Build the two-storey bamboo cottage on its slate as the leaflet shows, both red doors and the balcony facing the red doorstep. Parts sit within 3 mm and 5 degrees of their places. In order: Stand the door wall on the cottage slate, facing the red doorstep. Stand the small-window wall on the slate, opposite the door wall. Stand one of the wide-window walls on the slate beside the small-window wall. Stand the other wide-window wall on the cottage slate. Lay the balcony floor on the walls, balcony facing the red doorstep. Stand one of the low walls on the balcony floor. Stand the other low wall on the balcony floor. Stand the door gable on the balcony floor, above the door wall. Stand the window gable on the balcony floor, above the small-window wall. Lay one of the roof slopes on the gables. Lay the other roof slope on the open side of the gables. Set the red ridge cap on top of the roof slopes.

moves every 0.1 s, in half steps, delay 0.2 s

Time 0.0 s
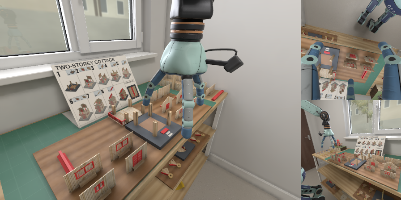C526 R513541319500600499416499446142t500418647i571541647m429541647e523438243

hold
B500499500
B501497500
B502494501
B503491502
B504487502
B505484502
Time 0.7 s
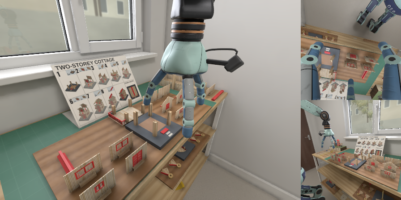C526 R514540320500600499416499446142t500418647i571541647m429541647e525438245

B505482503
B506480503
B507477503
B508474504
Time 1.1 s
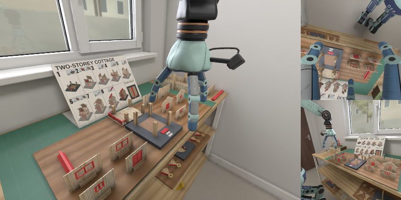C526 R517541325500600499416499446142t500418647i571541647m429541647e529438249

B509472504
B509470504
B509468505
B510466506
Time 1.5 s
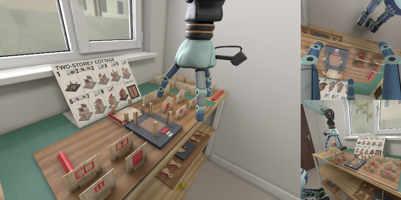C526 R524541334500600499417499445142t500418647i571541647m429541647e536438258

B511465505
B511464505
B511463506
B512463506
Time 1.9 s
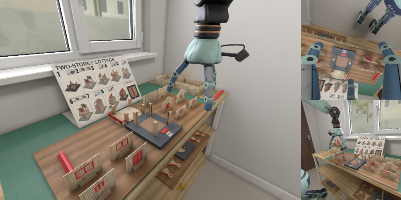C526 R532540345500600499418499443142t500418647i571541647m429541647e546438270

B512462506
B512461505
B512460506
B512461506
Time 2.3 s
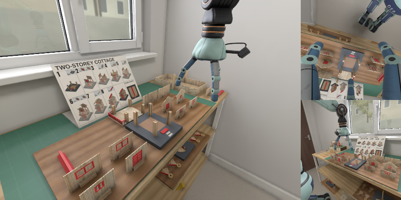C526 R541541359500600499419499442142t500418647i571541647m429541647e556438283

B512462506
B511463505
B511464505
B511464505
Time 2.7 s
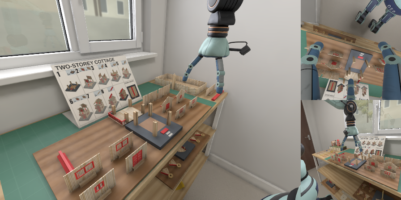C526 R551541373500600499420499440142t500418647i571541647m429541647e567438298

B510465505
B510467505
B509470505
B509472505
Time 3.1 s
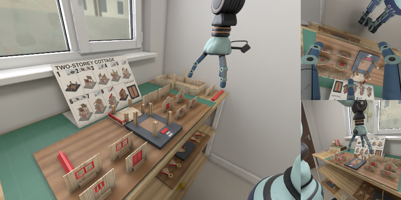C526 R559541386500600499421499439142t500418647i571541647m429541647e576438311

B508474504
B507476503
B507478503
B506481503
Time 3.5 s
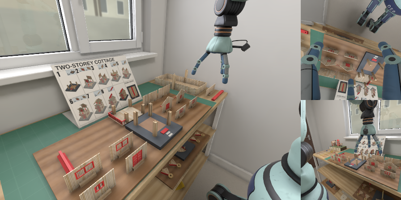C526 R566541396500600499421499438142t500418647i571541647m429541647e584438322

B505483503
B504486502
B503490501
B502493501
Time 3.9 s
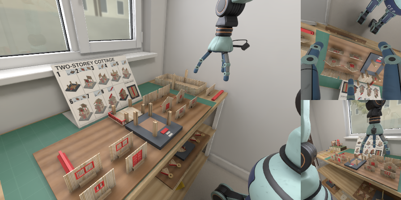C526 R570541404500600499422499437142t500418647i571541647m429541647e589438329

B501496501
hold
hold
R482506484500508500500t500502500i498499500m502499500
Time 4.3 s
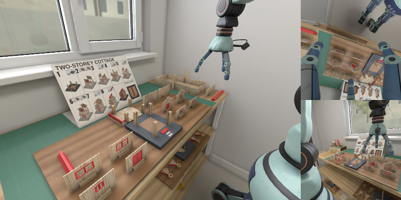C526 R572541406500600499422499437142t500418647i571541647m429541647e591438332

R465510470500516500500t500512500i490494500m510494500
R460512463500518500500i490494500m510494500
R457514459500518500500t500510499i491495499m509495499
R444518447500524502500t500507499i491495499m509495499
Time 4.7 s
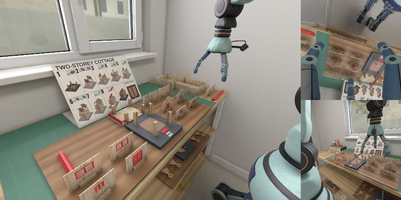C526 R568542403500600499419500442139t500423647i567539647m433539647e591437331

R431522437500532502500t500505500i490495500m510495500
R424524430500534502500t500505500i489494500m511494500
R422524428500534502500t500506500i489494500m511494500
R422524430500534502500t500508500i490494500m510494500
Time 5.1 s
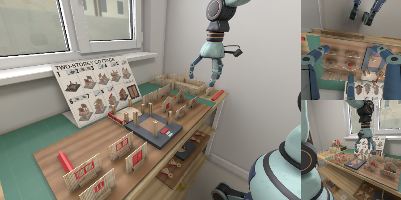C526 R556546392500600500409500458111t500435646i554531646m446531646e593437328

R424524430498534502500t500508500i490494500m510494500
R422524428498536504500t500509500i490494500m510494500
R422524428498536504500t500509500i490494500m510494500
R424524430500534502500t500509500i490494500m510494500
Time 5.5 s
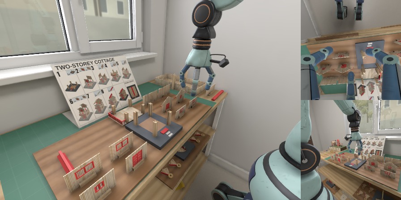C526 R539551377501600500401501483086t500443646i542524647m458524647e592437330

R422524428500534502500t500512500i490494500m510494500
R422524428498534502500t500512500i490494500m510494500
R424524429498534502500t500512500i490494500m510494500
R422526428498534504500t500512500i491495500m509495500
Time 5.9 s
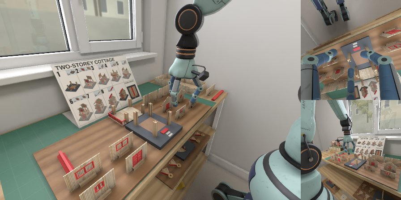C526 R521557359501600501401500513056t500458647i528516647m472516647e581440334

R422526430498534504500t500512500i495497500m505497500
R422526428498536502500t500512500i496498500m504498500
R424526430498534502500t500503499i494497498m506497498
R425532433498534502500t500512495i482489491m518489491
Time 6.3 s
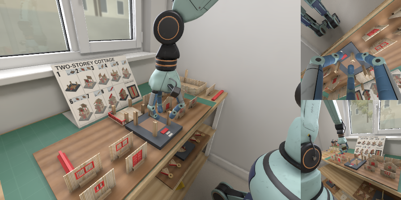C526 R506562346500600501406500535033t500471647i519511647m481511647e571443335

R433540440498534502500t500504499i496497498m504497498
R455548458500526502500t500511496i490494494m510494494
R476550479500518502500t500496502i507504503m493504503
R491536493498510502500t500497503i509506505m491506505
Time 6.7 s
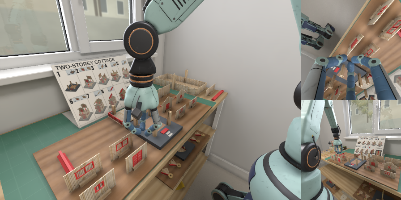C526 R490569331501600500419500558007t500482644i508504642m492504642e556449332

R496520500498506502500i510506505m490506505
R500510502
hold
R500500500
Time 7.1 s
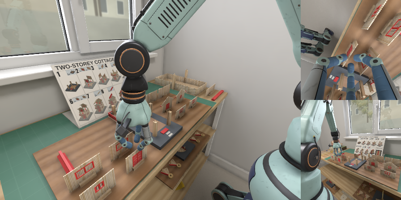C526 R487576329500600500424500565021t500480646i515509646m485509646e549453331

hold
hold
R502508500
R504516502
R504524502500498500500
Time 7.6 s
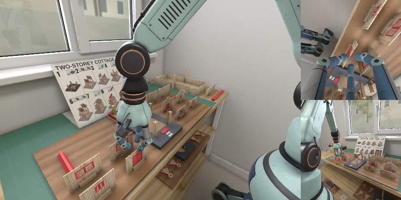C526 R487577329500600500425500566024t500480647i517510647m483510647e549453331

R502530502t500506500i496498500m504498500
R500528502
R500520500t500506500i496497500m504497500
R502510500t500506500i495497500m504497500
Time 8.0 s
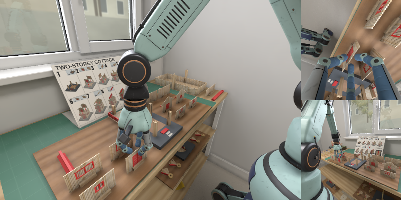C526 R488582329500600500424500565020t500483647i516509647m484509647e547455332

Rt500506500m504497500
R500500500t500506500i495497500m505498500
Rt500501500i495497500m501500500
Rt500500499i495496499
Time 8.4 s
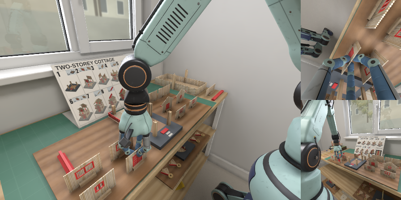C526 R488584329500600500424500565009t500490648i511507647m488507647e545456332

Ri494496499
Rt500507497i494496496m506496497
Rt500514493i488492491m514492492
R500498500t500519490i483488486m519488487
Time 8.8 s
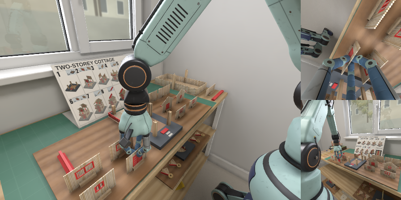C526 R488584329500600500424500565006t500489647i507505648m489507647e545456332

R500486500t500519490i483487487m517488488
R500468502i484487487
R503442508t500517490
R508422515500500498500i484486487
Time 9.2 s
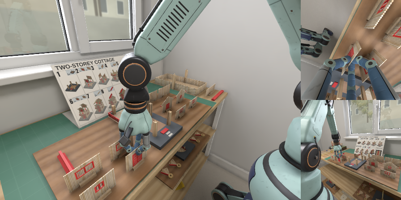C526 R488582329500600500424500565000t500492647i505505646m494506645e546456332

R520420535
R532426554498500498500
R542444571
R548464584500500496500
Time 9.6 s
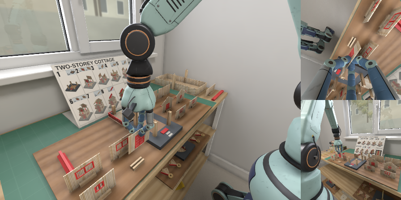C526 R491566335500600500424500565000t500492647i505505646m494505645e556449333

R550476589500500496500i485485487m515487488
R550482591
R552484589498502496500
R549486582i483488487m517489488
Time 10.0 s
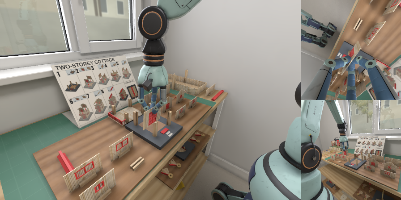C526 R501558353501600498424502565000t500492647i505505646m494505645e567445336

R536504567
R523522543
R512524522
R503516506
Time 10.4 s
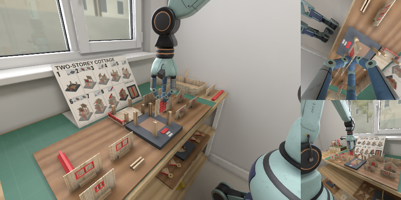C526 R511558369503600497425504566000t500492647i505506646m494506645e572444340

hold
hold
hold
hold
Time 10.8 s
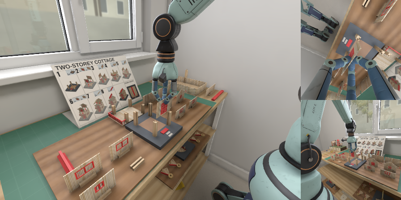C526 R511560370503600498425504566000t500492647i505506646m494506645e571444341

hold
R498502498498498498500
R498504498
R496506498
R498506498498500498500
R498506500
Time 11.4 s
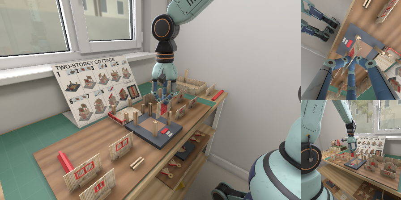C526 R511561370504600497424505565000t500492647i505506646m494506645e570445341

R500508500
R500514500
R500516500
R500510500
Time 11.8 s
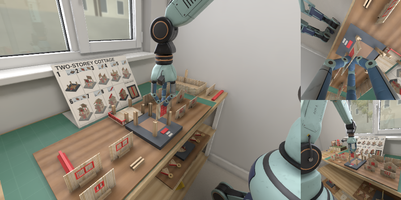C526 R511563369505600496424506565000t500492647i505506646m494506645e569445342

hold
hold
R500514500
R500528500
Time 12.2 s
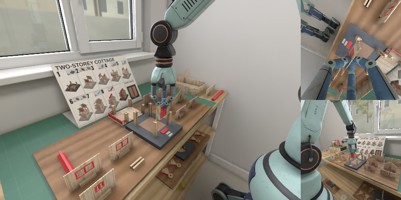C526 R511564369505600496424506565000t500492647i505506646m494506645e568446343

R500544500
R500552500i483487486
R500550500
R500540500
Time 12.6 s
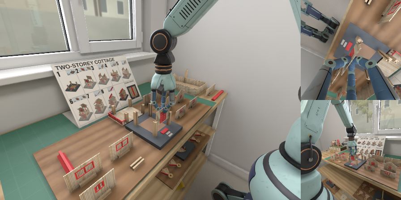C526 R511572369505600496424506565000t500492647i505506646m494506645e565448344

R500528500
R500518500t500513493i487490490m513491491
R500510500t500504498i495496497m505497497
Rt500499500i501500500m499500500
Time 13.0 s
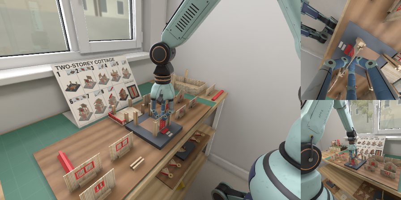C526 R511580370505600496424506565000t500492647i505506646m494506645e559452347

Rt500497500i503501500m497501500
Rt500496500i504502500m496502500
Rt500494499i507502500m496501500
Ri507502500m496501501
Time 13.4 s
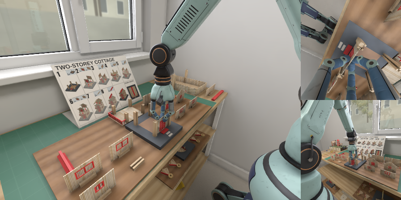C526 R511580370505600496424506565005t500489647i507507646m492507645e559452347

Ri504501501
Rm498500501
hold
Rt500501500i500499500
Rm499500500
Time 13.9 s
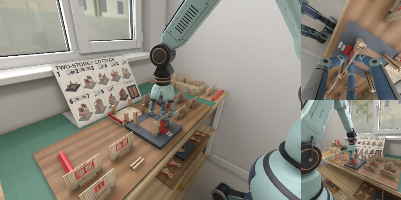C526 R511580370505600496424506565016t500483646i513509647m487508646e559452347

hold
R500498500t500496500i504502500m496502500
R500486500
R498472498m497502500
R493458489
R484452478
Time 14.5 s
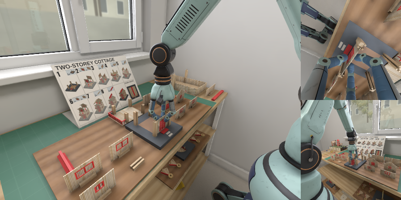C526 R511579370505600496424506565021t500481646i516509647m484509646e560451347

R471466456502500502500
R457488436
R448500425
R445502419500500502500
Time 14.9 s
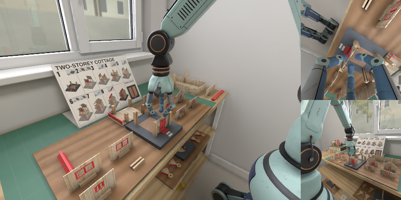C526 R507570364504600497424505565024t500480646i517510647m483510646e563448343

R443502417
R445502417500500502500
R443502417500500502500
R443500417500500504500
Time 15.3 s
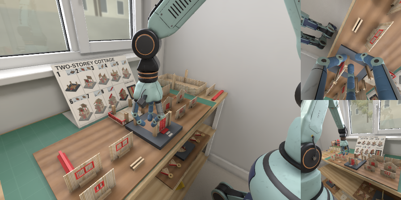C526 R496570347504600498424504565024t500480646i518510647m483510646e557450338

R443500417
R445500419500500502500
R445502417502500502500
R445502419
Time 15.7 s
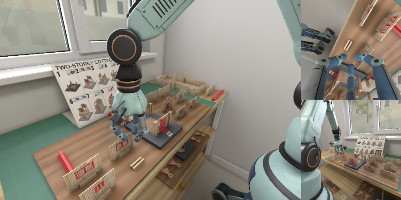C526 R483571329502600499424503565024t500480646i518510647m483510646e549453331

R447502423500500504500
R452506430
R466518450500500502500
R479528469
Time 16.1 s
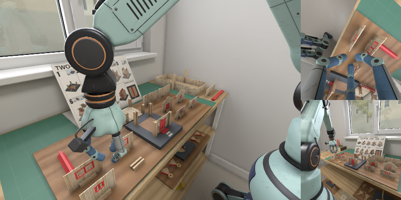C526 R471571311501600500424501565024t500480646i518510647m483510646e541459323

R491524487
R498514498
R500508500
hold
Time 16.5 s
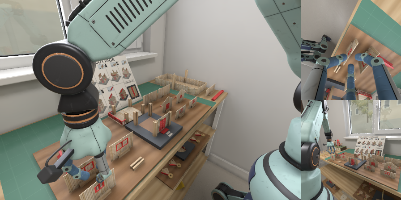C526 R466576304501600500424500565024t500480646i518510647m483510646e535464319

R500500500
hold
hold
hold
R500508502
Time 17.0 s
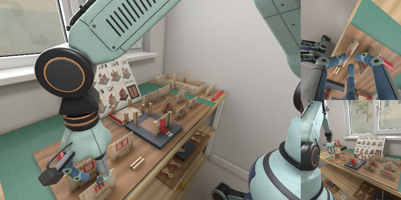C526 R466577304500600500424500565024t500480646i518510647m483510646e535464319

R502518502
R502526502
R500530500t500504500i495497500m504498500
R500528500
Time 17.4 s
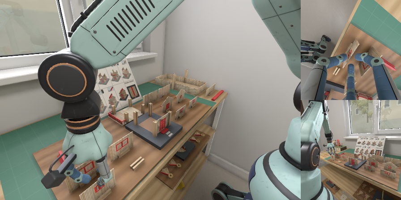C526 R466579304500600500424500565024t500480646i518510647m483510646e534465319

R500522500t500504500i495497499m504498500
R500510500t500504500i495497499m504497500
Rt500504500i495497500m504497500
Rt500504500m504497500
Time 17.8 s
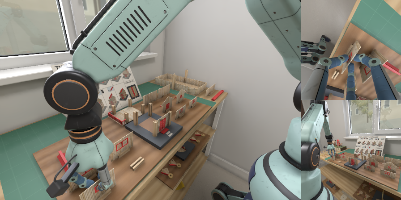C526 R466585304501600500424500565015t500485646i513507647m487508647e532467319

Rt500504500i496498500m505498500
Rt500501500i495497500m505498500
Rt500499500i499499500m505497500
Rt500503499i496497498m503497498
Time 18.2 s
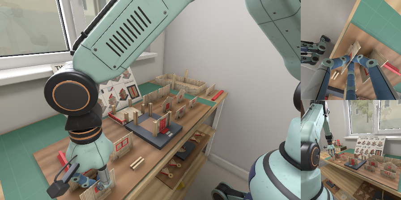C526 R466585304500600500424500565005t500488647i508505647m491506647e532468319

Rt500511495i490493492m510493492
R500498500t500516492i482489487m517490487
R500486500t500517491i480488486m519489486
R500468502i481489486
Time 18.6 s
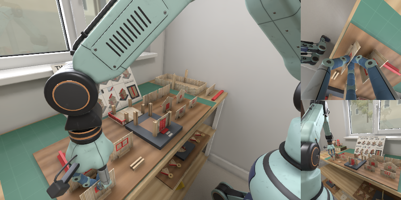C526 R466584304500600500424500565001t500489647i506504646m494504646e532468319

R505442513
R509424527
R516432554
R523452579498500498500
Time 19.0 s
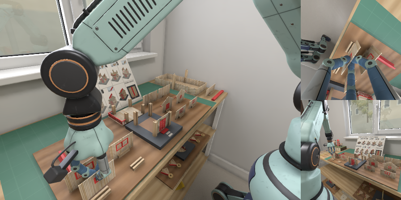C526 R466575306500600500424500565000t500490646i505504646m495504646e535464320

R527468596
R528480602
R530484602500500498500
R530484602
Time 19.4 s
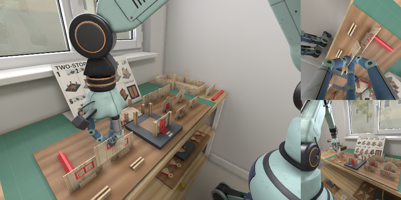C526 R471565324500600499424501565000t500490646i505504646m495504646e544457327

R528484602
R528484602500500498500
R528484600
R530484602
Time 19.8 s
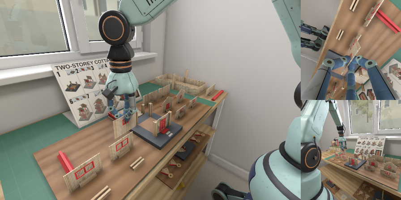C526 R479561349501600498424502565000t500490646i505504646m495504646e551453338

R530484602500500498500
R528484600
R529484598500502496500
R525488592
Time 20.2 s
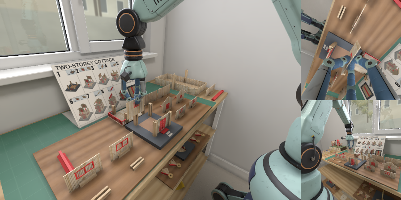C526 R485558368502600497424503565000t500490646i505504646m495504646e554453343

R520506571
R514522548
R505522523
R501516506
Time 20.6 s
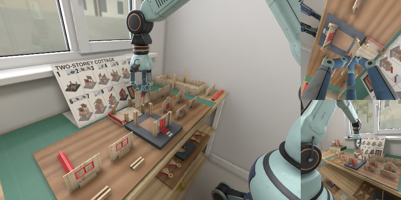C526 R490558386503600497425504565000t500490646i505504646m495504646e556455350

R500508500
hold
hold
hold
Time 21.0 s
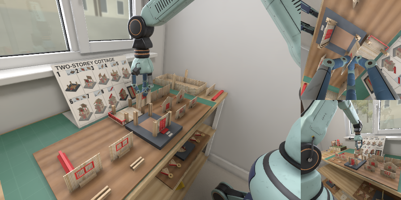C526 R490560388503600497425504566000t500490646i505504646m495504646e554456351

hold
R500504500500498502500
R498506500
R498508500498500502500
R500510500
R500514500
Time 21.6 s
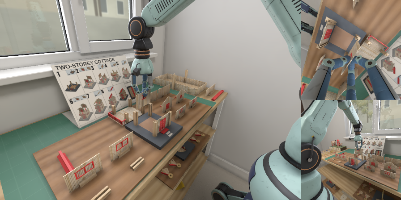C526 R490561388502600497424503565000t500490646i505504646m495504646e554456352

R500516500
hold
R500504500
hold
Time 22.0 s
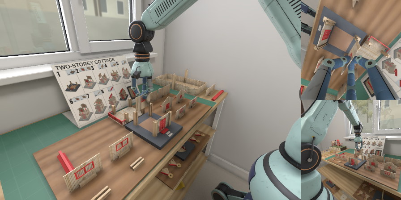C526 R490564388502600496424504565000t500490646i505504646m495504646e553458352

hold
R500512500
R500528500
R500542500
R500550500
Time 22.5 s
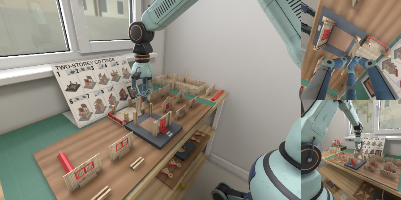C526 R490565388502600496424504565000t500490646i505504646m495504646e553458353

R500550500
R500542500
R500530500
R500518500t500512493i486491490m514491490
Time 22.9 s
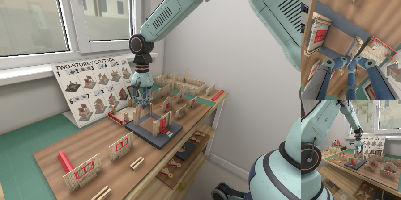C526 R490576388502600496424504565000t500490646i505504646m495504646e549462355

Rt500504498i495497497m505497497
R500502500t500499500i501501500m499501500
Rt500497500i503502500m497502500
Rt500495500i504502500m496502500
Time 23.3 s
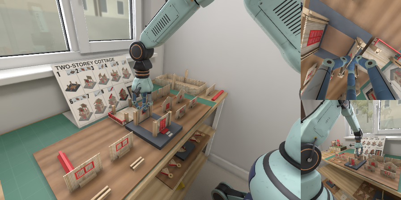C526 R490580388502600496424504565000t500490646i506504646m494504646e548464356

Rt500494500i506502500m494502500
Rt500497500i505502500
hold
Rt500501500
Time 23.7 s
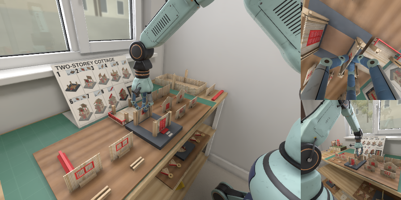C526 R490580388502600496424504565010t500484647i510507646m490507646e548464356

hold
Ri501500500
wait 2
R500486500t500496500i504502500m496502500
R500472498
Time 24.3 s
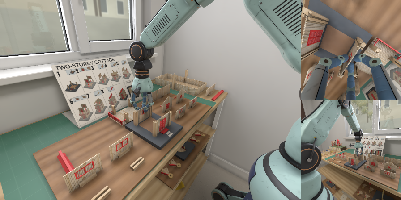C526 R490580388502600496424504565015t500484647i513508646m487508646e548464356

R495458487
R489450473
R480468445502500500500
R473490422
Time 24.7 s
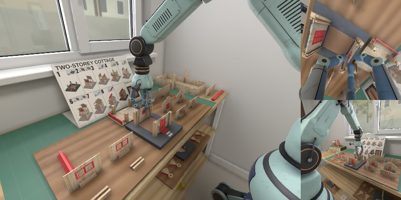C526 R489573386502600497424503565023t500480647i517510646m483509646e551460353

R468500410502500500500
R469502406
R467502405502500502500
R467502405
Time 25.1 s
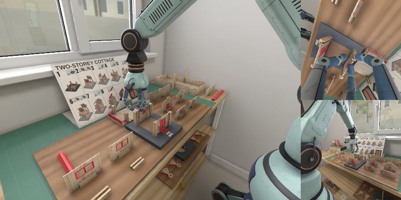C526 R484571372502600498424502565024t500480647i517510646m483510646e550458347

R467502405500500502500
R470506414
R479518437500500502500
R488530464
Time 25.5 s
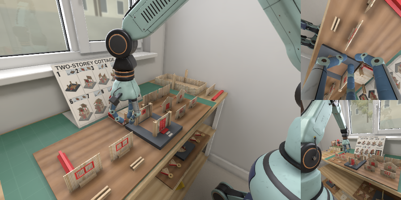C526 R477571351501600500424501565024t500480647i517510646m483510646e546458339

R494526485
R497514496
R500506500500500500500
hold
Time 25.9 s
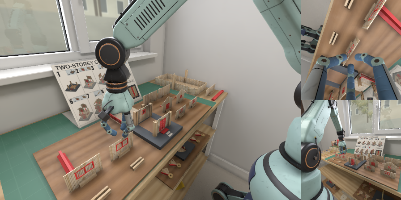C526 R474576342500600500424500565024t500480647i517510646m483510646e542460336

hold
R500500500
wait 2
R500508500
R500518500
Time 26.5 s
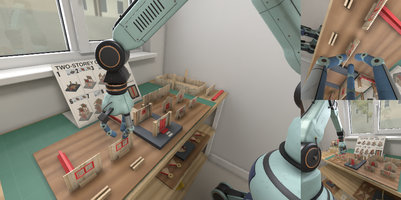C526 R474577342500600500424500565024t500480647i517510646m483510646e542460336

R500526500
R500530500t500505500i496498500m504498500
R500528500
R500522500t500505500
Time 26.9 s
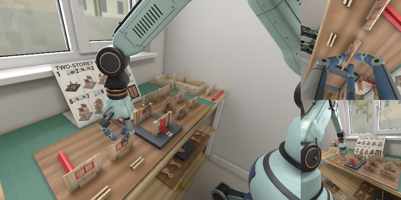C526 R474581342500600500424500565024t500480647i517510646m483510646e540462336

R500512498t500505500i496498500m504498500
Rt500505500i496498500m504498500
Rt500505500i496498500m504498500
Rt500505500i496498500m504498500
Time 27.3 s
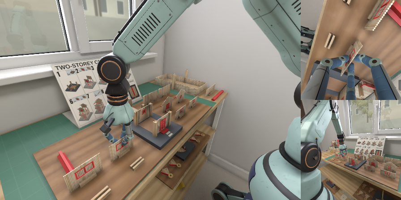C526 R474585341500600500424500565012t500487647i513507646m488507646e538464336

Rt500500499i496497500m500499500
Rt500499499i496497500
Ri495496499
Rt500506498i497497498m505497498
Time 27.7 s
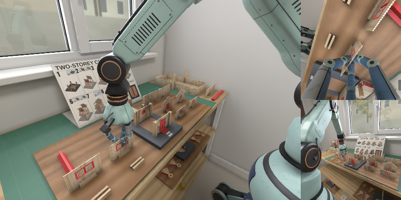C526 R474585341500600500424500565007t500488647i508506647m490506647e538464336

R500498502t500513495i490494493m513493493
R500484502t500518491i485490488m519489488
R500470500500498500500i483488487m517488488
R502458500500486500500t500517490i483487487
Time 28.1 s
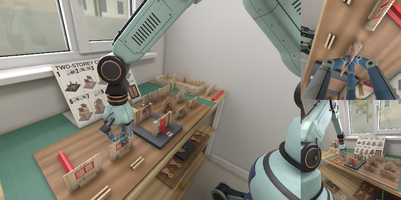C526 R474584342500600500424500565001t500491647i506505646m493505646e538464336

R503452504500474500500m517489487
R507448511500466498500t500516491i484488488
R510448515500464498500
R517450522500464498500
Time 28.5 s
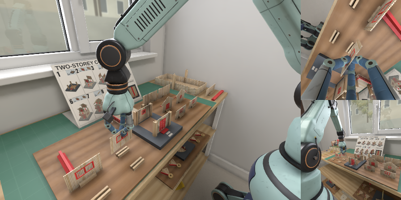C526 R474575342500600500416500555000t500491646i505505646m494505645e542460336

R525456529500464498500
R528466538500464498500
R529472542500464498500
R533480542500464498500
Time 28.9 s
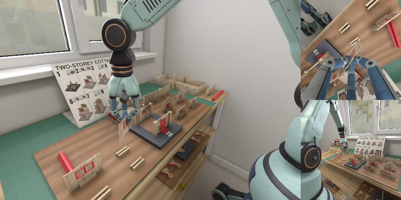C526 R479564349501600500403501526000t500491646i506505646m495505645e551454337

R535488542500464498500
R535490546500464498500i484487488
R535492546500464496500
R535490546500464498500
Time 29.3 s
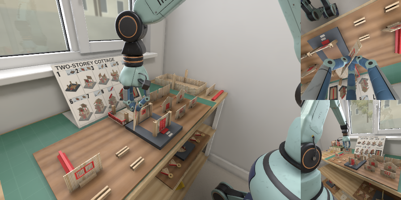C526 R486561357501600500400501502000t500491646i506505646m495505645e555451339

R535492546500464498500
R535492544502464498500
R535492546502462498500
R535492546502464498500
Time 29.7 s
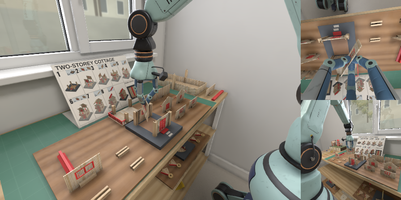C526 R494558368502600500404502471000t500491646i506505646m495505645e562449342

R535492544500464498500
R535490544500464498500
R533492544502466498500i485486488
R531496542502466498500
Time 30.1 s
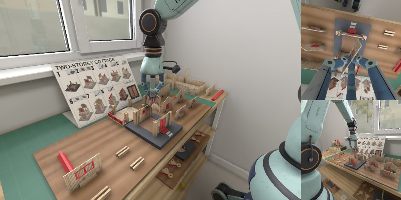C526 R501557377502600501414502448000t500491646i506505646m495505645e565448344

R530500538502468498500
R521512527502474498500
R512522516500480498500
R505522507
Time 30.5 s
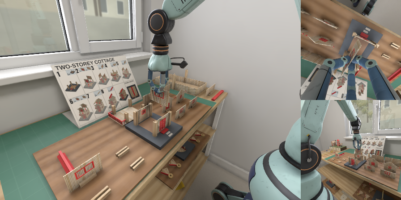C526 R508556386502600503430504429000t500491646i506504646m495505645e568447345

R502514502502496500500
R500508500
hold
hold
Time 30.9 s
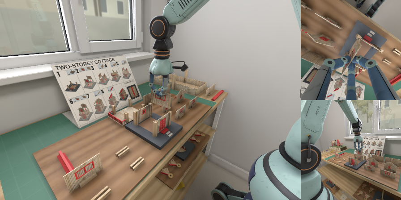C526 R509560387503600503435504424000t500491646i506504646m495505645e567448346

hold
hold
R500502500500504500500
R500504500498506500500
R500504500498504500500
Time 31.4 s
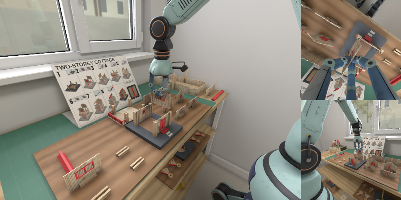C526 R509561387503600504435504424000t500491646i506504646m495505645e567448347

R498506500500504500500
R498508500t499517490i486486488m516489488
R500510500
R500512500
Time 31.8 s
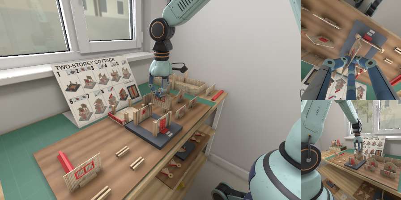C526 R509562387503600503432504427000t500491646i506504646m495505645e566448347

R500514500
R500510500
hold
hold
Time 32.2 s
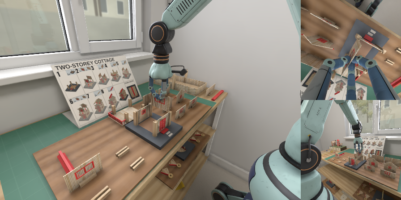C526 R509565387503600503432504427000t500491646i506504646m495505645e565449348

hold
R500514500
R500530500
R500544500
R500550500
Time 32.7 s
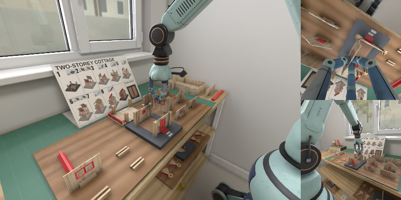C526 R509567387503600503432504427000t500491646i506504646m495505645e564450348

R500548500
R500540500
R500530500
R500520500t499513493i489490492m512491491
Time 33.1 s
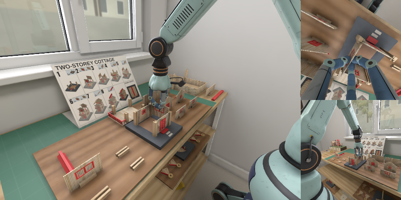C526 R509577387503600503432504427000t500491646i506504646m495505645e560453351

Rt500504498i496496498m504497498
R500502500t500499500i501500500m499500500
Rt500497500i503501500m497502500
Rt500496500i504502500m496502500
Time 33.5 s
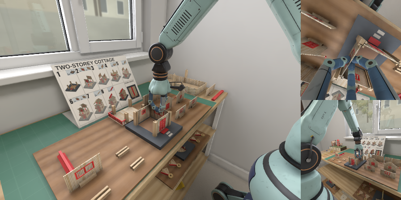C526 R509580387503600503432504427001t500490647i506505646m494505645e558455353

Rt500495500i506503500m495502501
Ri506502500m495501501
Ri504501500
Rm497500501
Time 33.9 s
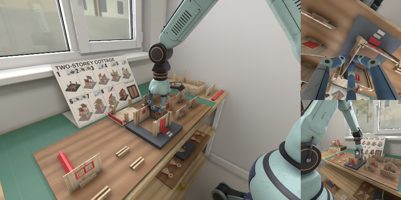C526 R509581387503600503432504427012t500485647i511507646m490508646e558455353

hold
hold
R498484500t500496500i503502501m496502500
R498468498500502500500
R495456491500510500500i503502500m497502500
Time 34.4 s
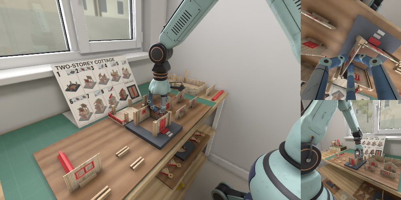C526 R509580387503600503432504427016t500484647i514508646m486508647e558455353

R486454482498520500500
R474472467498528500500
R461490453500530500500
R456498444500532500500
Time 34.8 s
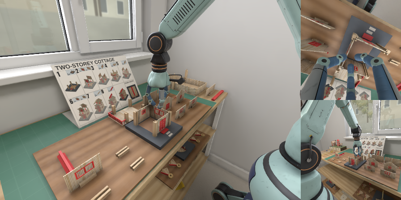C526 R506571384503600502424504435024t500480647i517510646m483510647e561452350

R453500442498534502500
R451500440498536502500
R451500438498536502500
R449500436500536502500
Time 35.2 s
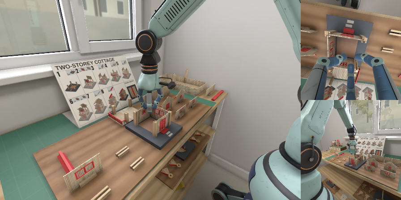C526 R497571372503600501411503455024t500480647i517510646m483510647e557453346

R449502436500536502500
R449502438498538504500
R449500438498538504500
R451500438500536502500
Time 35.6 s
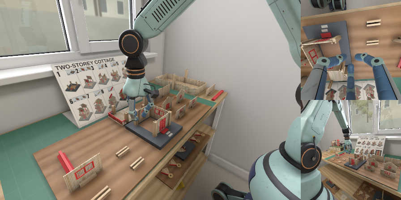C526 R485571358503600501402503482024t500480647i517510646m483510647e551455342

R449500436500536502500
R449502436500536502500
R451500438500536502500
R451500438498538502500
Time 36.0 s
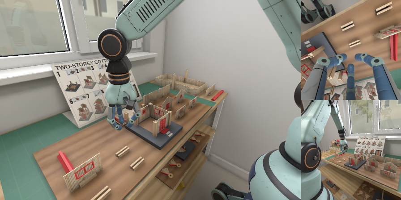C526 R474571344502600500401502510024t500480647i517510646m483510647e545458337

R451500438498536502500
R451500438500536502500
R451502438500536502500
R455502442500534504500
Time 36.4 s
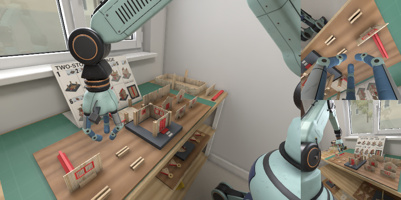C526 R463571331501600500407501537024t500480647i517510646m483510647e538463331

R458506447500532502500
R469516458500528502500
R479528475500520502500
R489524489500510502500
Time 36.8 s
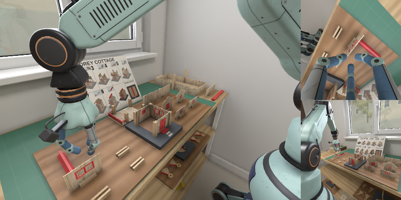C526 R453572318501600500420501560024t500480647i517510646m483510647e531469325

R498516498
hold
R500502500
hold
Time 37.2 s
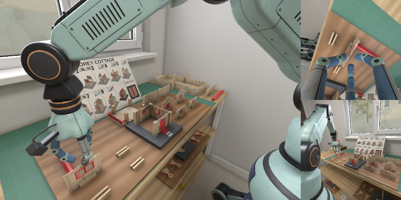C526 R452576316500600500424500565024t500480647i517510646m483510647e528473323

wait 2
R500508500
R500518500
R500528500
R498532500t500506500i496498500m505497500
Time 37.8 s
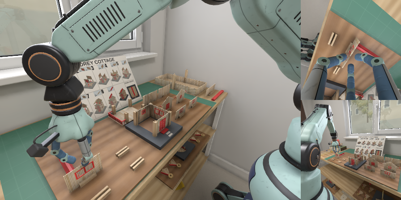C526 R451578316500600500424500565024t500480647i517510646m483510647e528473323

R498528500
R500522500t500506500i496498500m505497500
Rt500506500i496497500m505497500
R500504498t500506500i496497500m505497500
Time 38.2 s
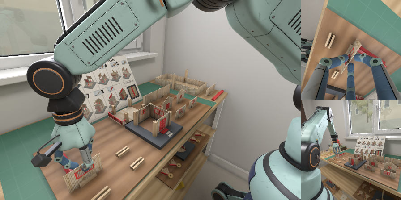C526 R451584316500600500424500565016t500485647i514508647m487508647e525476323

Rt500506500i496497500m505497500
R500500500t500501499i495497500m501499499
Ri495497500
Ri494496499
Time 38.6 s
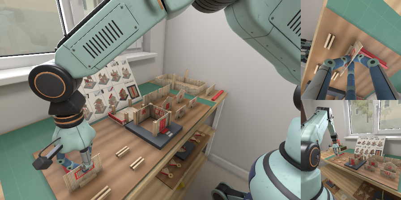C526 R451585316500600500424500565007t500490648i511506647m491506648e525477323

Rt500503499i498498499m502498499
Rt500509496i493495495m509494495
R500498500t500515492i486491489m516490490
R500484500500502500500t500518490i482488486m519488487
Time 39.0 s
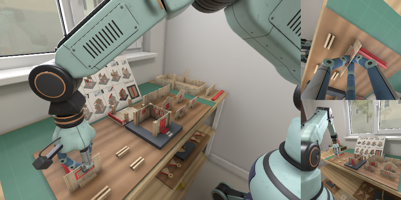C526 R451585316500600500424500565004t500489647i507505647m491505646e525476323

R500470500500504500500m517489488
R503458504500514500500i482489486m517489487
R509450511500526500500
R517452522498532500500
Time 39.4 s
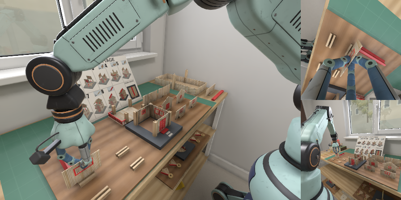C526 R452579316500600500427500569000t500491646i505504646m494505645e527474323

R524460531498534498500
R531470540498536498500
R535480546500536500500
R537484549500536500500
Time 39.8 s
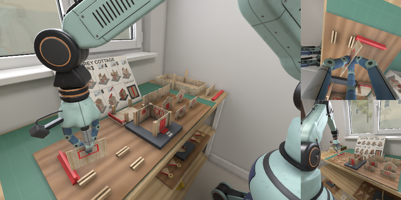C526 R457570323500600499447501585000t500491646i505504646m494504645e533467327

R537484549498536498500
R537484549498536498500
R538484549500536500500
R538484549500536500500
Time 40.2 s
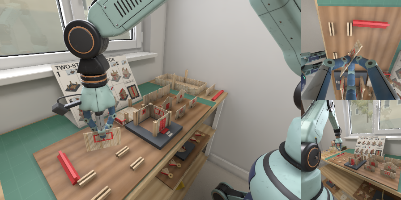C526 R465567333500600498473502596000t500491646i505504646m494504645e540461332

R538484549498536498500
R538486549498538498500
R538486549500536500500
R538484549500536500500
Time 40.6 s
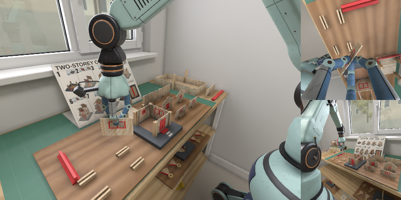C526 R472564343500600497497503600000t500491646i505504646m494504645e546457335

R538484549500536500500
R538484549500536500500
R537484549498536500500
R537484549498536498500
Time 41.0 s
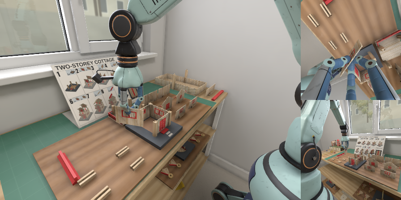C526 R482560355498600497528503596000t500491646i505504646m494504645e555452339

R537484547500536498500
R537488545500534500500
R531494540500530500500
R523508529500526500500
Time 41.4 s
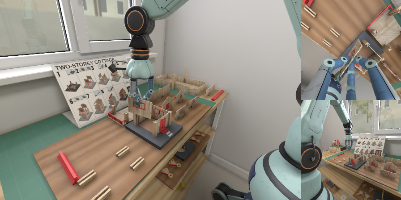C526 R489557364498600497551504586000t500491646i505504646m494504645e560449341

R514520520500520500500
R507520509500512500500
R504514502
hold
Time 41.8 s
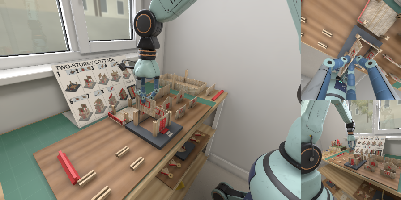C526 R494560370497600497565504576000t500491646i505504646m494504645e562449343

R500502500
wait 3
R498506500
R496510502498498500500
R498510502
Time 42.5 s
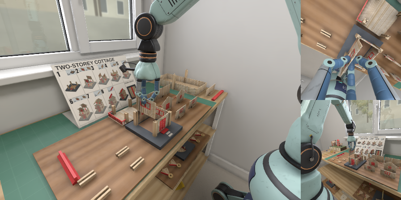C526 R494560370497600497566504575000t500491646i505504646m494504645e562449343

R500510500
R500514500
R500516500
R500510500
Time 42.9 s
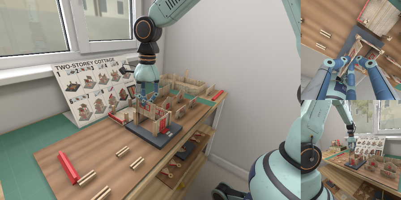C526 R493563370497600496565505576000t500491646i505504646m494504645e560450344

hold
hold
R500514500
R500528500
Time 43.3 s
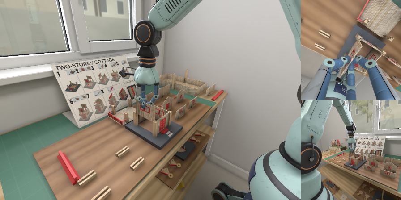C526 R493565370497600496565505576000t500491646i505504646m494504645e559451345

R500542500
R498552500
R500550500
R500542500
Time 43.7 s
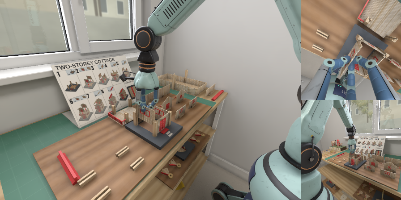C526 R493570370497600496565505576000t500491646i505504646m494504645e557453346

R500530500
R500518500500500500500t500512493i487491490m513491491
R500508500t500504498i495497497m505497497
Rt500499500i501501500m499501500
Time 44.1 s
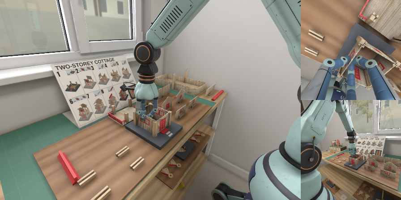C526 R493580370498600496565505576000t500491646i505504646m494504645e552456348

Rt500497500i502502500m497502500
Rt500495500i504502500m496502500
Rt500495499i506502500m495502500
Rt500497500m495501501
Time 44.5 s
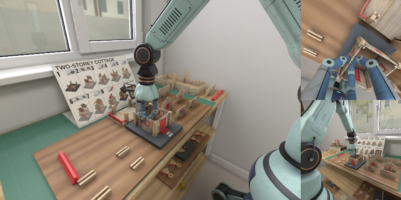C526 R493581370498600496565505576004t500488647i507506646m493506646e552457348

Ri504501501
hold
hold
R500486500t500494500i506503500m494504500
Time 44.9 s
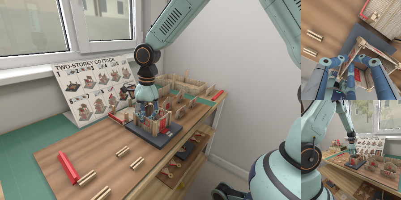C526 R493581370498600496565505576015t500484647i513508646m487507646e552457348

R500472500500498500500
R498462502500490500500
R491460505500484498500
R479470510500478498500
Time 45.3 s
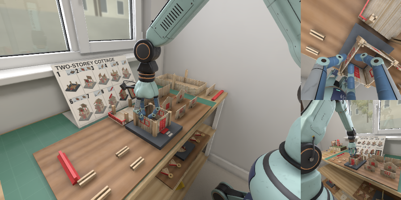C526 R493577370497600496564505577025t500479647i517510646m483510646e553456348

R466482516502474500500
R457492521502470500500
R455498525502468498500
R451502524502468498500
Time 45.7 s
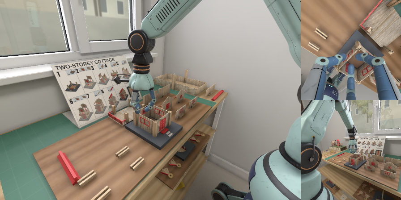C526 R488571373499600496549504587028t500478647i519511647m481511646e553455347

R449504526502466500500
R449502526502466500500
R449502526502466500500
R449502526502466500500
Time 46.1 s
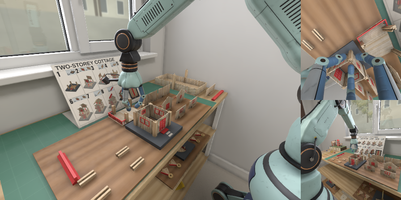C526 R477571378500600497525503597028t500478647i519511647m481511646e546462350

R449502526502466500500
R451504524502466502500
R453508525502466502500
R459520521502468500500
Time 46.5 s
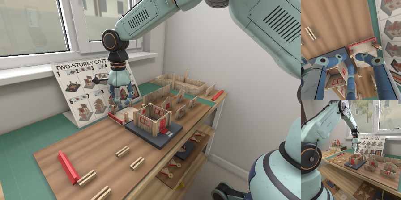C526 R465571384501600498499502600028t500478647i519511647m481511646e538471353

R466530516502470500500
R478534512502476502500
R489530507502482502500
R496524502502490502500
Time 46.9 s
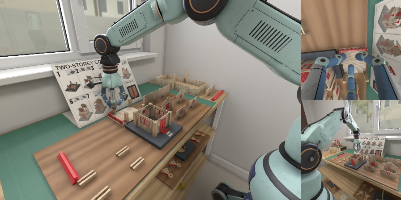C526 R457576388501600499475501597028t500478647i519511647m481511646e531482355

R498516500
R500506500500498500500
hold
R500500500
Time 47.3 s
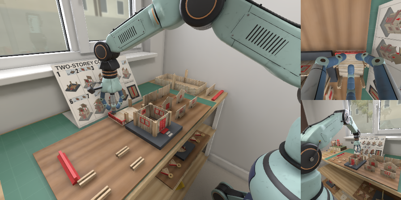C526 R456581389500600500469500595028t500478647i519511647m481511646e529485356

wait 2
R500516500
R500532500
R498546500
R498552500t500505500i496497500m503498500
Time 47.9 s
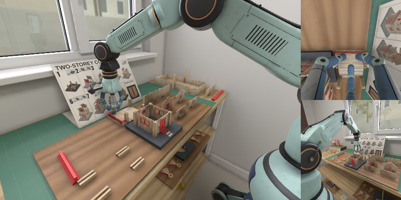C526 R456582389500600500469500595028t500478647i519511647m481511646e529486356

R498550498
R500536500t500505500i496497500m503498500
R500518500t500505500i495498500m503498500
Rt500505500i495498500m503498500
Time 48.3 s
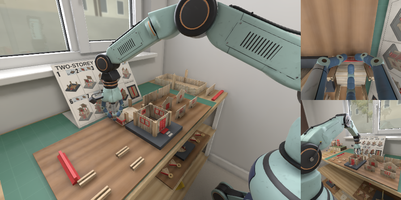C526 R456593389500600500469500595022t500482647i516509647m483510646e526491357

Rt500505500i495498500m503498500
Rt500505500i495497500m504498500
Rt500505500i495497500m504498500
Rt500505500i495497500m504498500
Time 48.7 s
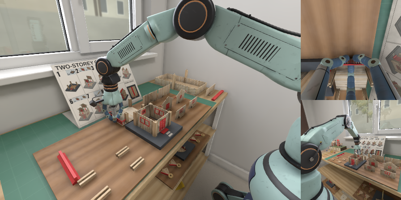C526 R456595389500600500469500595010t500488647i511506647m487508646e526492357

Rt500505499i495497499m504498500
Rt500506497i492495495m507496496
Rt500518489i477487482m522487484
Rt500528479i466481466m533481469
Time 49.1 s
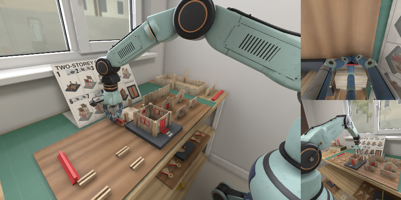C526 R456595389500600500469500595003t500492647i507504648m489507647e526492357

R500498500t500523483i471483473m528483476
R500484500t500520485i474485476m526485479
R500466500500498500500t500520486i474485477
R502450498500488500500
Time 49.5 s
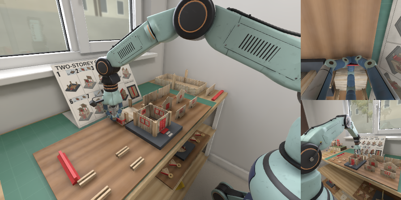C526 R456595389500600500469500595000t500495645i505503646m491505645e526492357

R506442497502478498500
R513436495502470498500
R519438492502466498500t500523484i471483473m529483475
R529446489502464498500t500526481i468481469m532482471
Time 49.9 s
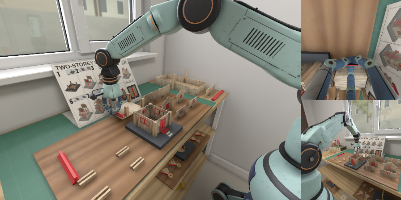C526 R456585388500600501461499592000t500494645i505503645m491505645e529486356

R540452485502462498500t500528478i466480464m534480467
R549464480502462498500
R555474476502464496500
R559484477502464496500
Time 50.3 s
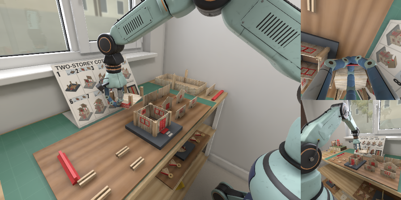C526 R463573386500600502437498578000t500495645i505503645m491505645e535474353

R561488477502462498500
R559492477502462498500
R559492475502464498500
R561492475502464498500
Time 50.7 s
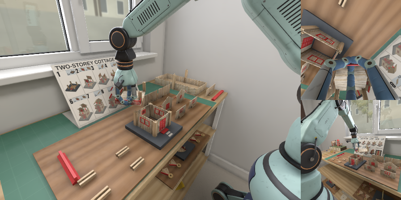C526 R475569381500600504418497557000t500495645i505503645m491505645e545462349

R561492477502464500500
R561492477502462500500
R561492475502462498500
R561492475502464498500t500525481i468482468m531482471
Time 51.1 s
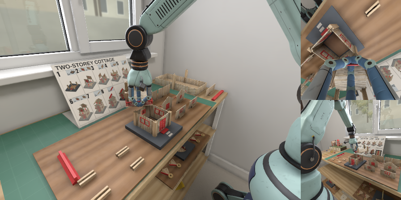C526 R489567375498600506405496531000t500495645i505503645m491505645e555453346

R561492477502464500500t500525482i469482470m531482472
R561492477502464500500t500520487i474485478m525485480
R561492477502464500500
R557496479502466500500t500523484i471483473m529483475
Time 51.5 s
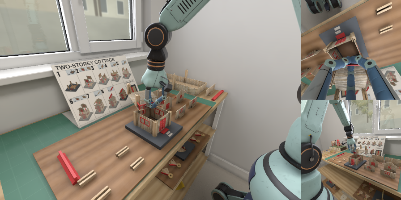C526 R502566370496600507400495503000t500495645i505503645m491505645e566446341

R551500480502468500500t500520486i474485477m526485479
R538512484502472500500
R523522491500478500500
R511522495500488498500
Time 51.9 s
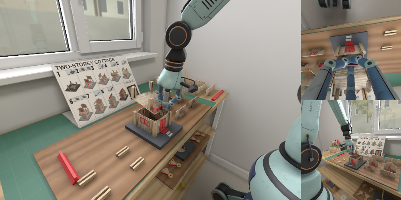C526 R516565365492599507404494474000t500494645i505503645m491505645e578441337

R502514498
R500506500500500500500
R500502500
hold
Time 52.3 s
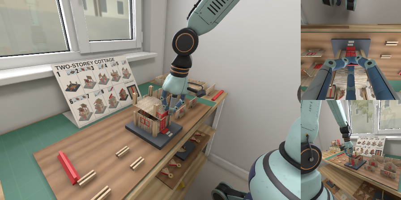C526 R518569364492599507406495467000t500494645i505503645m491505645e576442338

hold
hold
R500502500498500500500
R500506502496500498500
R500506502494500497500
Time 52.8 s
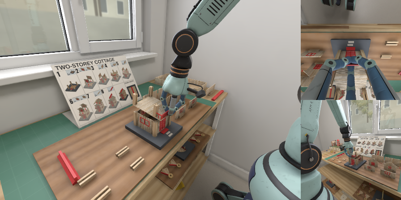C526 R518569364492599506406495467000t500494645i505503645m491505645e576442338

R500506500494500497500
R500508500494500497500
R500508500495500495500
R500508500495500495500
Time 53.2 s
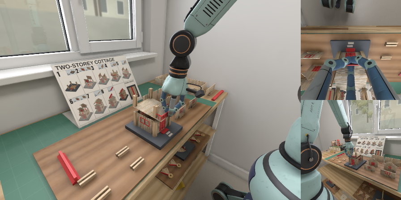C526 R518571364495600502406496467000t500494645i505503645m491505645e574443340

R500510502
R502510502498500500500
R502508500
R500508500
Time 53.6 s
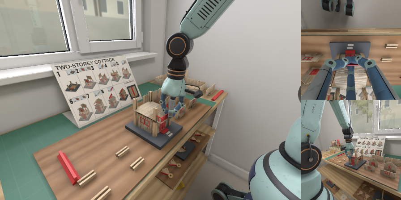C526 R518573364497600499406497467000t500494645i505503645m491505645e572444341

R500508500t500516490i480488484m520488485
Rt500506497i492496495m507496496
R500502500t500499500i501500500m499500500
Rt500497500i502501500m498501500
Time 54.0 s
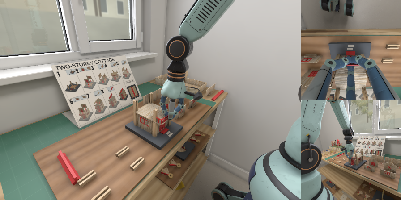C526 R518574364497600499406497467000t500494645i505503645m491505645e570445342

Rt500495500i504502500m496502500
Rt500490500i508505500m491505500
Rt500489500i509506500m490506501
Rt500493501m490506502
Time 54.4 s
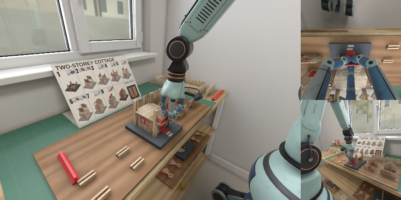C526 R518575364497600499406497467005t500490646i508504646m489506645e570445342

Rt500498501i503502501m492505502
Rm493504502
hold
hold
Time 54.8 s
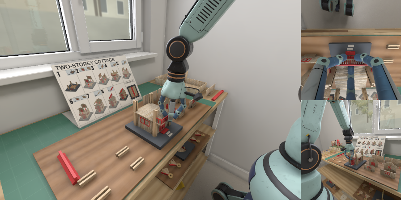C526 R518575364497600499406497467024t500481647i516509646m481511645e570445342

R500488500t500499500i501501500m501499501
R500472500500502500500m502499501
R502454502500510500500m504498500
R505442509500518498500m504498500
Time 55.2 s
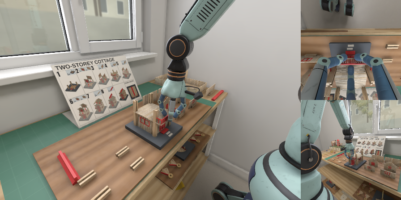C526 R518573364497600499406497467027t500481647i517510647m478513647e571444341

R511442524500526498500
R519448541500532498500
R527466558500536498500
R532486566500536498500
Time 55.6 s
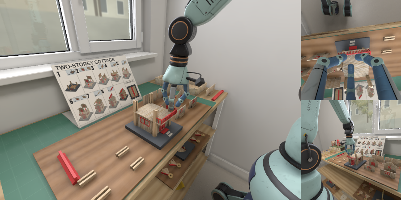C526 R521560369497600500401497486024t500480647i517510647m482510647e580440337

R532498568500534500500
R534502571500534498500
R534506571500534498500
R532512568500534498500
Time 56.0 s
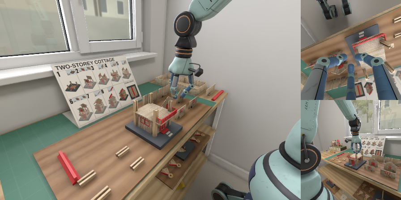C526 R528558384498600500401498513024t500480647i517510647m483510647e581441340

R531520564502534498500
R529530558502532498500
R524540551500532498500
R519550543500532498500
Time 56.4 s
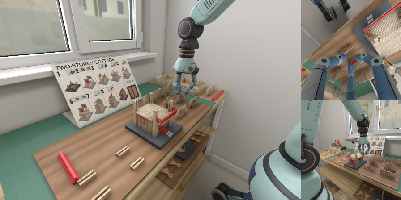C526 R534561396499600500406499534024t500480647i517510647m483510647e579443344

R515558530502530498500
R510558519502528500500
R505554511500524500500
R501544506500518500500
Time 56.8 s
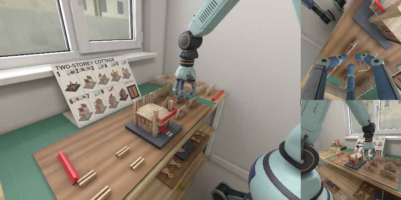C526 R538572404500600500417500555024t500480647i517510647m483510647e574448353

R500530502502510500500
R502520500502506500500
hold
hold
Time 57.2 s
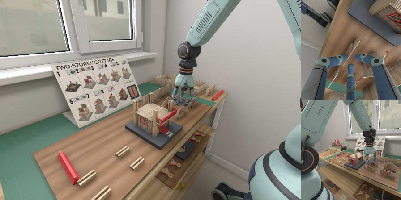C526 R538581406500600500424500565024t500480647i517510647m483510647e570452360

hold
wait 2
R498508500
R498518498
R498526498
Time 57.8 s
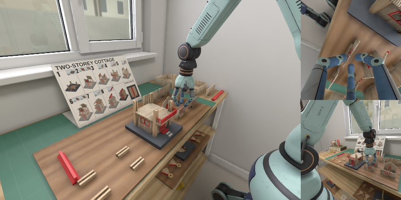C526 R539582406500600500424500566024t500480647i517510647m483510647e570452360

R500530500t500505500i495497500m505497500
R500528500
R500520500t500505500i495497500m505497500
R500510498t500505500i495497500m505497500
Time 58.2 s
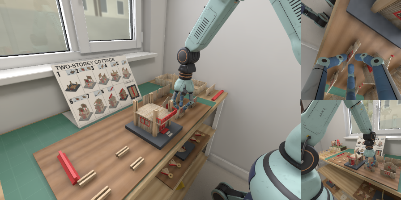C526 R538587405500600500424500566019t500483647i515509647m485509647e568455363

R500504500t500505500i495497500m505497500
Rt500505500i495497500m505497500
Ri495497500m505497500
Rt500502499i498498499m504497499
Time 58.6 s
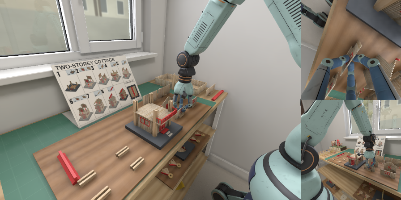C526 R538590405500600500424500566008t500488647i510506647m490506647e567456364

Rt500507496i492494494m508494494
R500500500t500514492i485490489m515490489
Rt500518489i481488485m519488485
R500498500t500517491
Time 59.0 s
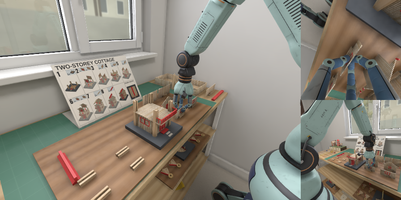C526 R538590405500600500424500566002t500489647i506505646m494504647e567456364

R500484500
R500470500500502500500
R500458498500512500500t500516491
R498448498498524500500
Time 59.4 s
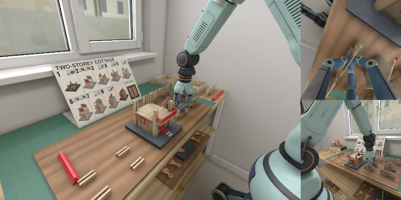C526 R538588405500600500424500566000t500491646i506504645m495504646e568455363

R495440495498532500500
R491438493498534500500
R485438488498536498500
R480440483500536498500
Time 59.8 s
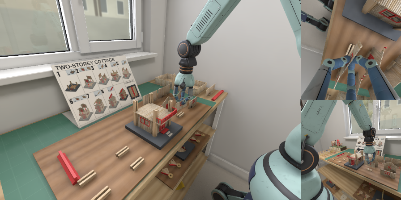C526 R538577405500600500436500577000t500491646i505504646m495504646e572450357

R474442479500536500500
R469446476498536500500
R465452474498536500500
R461460469498536500500
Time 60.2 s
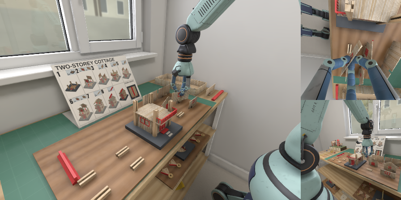C526 R533564401500600500459501591000t500491646i505504645m495504646e575446350

R458464467498536502500
R454470462498536502500
R452474462498536500500
R452478462498536500500
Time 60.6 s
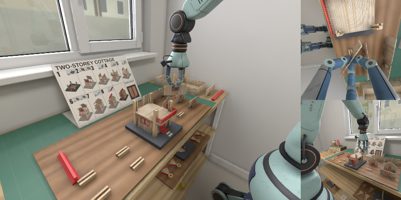C526 R525554395500600498486502599000t500491646i505504645m495504646e576444345

R450482460498536502500
R450484460498536502500
R450484460498536502500
R448484460498536502500
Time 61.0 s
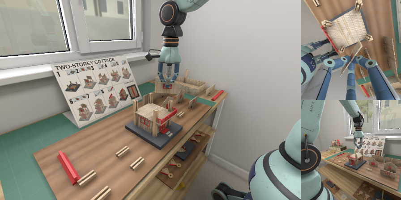C526 R514549386500600498513502599000t500491646i505504645m495504646e575443343

R450486460500536502500
R450488460500536502500
R452498462498536502500
R458512467498534502500
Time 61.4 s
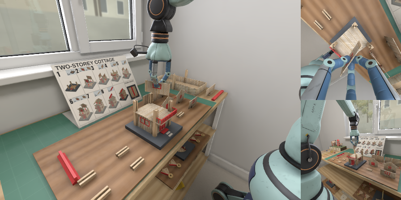C526 R503546377499600497539503592000t500491646i505504645m495504646e572444341

R471526476498528502500
R485532488498520502500
R495526495500512500500
R500516500
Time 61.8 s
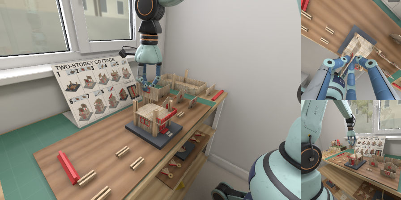C526 R494548370498600497561504579000t500491646i505504645m495504646e567446341

R500508500
R500502500500500502500
hold
hold
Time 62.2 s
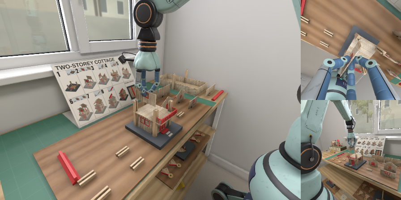C526 R494552370498600497565504576000t500491646i505504645m495504646e565447342

hold
R500502500498500500500
R500504500
R500506502496500500500
R500506500
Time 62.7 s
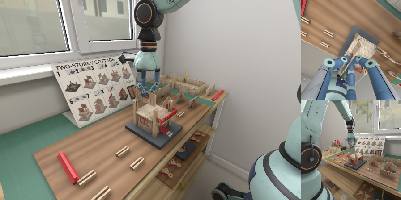C526 R493552370497600496565505576000t500491646i505504645m495504646e565447342

R498508500
R498510500
R500514500
R500514500
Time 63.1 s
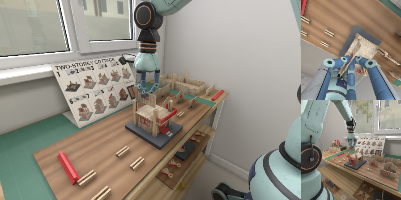C526 R493554370497600495565506576000t500491646i505504645m495504646e564448343

R500510500
hold
hold
hold
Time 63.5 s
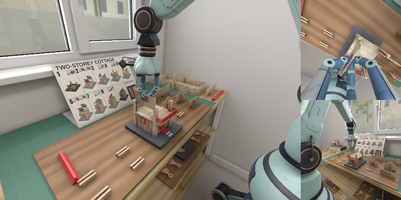C526 R493556370497600495565506575000t500491646i505504645m495504646e563448343

R500514500
R500530500
R500540500
R500542500
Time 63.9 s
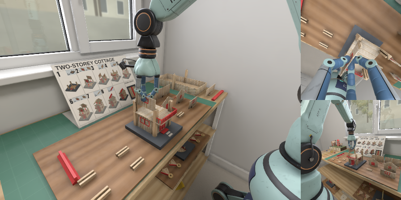C526 R493559370497600495565506575000t500491646i505504645m495504646e562449343

R500534500
R500522500t500512493i486491490m514491490
Rt500504498i495497497m505497497
R500502500t500499500i501500500m499500500
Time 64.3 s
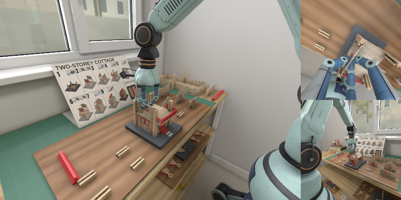C526 R493567370497600495565506575000t500491646i505504646m495504646e559451345

Rt500497500i503501500m497501500
Rt500496500i504502500m496502500
Rt500495499i505502500m494503500
Ri505502501
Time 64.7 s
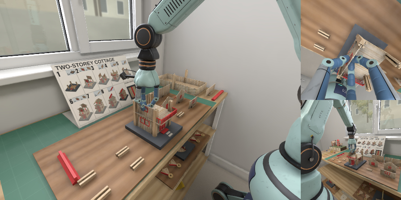C526 R493567370497600495565506575005t500487647i508506646m492506646e558452346

Rt500499500
Rm498500500
hold
Ri501500500
hold
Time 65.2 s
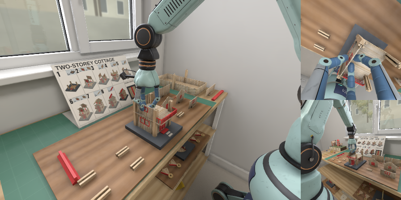C526 R493567370497600495565506575015t500484647i513508647m487508646e558452346

hold
R500484500t500496500i504502500m496502500
R502468500500498500500
R509458507500488500500
R520458518500480500500
R536474535500474500500
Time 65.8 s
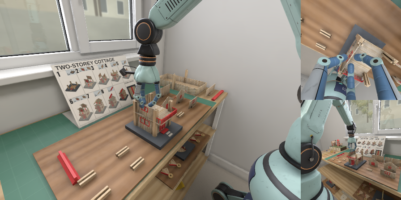C526 R494563370497600495564506577022t500481647i516509647m484509646e560450345

R551498546500468498500
R556508553502466498500
R558510555502464498500
R562510558502464498500
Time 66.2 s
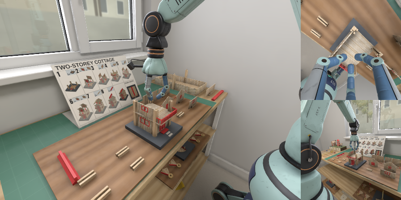C526 R502559378498600494546506589024t500480647i517510647m483510646e565448345

R564510558502464498500
R564510558502462498500
R564510558502462498500
R561510560502462500500
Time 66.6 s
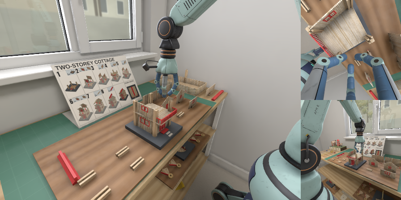C526 R516561390500600495520505598024t500480647i517510647m483510646e570447348

R562512558502462500500
R564512558502462498500
R564510558504464498500
R564510558504462498500
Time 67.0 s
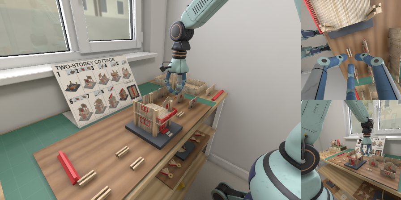C526 R530563403500600496492504600024t500480647i517510647m483510646e573447352

R564510558502462498500
R564510558502462500500
R562510558502464500500
R562514558502464500500
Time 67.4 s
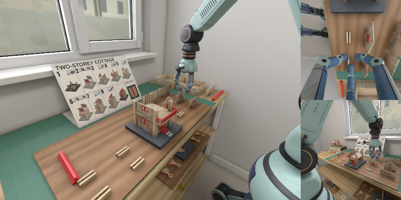C526 R544566416501600498464502593024t500480647i517510647m483510646e575449357

R560520555502462500500
R551532548502464500500
R540546537502466498500
R527552525502472498500
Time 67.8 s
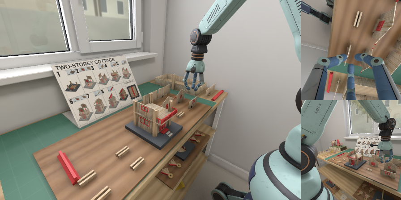C526 R557569428500600499439501580024t500480647i517510647m483510646e578452364

R513548512502480500500
R504534502502488500500
R502520500502494500500
R500510500
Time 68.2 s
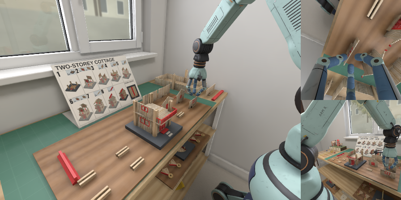C526 R562580433500600500425500567024t500480647i517510647m483510646e578457371

hold
hold
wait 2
R498508500
R498516500
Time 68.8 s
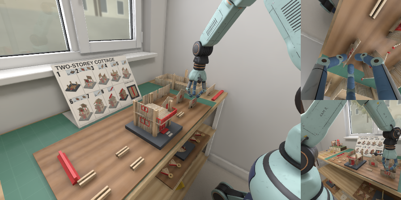C526 R562582433500600500424500566024t500480647i517510647m483510646e578458373

R498526500
R498530500t500505500i496498500m504498500
R498528500
R500522500t500505500i495498500
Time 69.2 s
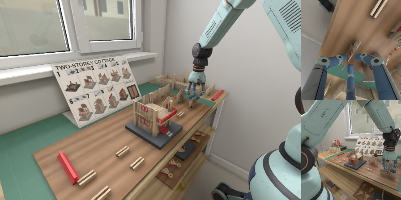C526 R562585433500600500425500566024t500480647i517510647m483510646e577460374

R500512500t500505500i495497500m504498500
Rt500505500i495497500m504498500
Rt500505500i495497500m504498500
Rt500505500i495497500m504498500
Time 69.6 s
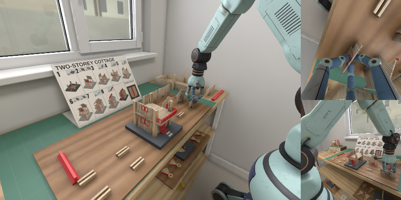C526 R562590433500600500425500566011t500488647i511507647m487507646e576462377

Rt500500499i500499499m504497500
Rt500499499m504497500
Rm505496499
Rt500502499i498499499m501498499
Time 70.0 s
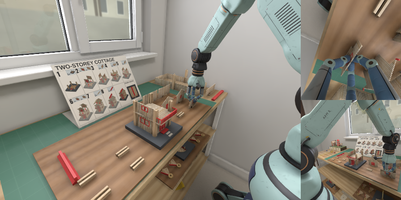C526 R562590433500600500425500566006t500490647i509506648m491506647e576462377

R500498500t500509496i491494495m508495494
R500484500t500515493i484490490m514491490
R500468500498498500500t500517491i481488487m518488486
R497456496498486500500
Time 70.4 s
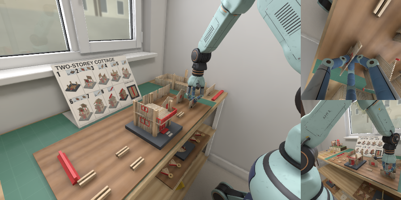C526 R562589433500600500425500566002t500489646i507505646m494504646e577461376

R491448493500474500500
R480448483500468498500
R469454472498466498500
R460462465498464498500
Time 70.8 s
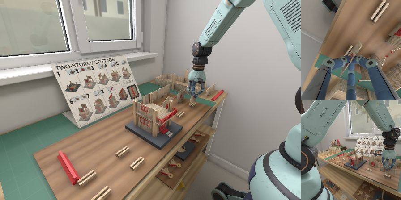C526 R560579431500600500416500555000t500490646i506504645m495504646e578456370

R456470463500464500500
R454474460500464500500
R452474460498464500500
R452472460498464498500
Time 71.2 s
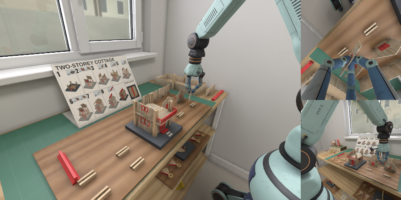C526 R552572425501600500406501533000t500490646i506504645m495504646e576452364

R452472460500464498500
R452472460500464500500
R453474458498464500500
R453474458498464500500
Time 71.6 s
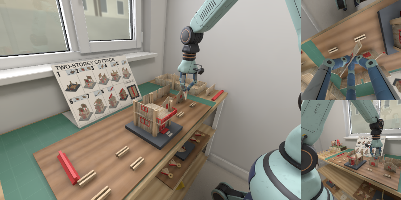C526 R542566416502600501400502506000t500490646i506504645m495504645e575449357

R452474460500464500500
R452472460500464500500
R452472460500464498500
R453472458500462498500
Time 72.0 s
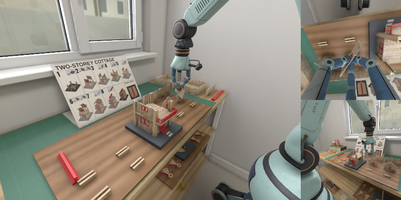C526 R530559406503600501403503475000t500490646i506504645m495504645e574446350

R453474458498462500500
R452474460498464500500
R454474460500466500500
R456476461500466500500
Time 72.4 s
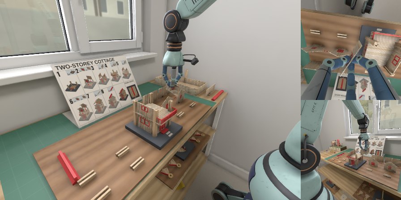C526 R520553397503600502414504449000t500490646i506504645m495504645e573445346

R460482465500468500500
R469498474500474500500
R480516482500480500500
R489520491
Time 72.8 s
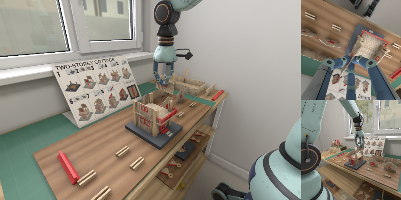C526 R511549390503600503428505431000t500490646i506504645m495504645e572445344

R496514498
hold
R500502500
hold
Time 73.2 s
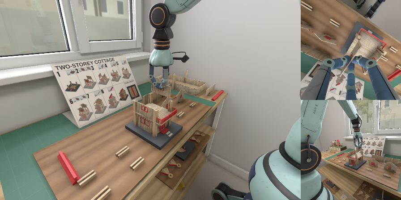C526 R509552387503600504435505425000t500490646i506504645m495504645e570446344

R500500500500498500500
hold
hold
R500504500498500498500
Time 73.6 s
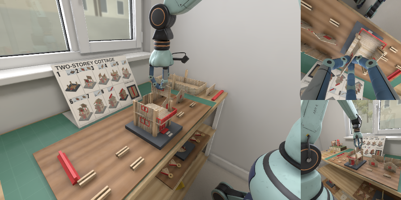C526 R509552387503600504435505424000t500490646i506504645m495504645e570446344

R500508500
R500510500500498498500
R500510500
R500514500
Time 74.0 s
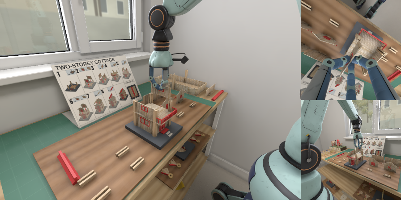C526 R509554387504600503436505424000t500490646i506504645m495504645e569446345

R500518500
hold
hold
R500500500
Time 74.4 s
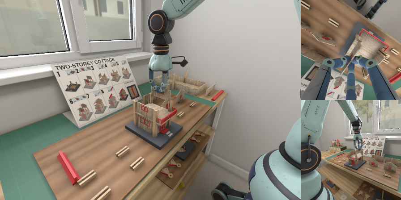C526 R509557387505600503436505423000t500490646i506504645m495504645e568447346

hold
R500502500
R500514500
R500530500
R500540500
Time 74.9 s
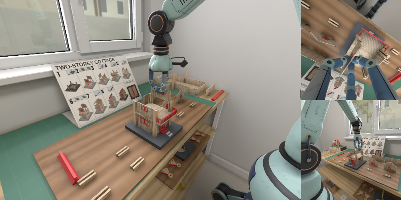C526 R509557387504600503436505423000t500490646i506504645m495504645e568447346

R500542500
R500534500
R500522500t500512493i487492491m514491490
Rt500504498i495497497m505497497
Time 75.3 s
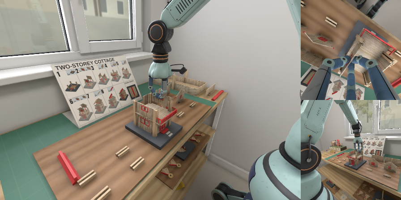C526 R509565387505600503436505423000t500490646i506504645m495504645e564450348

R500502500t500499500i501500500m499500500
Rt500497500i503501500m497502500
Rt500496500i504502500m496502500
Rt500495499i505502500m495503500
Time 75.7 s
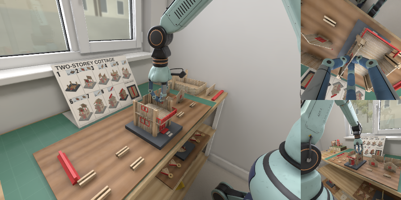C526 R509567387504600503436505423002t500489647i506505645m494505646e563450349

Rt500497500i505502501m495502501
Rt500499500
hold
hold
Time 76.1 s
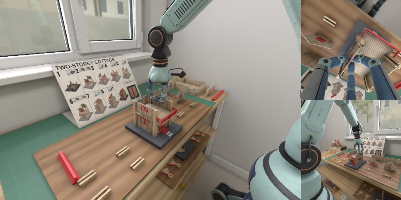C526 R509567387504600503436505423014t500484646i512507646m488508646e563450349

Rm499500500
R500492500t500496500i504502500m495502500
R500478500
R502468500500506500500
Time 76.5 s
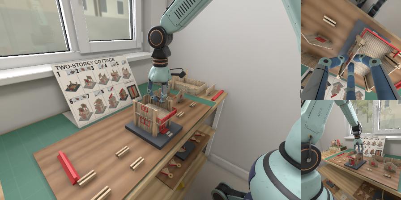C526 R509567387504600503436505423015t500484646i513508646m487508647e563450349

R502466502500514500500
R503472506498522500500
R505478513498526500500
R508486519500528502500
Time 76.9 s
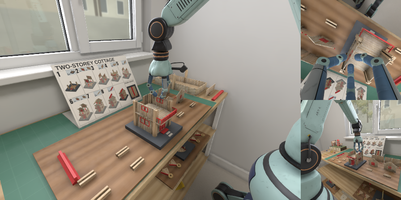C526 R509561387504600503431505428024t500480646i517510646m483510647e566448347

R509494523500528502500
R511502525500530500500
R511506527500532500500
R511506529500532502500
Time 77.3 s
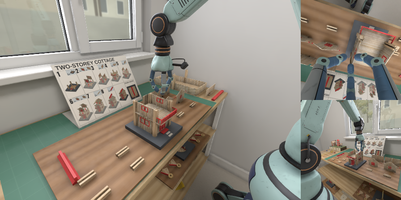C526 R511558392504600501417504445024t500480646i517510646m482510647e567448348

R513504530500534502500
R515504530500536502500
R515506530500536500500
R512506532500536500500
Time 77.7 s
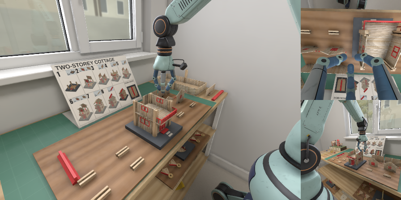C526 R513559398503600500405503468024t500480646i517510646m482510647e567449351

R510506531502534502500
R512506532502536502500
R515506530500536502500
R515506530500536500500
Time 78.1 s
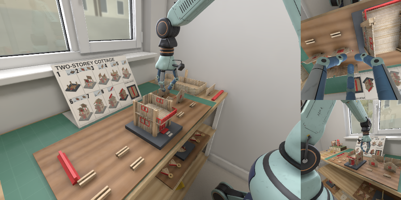C526 R516561405502600499400502495024t500480646i517510646m482510647e567451354

R512506532502536500500
R512508532502534502500
R513510528500534502500
R513514526500534500500
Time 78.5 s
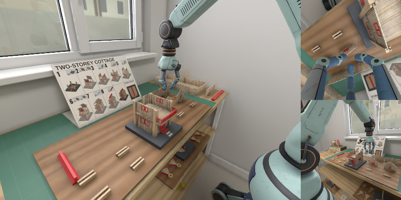C526 R519562413501600499403501525024t500480646i517510646m482510647e567453358

R509518523502534500500
R508522519502532502500
R506524515502532502500
R503526510502528500500
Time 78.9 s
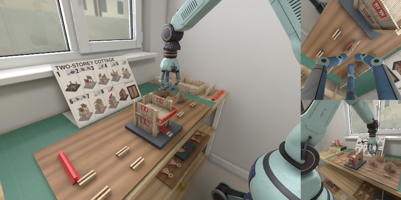C526 R521565417501600499412501547024t500480646i517510646m482510647e566455361

R502524504500522500500
R502520502500516500500
R502516500500510500500
R500510500
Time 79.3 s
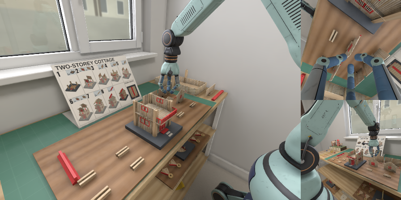C526 R522571419500600499423501564024t500480646i517510646m482510647e565457364

hold
hold
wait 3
R500508500
R500516500
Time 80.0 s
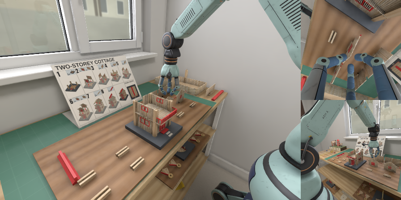C526 R522572419500600499424500565024t500480646i517510646m482510647e565458364

R500526500
R500530500t500505500i497498500m505498500
R500528500
R500520500t500505500i496498500m505498500
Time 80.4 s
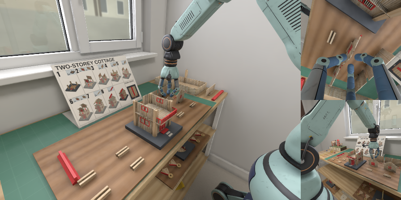C526 R522577419500600499424501565024t500480646i517510646m483510647e563460366

R500512500t500505500i496498500m505497500
Rt500505500i496498500m504497500
Rt500505500i496498500m505497500
Rt500505500i496498500m505497500
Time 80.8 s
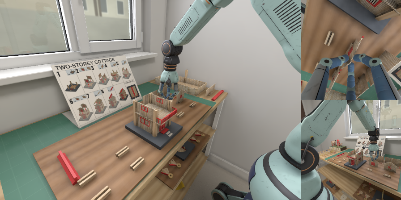C526 R522580419500600499424501565013t500486646i513507646m488507647e562461367

Rt500499500i496497500m501499499
Ri496497500
Rt500499499i495496500
Rt500503499i498498499m501499499
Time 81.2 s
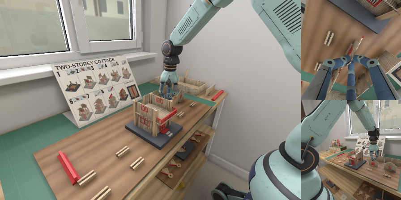C526 R522580419500600500424500565005t500489647i509506647m492506648e562461367

R500498500t500509496i492495494m509495495
R500486500t500515493i485491489m516491490
R500470500t500517490i481488485m519488486
R500446500t500516491i482488486m518489487
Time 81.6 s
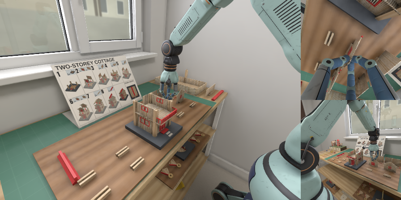C526 R522580419500600499424500565003t500489647i506504647m492505646e562461367

R500426498i482489486
R501412494
R497404488
R493408475498500498500
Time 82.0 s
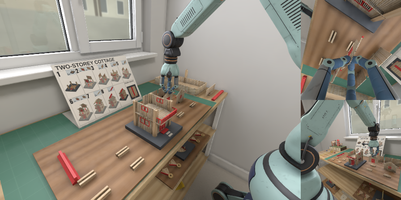C526 R522567419500600500424500565000t500490646i505504646m494504645e567454361

R491414459
R487430440498500498500
R483444423
R480462415498500498500
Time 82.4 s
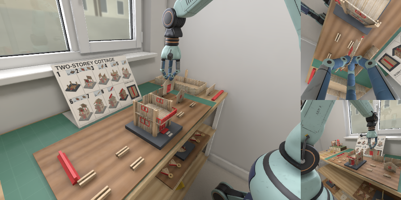C526 R521549414501600499424501565000t500490646i505504646m494504645e571449354

R479476409
R477486405
R479492405496500500500
R479494407
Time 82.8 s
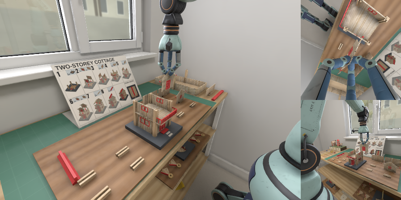C526 R516539393502600499424502565000t500490646i505504646m494504645e577442341

R480498413
R485512436498500500500
R490526463
R494526485
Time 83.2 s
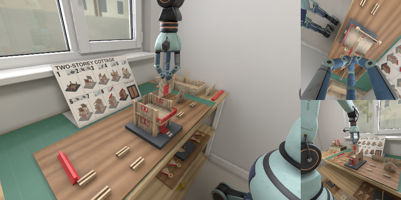C526 R512538375502600498424503565000t500490646i505504646m494504645e580441337

R498516496498500500500
R500506498
hold
hold
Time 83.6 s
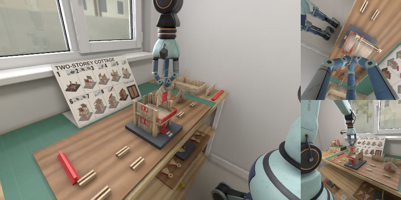C526 R511543370503600498424504565000t500490646i505504646m494504645e579441337

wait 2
R500504500500500498500
R498510500
R498510500500502498500
R500510500
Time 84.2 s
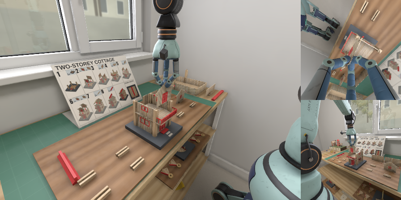C526 R511543370503600497424504565000t500490646i505504646m494504645e578441337

R500514500500500500500
R500516500
R500510500
R500504500
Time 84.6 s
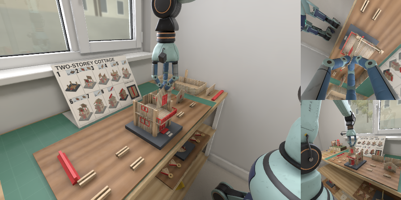C526 R511546370504600497425505566000t500490646i505504646m494504645e577442338

hold
hold
R500514500
R500530500
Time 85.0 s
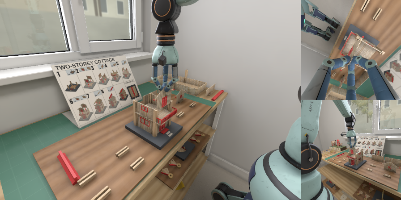C526 R511547370504600497425505566000t500490646i505504646m494504645e576442338

R498540500
R500542500
R500534500
R500522500t500512493i487491490m513491491
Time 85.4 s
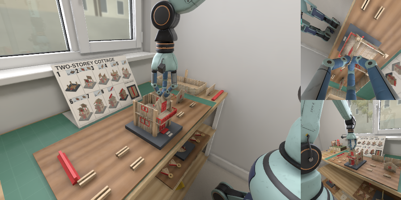C526 R511554370504600497425505566000t500490646i505504646m494504645e574443339

R500510500t500504498i495497497m505497497
Rt500499500i501501500m499501500
Rt500497500i503502500m497502500
Rt500495500i504502500m496502500
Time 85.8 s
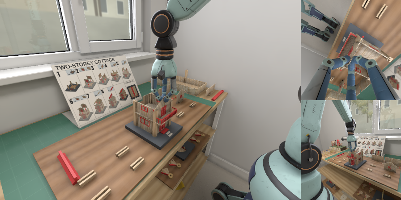C526 R511558370504600497425505566001t500489646i506505646m494505645e571444341

hold
Rt500498500i504502500m497501500
Ri504501500m497501501
Rm497501501
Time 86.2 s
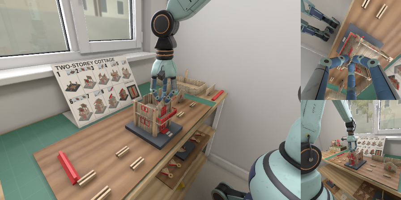C526 R511558370504600497425505566010t500485646i509507646m490507645e571444341

Ri502501501
hold
hold
R500486500t500496500i504502500m495502501
R502470502
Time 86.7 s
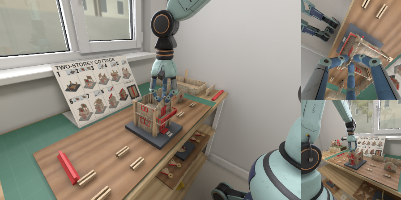C526 R511558370504600497425505566015t500484646i513508647m487508646e571444341

R508460515t500496500
R516460534
R525482557500500500500
R533508576502500500500
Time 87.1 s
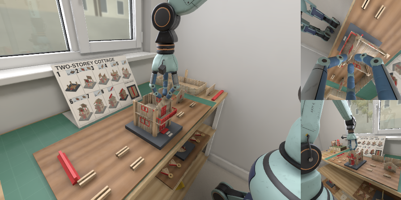C526 R511553371504600498425505566023t500481646i516510647m483510647e574443340

R540520589
R543522594502500502500
R543524594
R543524594
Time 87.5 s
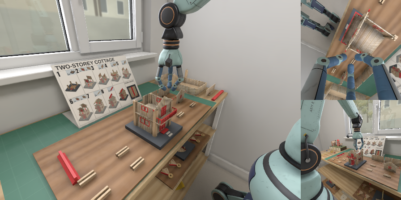C526 R518552387504600498425504566024t500480646i517510647m482510647e575444343

R541524594
R541524594504500500500
R543524594
R543522594
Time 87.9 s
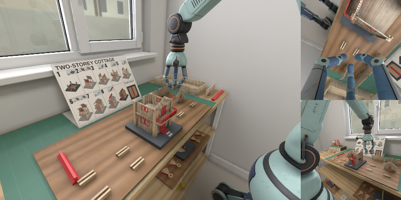C526 R528557407502600498425503566024t500480646i517510647m482510647e573448352

R543524594502498500500
R541524594
R540522589504500502500
R537524581
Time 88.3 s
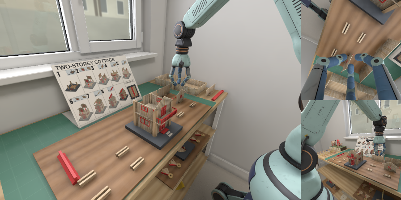C526 R538563430501600498424502565024t500480646i517510647m482510647e572456367

R527532560
R514538536
R506530517
R502516504
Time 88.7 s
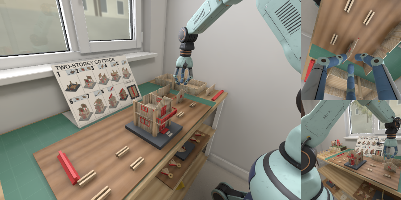C526 R545568445500600499424500565024t500480646i517510647m482510647e573462375

hold
hold
hold
hold
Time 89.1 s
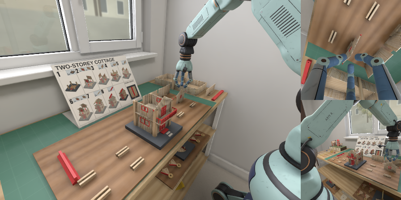C526 R546572447500600500424500565024t500480646i517510647m482510647e572464378

hold
R500508500
R500518500
R500526500
R498530500t500505500i496497500m505497499
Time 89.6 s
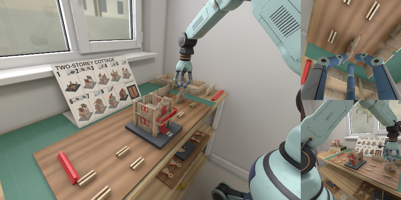C526 R546574447500600500424500565024t500480646i517510647m482510647e572465378

R498528500
R500522500t500505500i496497500m505497500
Rt500505500i495497500m504498500
Rt500504500i495498500m504498500
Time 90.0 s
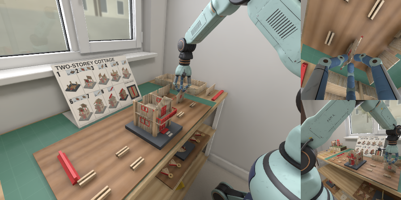C526 R545580447500600500424500565016t500484646i514508647m486508646e571467380

R500500500t500505500i495497500m505498500
Rt500505500i495497500m504498500
Rt500499500i499499500m505497500
Rm505496499
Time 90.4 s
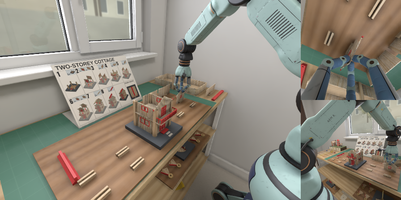C526 R545580447500600500424500565006t500489647i509506647m491506647e571468380

Rt500505498i495496497m504497497
Rt500513495i487492492m510493492
R500498500t500518491i480488486m516490487
R500486500t500518490i480487485m518488486
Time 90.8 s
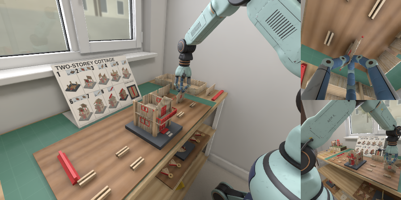C526 R545580447500600500424500565003t500489647i508505647m494504647e571468380

R500470500
R498446498i481488486
R493426491
R482414482
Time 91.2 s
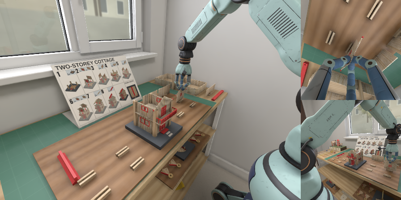C526 R545576447500600500424500565000t500491647i506504646m495504646e571466379

R471412470498500498500
R461424455
R450438446
R441454437498500500500
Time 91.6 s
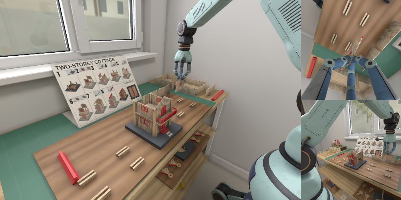C526 R540557442501600500424500565000t500491647i505504646m495504646e573459371

R436464432
R434472430498500500500
R432476429
R432476427498500500500
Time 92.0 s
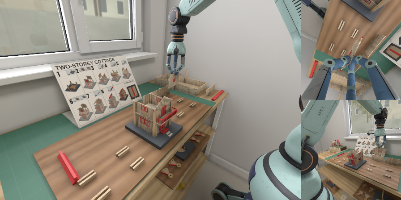C526 R527547428501600500424501565000t500491647i505504646m495504646e571453361

R432476427
R432474429498500500500
R432474429
R434476430498500500500
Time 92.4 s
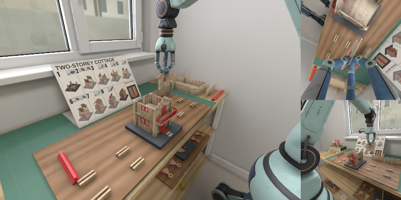C526 R512542412502600499424502565000t500491647i505504646m495504646e569450354

R434478430
R436486432496500500500
R441500437
R459518455
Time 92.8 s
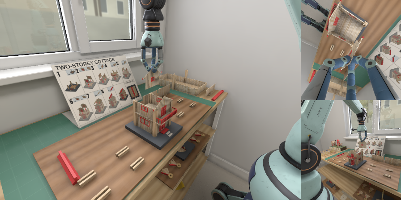C526 R496537394503600498424504565000t500491647i505504646m495504646e563450349

R479534477
R493530493
R498518500
R500508500
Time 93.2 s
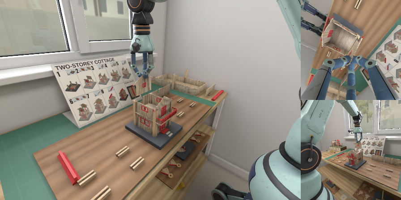C526 R490542388503600497424504565000t500491647i505504646m495504646e560452348

hold
hold
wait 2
R498504500
R498508500498498502500
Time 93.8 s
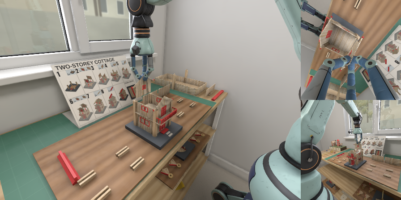C526 R490543388503600497424504565000t500491647i505504646m495504646e559452348

R498508500
R500510502
R500514500
R500516500
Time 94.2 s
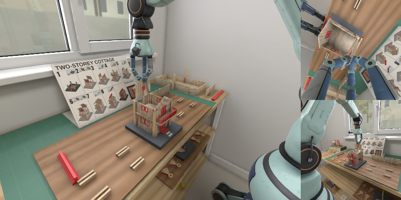C526 R490545388502600496424504565000t500491647i505504646m495504646e559453349

R500510500
hold
hold
R500514500
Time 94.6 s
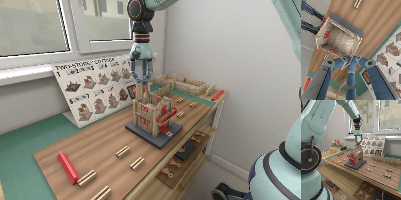C526 R490547388502600496424504565000t500491647i505504646m495504646e558453349

R500530500
R500540500
R500542500
R500534500
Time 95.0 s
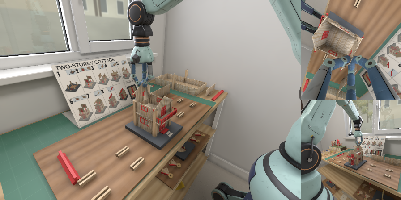C526 R490553388502600496424504565000t500491647i505504646m495504646e557454350

R500520500t500513493i485491490m514491490
R500510500t500504498i495497497m505497497
Rt500499500i501500500m499500500
Rt500497500i503501500m497501500
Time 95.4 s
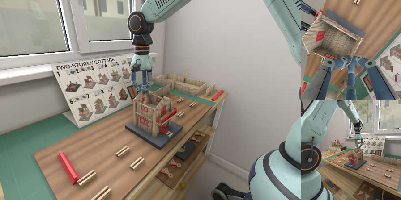C526 R490558388502600496424504565000t500490647i506505646m494504646e555456351

Rt500495500i504502500m496502500
Rt500494499i506503500m495503500
Rt500496499m495502500
Rt500499500i504501500
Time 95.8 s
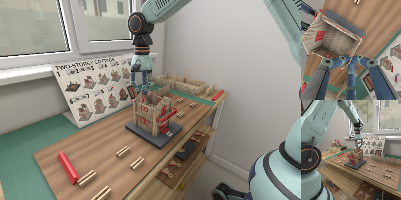C526 R490558388502600496424504565008t500486647i509506646m491506646e555456351

hold
hold
Rm499500501
R500494500t500496500i504502500m496502501
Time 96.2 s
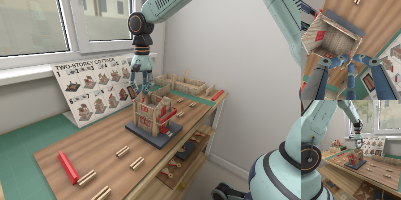C526 R490558388502600496424504565016t500483647i513508646m487508646e555456351

R500480500
R501468506t500497500
R504458521
R507470541
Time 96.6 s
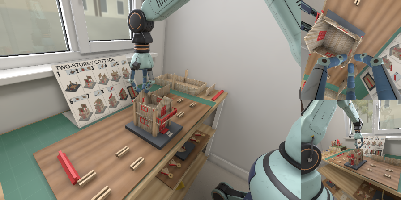C526 R490555388502600496424504565022t500480647i516509646m484509647e556455351

R512500566502500500500
R514526582
R513532590502500500500
R515532592
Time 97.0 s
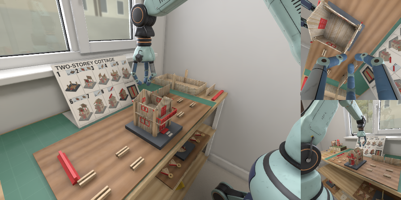C526 R492552399502600497424503565024t500480647i517510646m483510647e557456353

R515532590504500502500
R515532590
R515534592
R514538586504502500500
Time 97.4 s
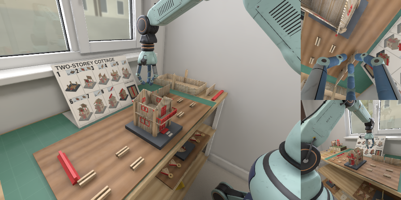C526 R495560422501600498424502565024t500480647i517510646m483510647e553467366

R513548578
R511552558
R504550531502500502500
R501536510
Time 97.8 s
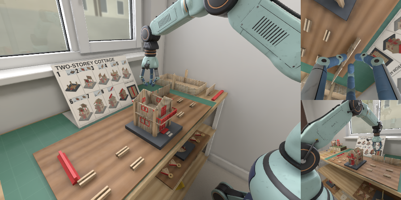C526 R498570438501600499424502565024t500480647i517510646m483510647e551478377

R500522502
R500512500502500500500
hold
R500500500
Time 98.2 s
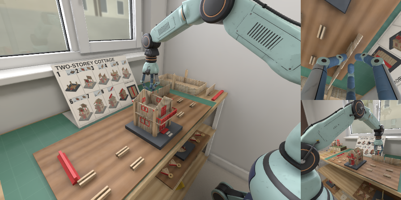C526 R498575440500600499424500565024t500480647i517510646m483510647e550481378

hold
hold
hold
R500508500
R498518500
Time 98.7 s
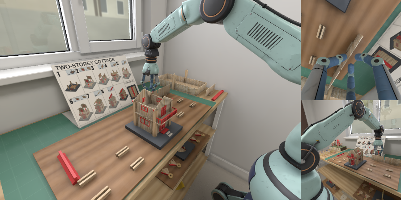C526 R498575440500600500424500565024t500480647i517510646m483510647e550481378

R498528500
R500532500t500505500i496498500m505497500
R500528500
R500520500t500505500i496498500m505497500
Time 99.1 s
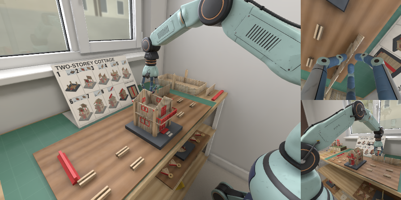C526 R498580440500600500424500565024t500480647i517510646m483510647e550482379

R500510500t500505500i496498500m505497499
Rt500505500i496498500m505497499
Rt500505500i496498500m505497500
R500500500t500505500i496497500m504497500
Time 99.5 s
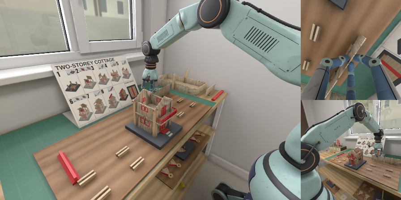C526 R498584440500600500424500565011t500487647i512507647m490506647e549484380

Rt500500499i496497500m499500500
Ri495497500
Ri495497499
Rt500505498i496497497m505496497
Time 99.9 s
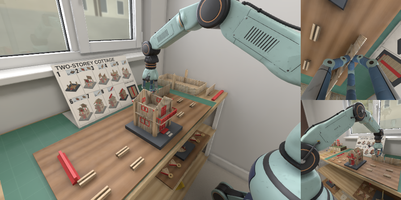C526 R498584440500600500424500565006t500488647i509505647m492506647e549484380

R500498500t500512495i490493493m513492493
R500486500t500517492i484490488m519489488
R500472500500498500500t500517491i483488487m519488487
R500462500497490496500i483488486m519488486
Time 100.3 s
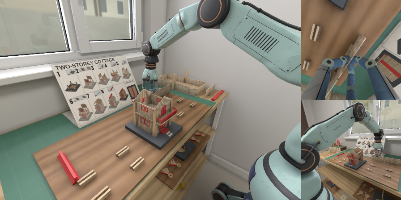C526 R498583440500600500424500565001t500490646i506504646m494505646e549484380

R498458498491482489500i482489486
R498456496490476485500
R499454492490472483500
R500452486490472481500
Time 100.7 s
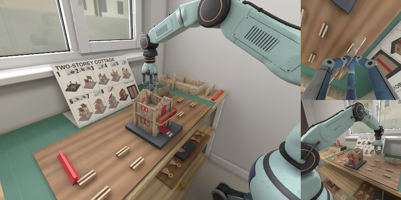C526 R498575439505600496419507558000t500491646i505504646m495504646e549484379

R500456480490472481500
R499458474490470481500
R498460470492470481500
R500466464494472479500
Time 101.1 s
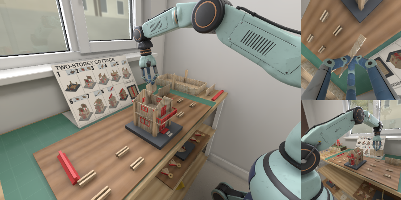C526 R499564436520598492410522537000t500491646i505504646m495504646e545488379

R501472460497472477500
R499478456496472479500
R499480454496472479500
R500482450499472478500
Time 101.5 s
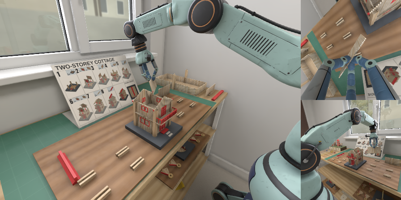C526 R499557426538592495408538513000t500491646i505504646m495504646e540487373

R500488448499472478500
R500492448500470480500
R500494450502470480500
R500492448502472480500
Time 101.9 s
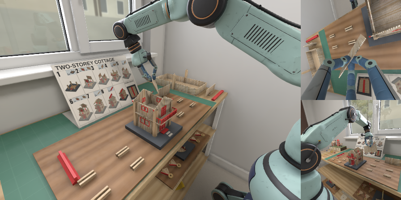C526 R499554415552585505415552493000t500491646i505504646m495504646e537482365

R500492448505472478500
R500494448504472480500
R500494446506472481500
R502494446508472481500
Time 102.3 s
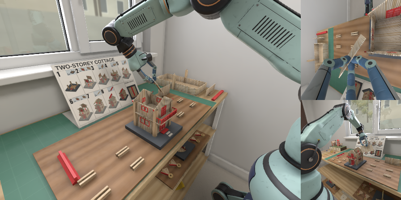C526 R500552406561577518425563479000t500491646i505504646m495504646e536478358

R502494448508472481500
R500494448508472481500
R500494448510472483500
R502494448510472483500
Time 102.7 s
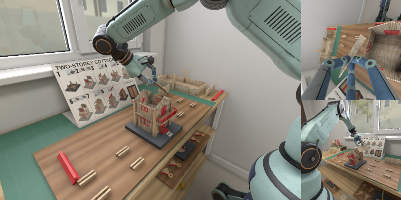C526 R501550395565567536441574468000t500491646i505504646m495504646e535473349

R502494448512472483500
R502498452512474485500
R503506458510478487500
R501516472509482491500
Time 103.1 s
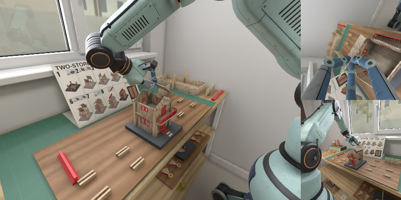C526 R501549383562553558461585464000t500491646i505504646m495504646e534468338

R500522482507486493500
R501520492505492495500
R500514498
R500506500
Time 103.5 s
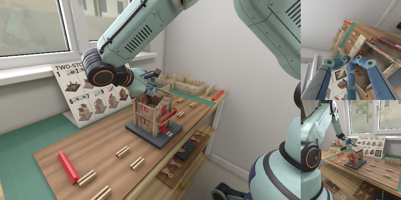C526 R501552379558547566470588465000t500491646i505504646m495504646e533469334

hold
hold
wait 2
R502506502502498500500
R503512504
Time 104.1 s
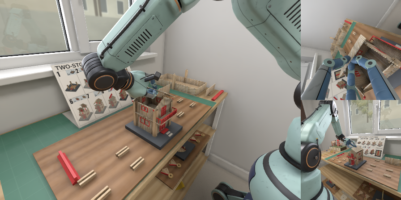C526 R501553379558546567470589465000t500491646i505504646m495504646e532470334

R504514502502498500500
R500512500
R500510498
R500506500t500512494i486491491m514491491
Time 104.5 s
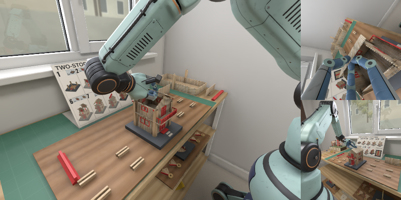C526 R502555379557545568470589466000t500491646i505504646m495504646e532470334

Rt500504498i495497497m505497497
R500502500t500499500i501501500m499500500
Rt500497500i503501500m497501500
R500500500t500496500i504502500m496502500
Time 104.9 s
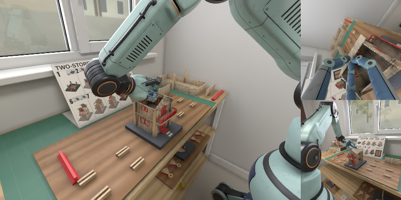C526 R502557379557545568470589466001t500490647i506505646m494505646e531471334

Rt500495499i506503500m495502500
Rm495502500
Rt500499500
hold
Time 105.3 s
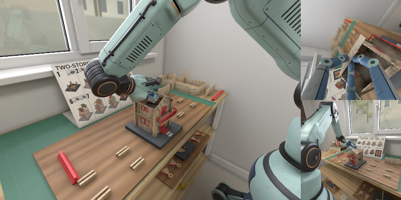C526 R502557379557545568470589466012t500484646i511507646m490507646e531471334

Ri501500500
Rm499500501
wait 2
R491494489t500496500i504502500m496502500
R484484480
R483476478498504502500
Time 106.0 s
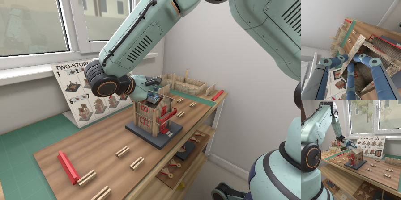C526 R502557379557545568470589466016t500484647i513508646m486508647e531471334

R486468484495508505500
R493460505493516507500
R503458527489522511500
R512476550488526513500
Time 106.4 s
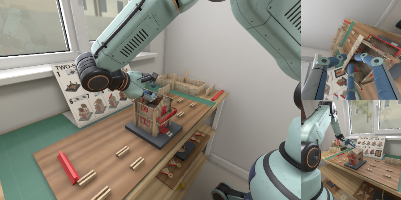C526 R498552375558547566468588465024t500480647i517510646m483510647e531470332

R517496562488528515500
R516508570488528517500
R518510573488528517500
R520512573490530517500
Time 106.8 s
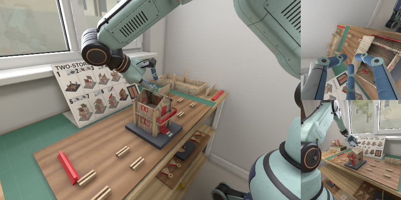C526 R501547386565560547451580466024t500480647i517510646m483510647e536469342

R518512573490530519500
R519512575491530521500
R522512573494528519500
R522512573494530519500
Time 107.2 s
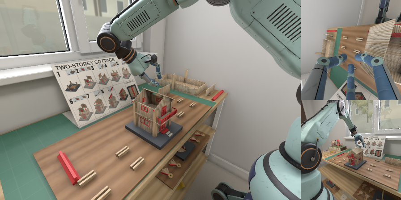C526 R505550401564572527433570473024t500480647i517510646m483510647e538471354

R520512573493530521500
R520512573495530522500
R520512573499530522500
R522512573499530522500
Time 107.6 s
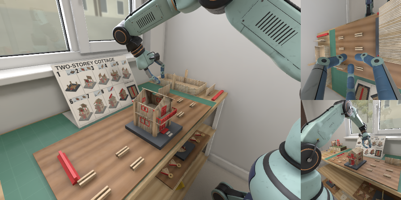C526 R509553417556582509419557487024t500480647i517510646m483510647e542476365

R522512573499528522500
R522514573501528522500
R520512571504530521500
R522512571504530521500
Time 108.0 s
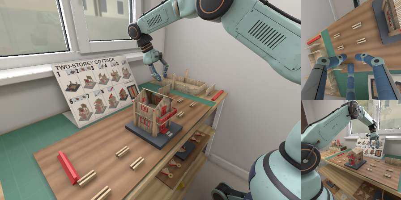C526 R512556430545589498411545504024t500480647i517510646m483510647e545480373

R522514571505530523500
R520514571508530521500
R520514571508530521500
R520518567508530521500
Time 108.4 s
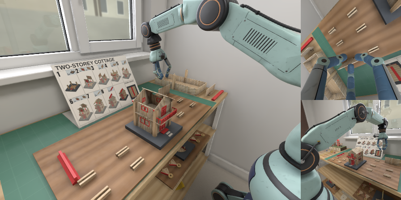C526 R517559448526596492409528530024t500480647i517510646m483510647e552488385

R519524563510530519500
R516538554512528518500
R511548540512526518500
R507550523510522515500
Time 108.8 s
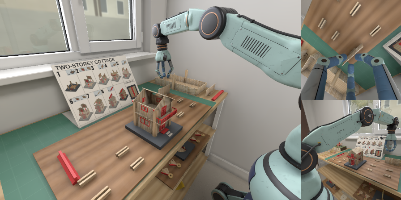C526 R520563461512599493414514549024t500480647i517510646m483510647e557493391

R505542513509518511500
R501530506505510507500
R500518502502504502500
R500510500502502500500
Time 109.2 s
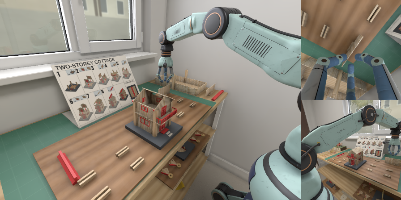C526 R522573467501600499423502564024t500480647i517510646m483510647e560492392

hold
hold
hold
hold
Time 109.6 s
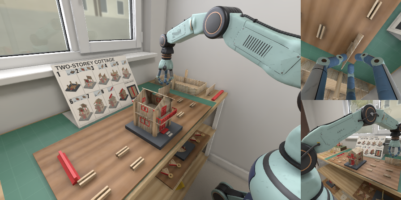C526 R522576467500600500425500566024t500480647i517510646m483510647e560492392

R498508500
R498518500
R498528500
R498530500t500505500i496498500m505497500
R500528500
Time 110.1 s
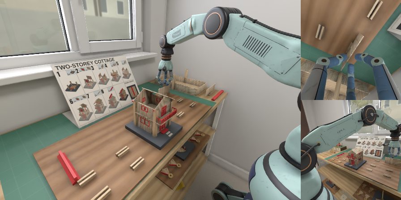C526 R522577467500600500424500565024t500480647i517510646m483510647e560493392

R500522500t500505500i496498500
Rt500505500i496497500m505497500
R500502500t500505500i496497500m505497500
Rt500505500i496497500m505497500
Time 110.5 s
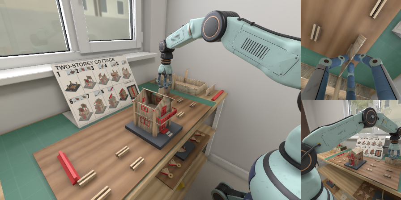C526 R522583467500600500424500565015t500485647i514508646m487508647e559495393

Ri496498500m505497500
Rt500500499i499500500m506496499
Rt500504498i496497498m505496497
Rt500511495i489493493m512492492
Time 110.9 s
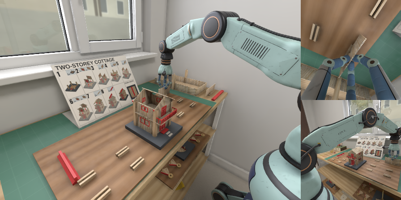C526 R522584467500600500424500565006t500489647i510506647m491506648e559495393

Rt500517491i482489487m517489486
R500498500t500517490i482489487m517488486
R500486500t500517490m517488486
R500468500498502500500i483489488m517488487
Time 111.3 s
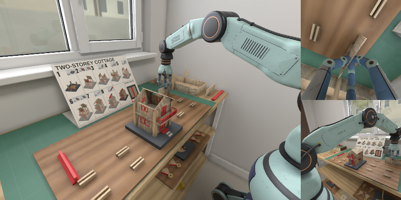C526 R522584467500600500424500565000t500490647i507505645m495505646e560495393

R498446496496512498500t500516491
R497430492493522493500
R494422481491530491500
R492422469489534491500
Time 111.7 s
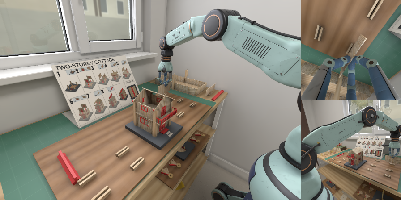C526 R522577467501600499427501568000t500491646i506505645m495504646e560493393

R489428454487534490500
R485436442487534492500
R482450431487532492500
R481460423485532492500t500517491m516488488
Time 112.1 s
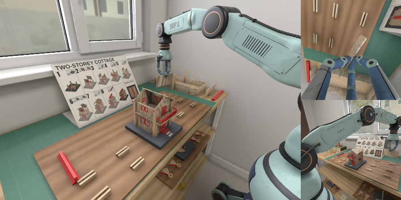C526 R520560460506599490446512583000t500491646i506505645m495504646e558491391

R479468419485534494500
R480474417484534496500
R480476417484534498500
R480476417484534498500
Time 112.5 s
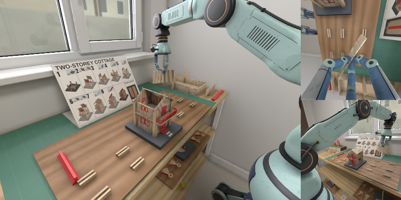C526 R515550444508597479469522592000t500491646i506505645m495505646e557481384

R480476417484532498500
R480476417484532500500
R480476417484534500500
R480476417484534502500
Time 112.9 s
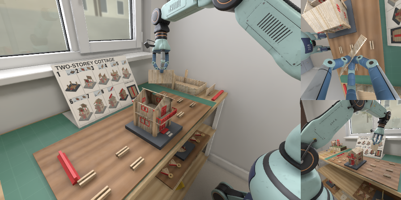C526 R511545425503594467493533594000t500491647i506505645m495505646e559471376

R480476415483534504500
R482476417483534504500
R481476419485532504500t500517490m515487488
R480476417485532504500
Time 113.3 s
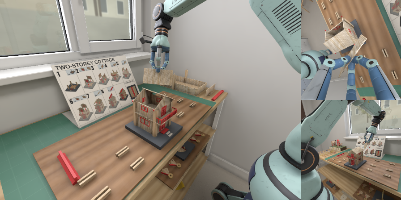C526 R506539404490589456519545587000t500491647i506505645m495505646e564458364

R480484415485532506500
R482498417487532509500t500516491m518488486
R484524430487532509500
R488548446487530507500
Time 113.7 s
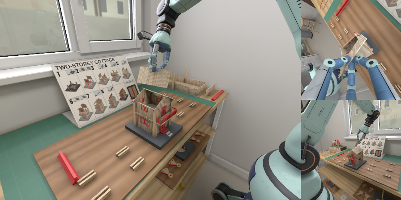C526 R501535385476584451537555575000t500491646i506505645m495505646e570449354

R494556469491524507500
R497550488493518505500
R500534496496512503500
R500520498
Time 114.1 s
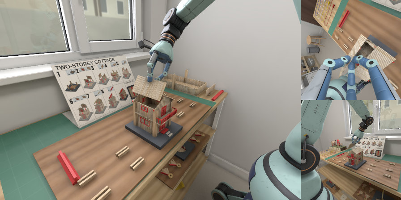C526 R498543376463579451548561563000t500491647i506505645m495505646e572448352

R500510500500502502500
R500504500
hold
hold
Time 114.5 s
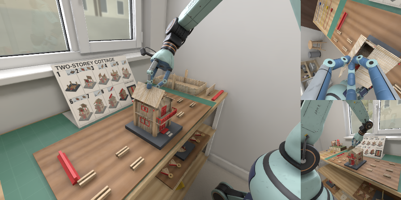C526 R498548375459577452550564559000t500491647i506505645m495505646e571449353

hold
R498502500498500500500
R498506500496500500500
R498510500496500500500
R498510500
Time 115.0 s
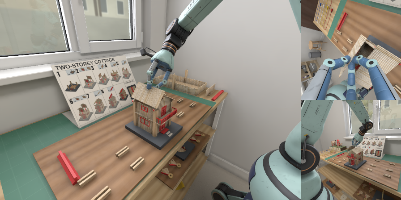C526 R498549375458577451550564558000t500491647i506505645m495505646e571449353

R498508500498500500500
R500508500t500512493i487492491m513490490
Rt500504498i495497497m505497497
Rt500499500i501500500m499501500
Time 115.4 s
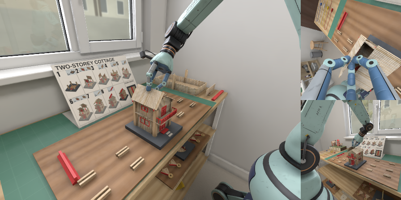C526 R498551375459576450550565557000t500491647i506505645m495505646e569450355

Rt500497500i503501500m497501500
Rt500495500i504502500m496502500
Rt500492499i506503500m492503500
Ri506503501m492503500
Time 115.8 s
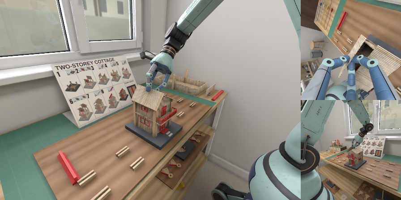C526 R498551375459576450550565557007t500487647i509506645m493506646e569450355

Rt500497500
hold
R502498502
R505498507
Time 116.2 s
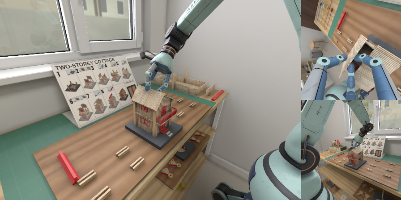C526 R498551375459576450550565557019t500481646i514509646m486509646e569450355

R507498509
R507498507
R505498507
R505498507
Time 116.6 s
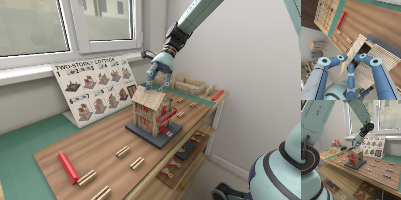C526 R499551376459576450550565557020t500482647i515509646m485509646e570450355

R507500509
R507500509
R507500507
R507500507
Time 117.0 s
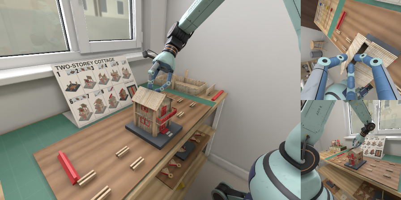C526 R500550378459576450550565557020t500482647i515509646m485509646e570450356

hold
hold
hold
R498484498502500498500t500494500i506503500m494503500
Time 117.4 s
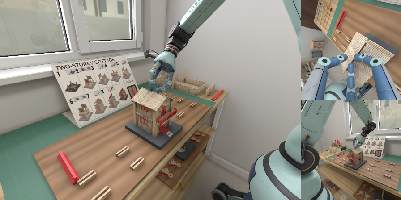C526 R501550379459576450550565557020t500482647i515509646m485509646e570450356

R493472495504500497500i508504500
R471482476509500495500i505503501
R447502457511502491500t500499500
R432518446514502488500
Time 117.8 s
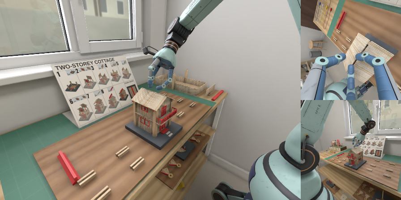C526 R500547378460578452551563558031t500476647i520512646m480512646e571449354

R424530441516502488500i500499500
R421536438518502488500
R419538436518502488500
R421536436516502488500
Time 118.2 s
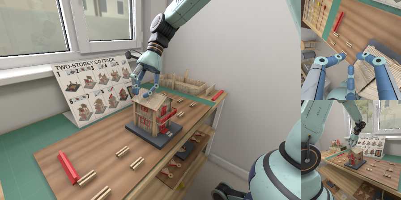C526 R483553365468587462558549565033t500476647i521512647m479512646e563450349

R419538436518502486500
R419538436518504486500
R419538436518504488500
R419538436518502488500
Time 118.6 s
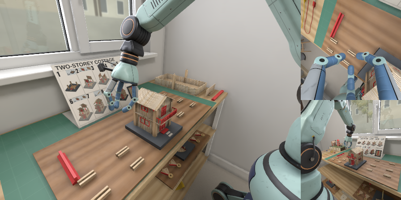C526 R466562351478594474564534569033t500476647i521512647m479512646e550457344

R419538434516502488500
R421538436516502488500
R421540438518502488500
R426546441518502486500
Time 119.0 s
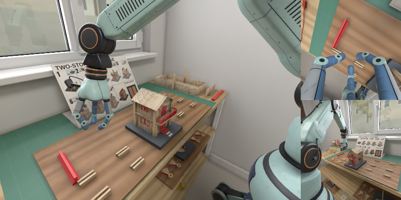C526 R450569339487598485567520571033t500476647i521512647m479512646e537466339

R434552446516502488500
R454556462511502491500
R476552481509502493500
R491536493
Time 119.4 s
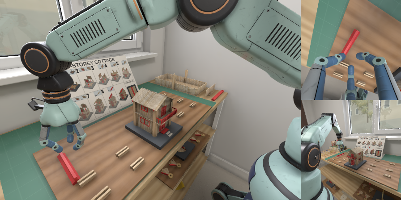C526 R435580327498600497569504572033t500476647i521512647m479512646e520485329

R498522498502500500500
hold
R500502500
hold
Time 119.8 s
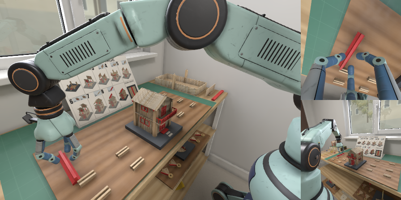C526 R433587326500600500570500572033t500476647i521512647m479512646e515495325

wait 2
R500508502
R500518502
R500526500
R500530500t500505500i495497500m503498501
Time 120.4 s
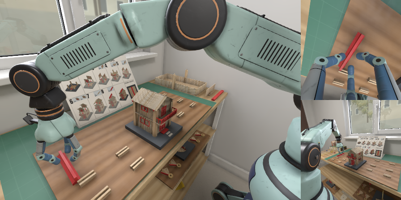C526 R433588326500600500570500572033t500476647i521512647m479512646e515495326

R500528500
R500522500t500505500i495497500m504498500
Rt500505500i494497500m505497500
Rt500505500i494497500m505497500
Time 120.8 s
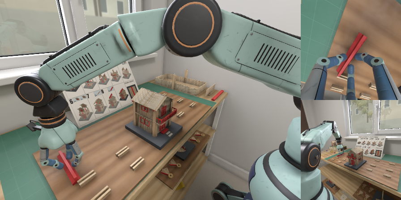C526 R433594326500600500570500572025t500480647i518510647m481511647e514498326

R500500500t500505500i494497500m505497500
Rt500505500i494497499m505497499
Rt500500499i499499499m505497499
Rt500500499m505497500
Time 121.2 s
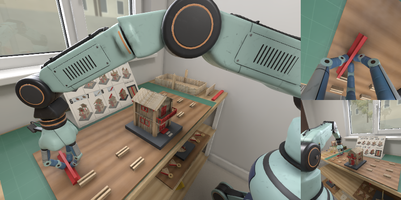C526 R433595326500600500570500572014t500485647i512507648m487508647e514499326

hold
Rm505497500
Rm505496499
Ri499499500m502497499
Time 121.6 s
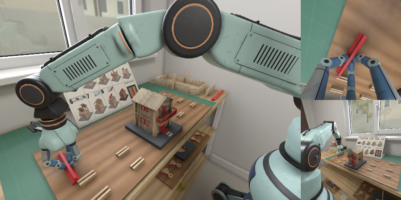C526 R434595326500600500570500572011t500484647i511507647m491506647e514499326

R498500500t500508497i492495496m508494494
R500486500t500514494i484491491m515490489
R502470502t500517491i481489487m519488486
R509446507i484490489m517488487
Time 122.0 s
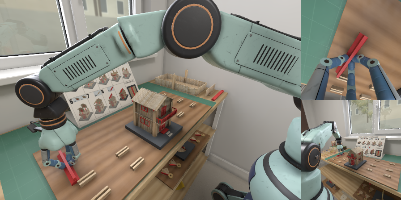C526 R433594326500600500570500572006t500485647i508505646m495505646e514499326

R520430517500498498500t500517491i483489488m517487487
R538426533498498496500
R555434545
R566444554498498498500t500516491i484490488
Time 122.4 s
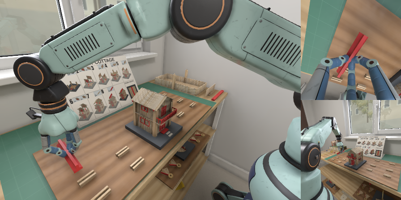C526 R436582329500600500569500572003t500486646i507505645m496505645e517491327

R570454559498498498500
R571456561498498496500
R572456559
R574456559498498496500
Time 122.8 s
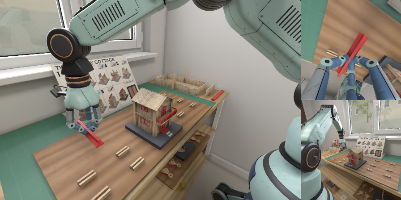C526 R451570340501600498568500573003t500486646i507505645m496505645e528475333

R574458559
R573458561
R571456561498498496500
R572456559
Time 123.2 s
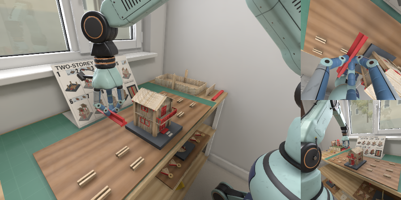C526 R467561353503600497567500574003t500486646i507505645m496505645e541462339

R572458559
R572456559498498498500
R572456559498498496500
R568460556
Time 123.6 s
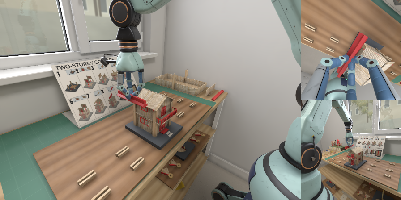C526 R485550368504600496566501575003t500486646i507505645m496505645e557451343

R562466554498498496500
R550486540
R533508528
R514516514
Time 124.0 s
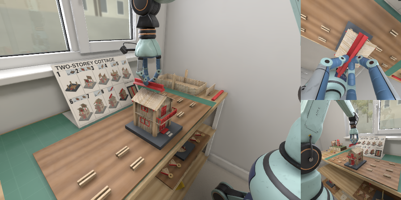C526 R497543378505600495565500576003t500486646i507505645m496505645e565448344

R503514504
hold
R500502500
hold
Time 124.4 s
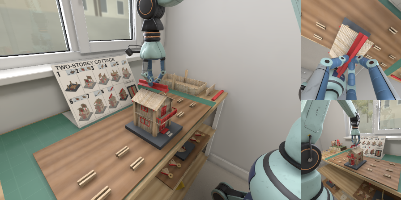C526 R500546380506600495565500576003t500486646i507505645m496505645e566448345

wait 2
R500502500498500500500
R500506500496502500500
R500508502494502499500
R500508502494502499500
R498512500494500499500
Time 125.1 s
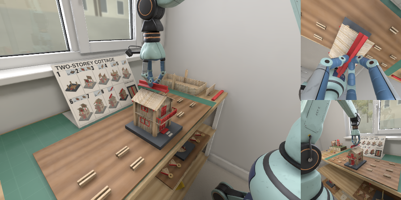C526 R500546380506600493566501575003t500486646i507505645m496505645e565448345

R500516500
R502512498
R505506495
R507502495
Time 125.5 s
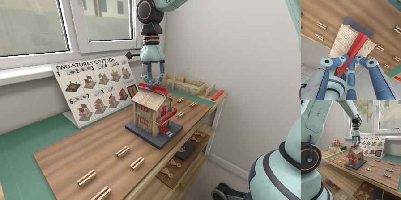C526 R500549381507599490566504575003t500486646i507505645m496505645e564449347

R504502497502500502500
R502502498503500504500
R502502498503500504500
R502504498503500504500
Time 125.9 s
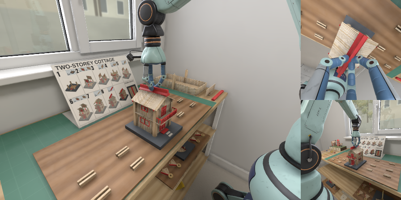C526 R501550380506599490566504575003t500486646i507505645m496505645e564449346

R500506498503500504500
R500506500505500505500
R500504500t500512494i488492492m513490491
R500502500502500502500t500504498i496497497m505497497
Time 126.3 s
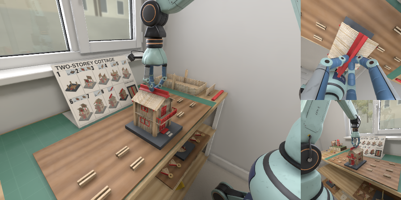C526 R502551379503600493566504575003t500486646i507505645m496505645e566448345

Rt500499500i501500500m499501500
Rt500497500i503501500m497502500
Rt500496500i504502500m496502500
Rt500494499i506503500m491504500
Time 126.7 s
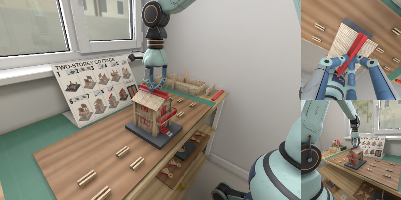C526 R502552380501600495566503575007t500484647i508506645m494506646e567447345

Rt500496500i506503501m491503501
Rt500501500i505502501
Rt500502500i503501501
hold
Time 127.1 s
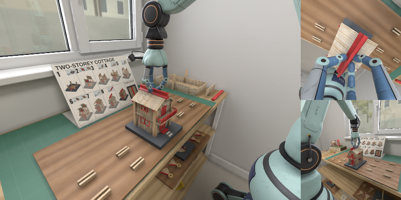C526 R502552379501600495566503575020t500479646i514509646m486509646e567447345

Rm499500500
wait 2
R500488500t500488500i511506500m489506500
R500472500t500486500i513507500m488507500
R502450498
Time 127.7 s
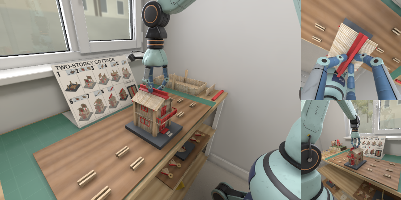C526 R502551379501600495566503575022t500481646i516509646m484510646e567447344

R507434495
R516422486
R527424477
R540436467m499500500
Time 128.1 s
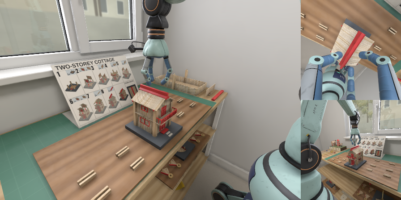C526 R502541379501600495566503575048t500467646i528516646m473516646e571445342

R545450463
R536464470
R522480481
R511492489
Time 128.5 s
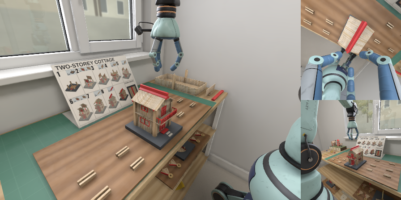C526 R511526372500600495566503575050t500467646i529516646m471516647e585439334

hold
R500500500500502500500
hold
hold
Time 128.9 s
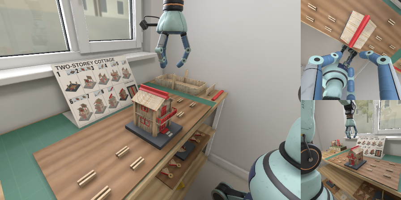C526 R513524369501600495566503575050t500467646i529516646m471516647e586438333

hold
hold
hold
hold
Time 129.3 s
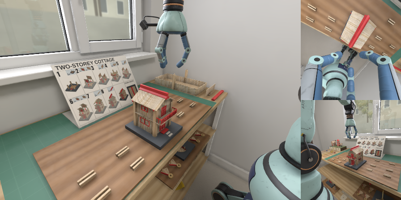C526 R513524370500600495567503575050t500467646i529516646m471516647e586438333

hold
hold
hold
hold
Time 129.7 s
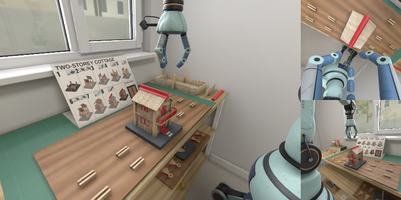C526 R513524370500600495567503575050t500467646i529516646m471516647e586438333

done
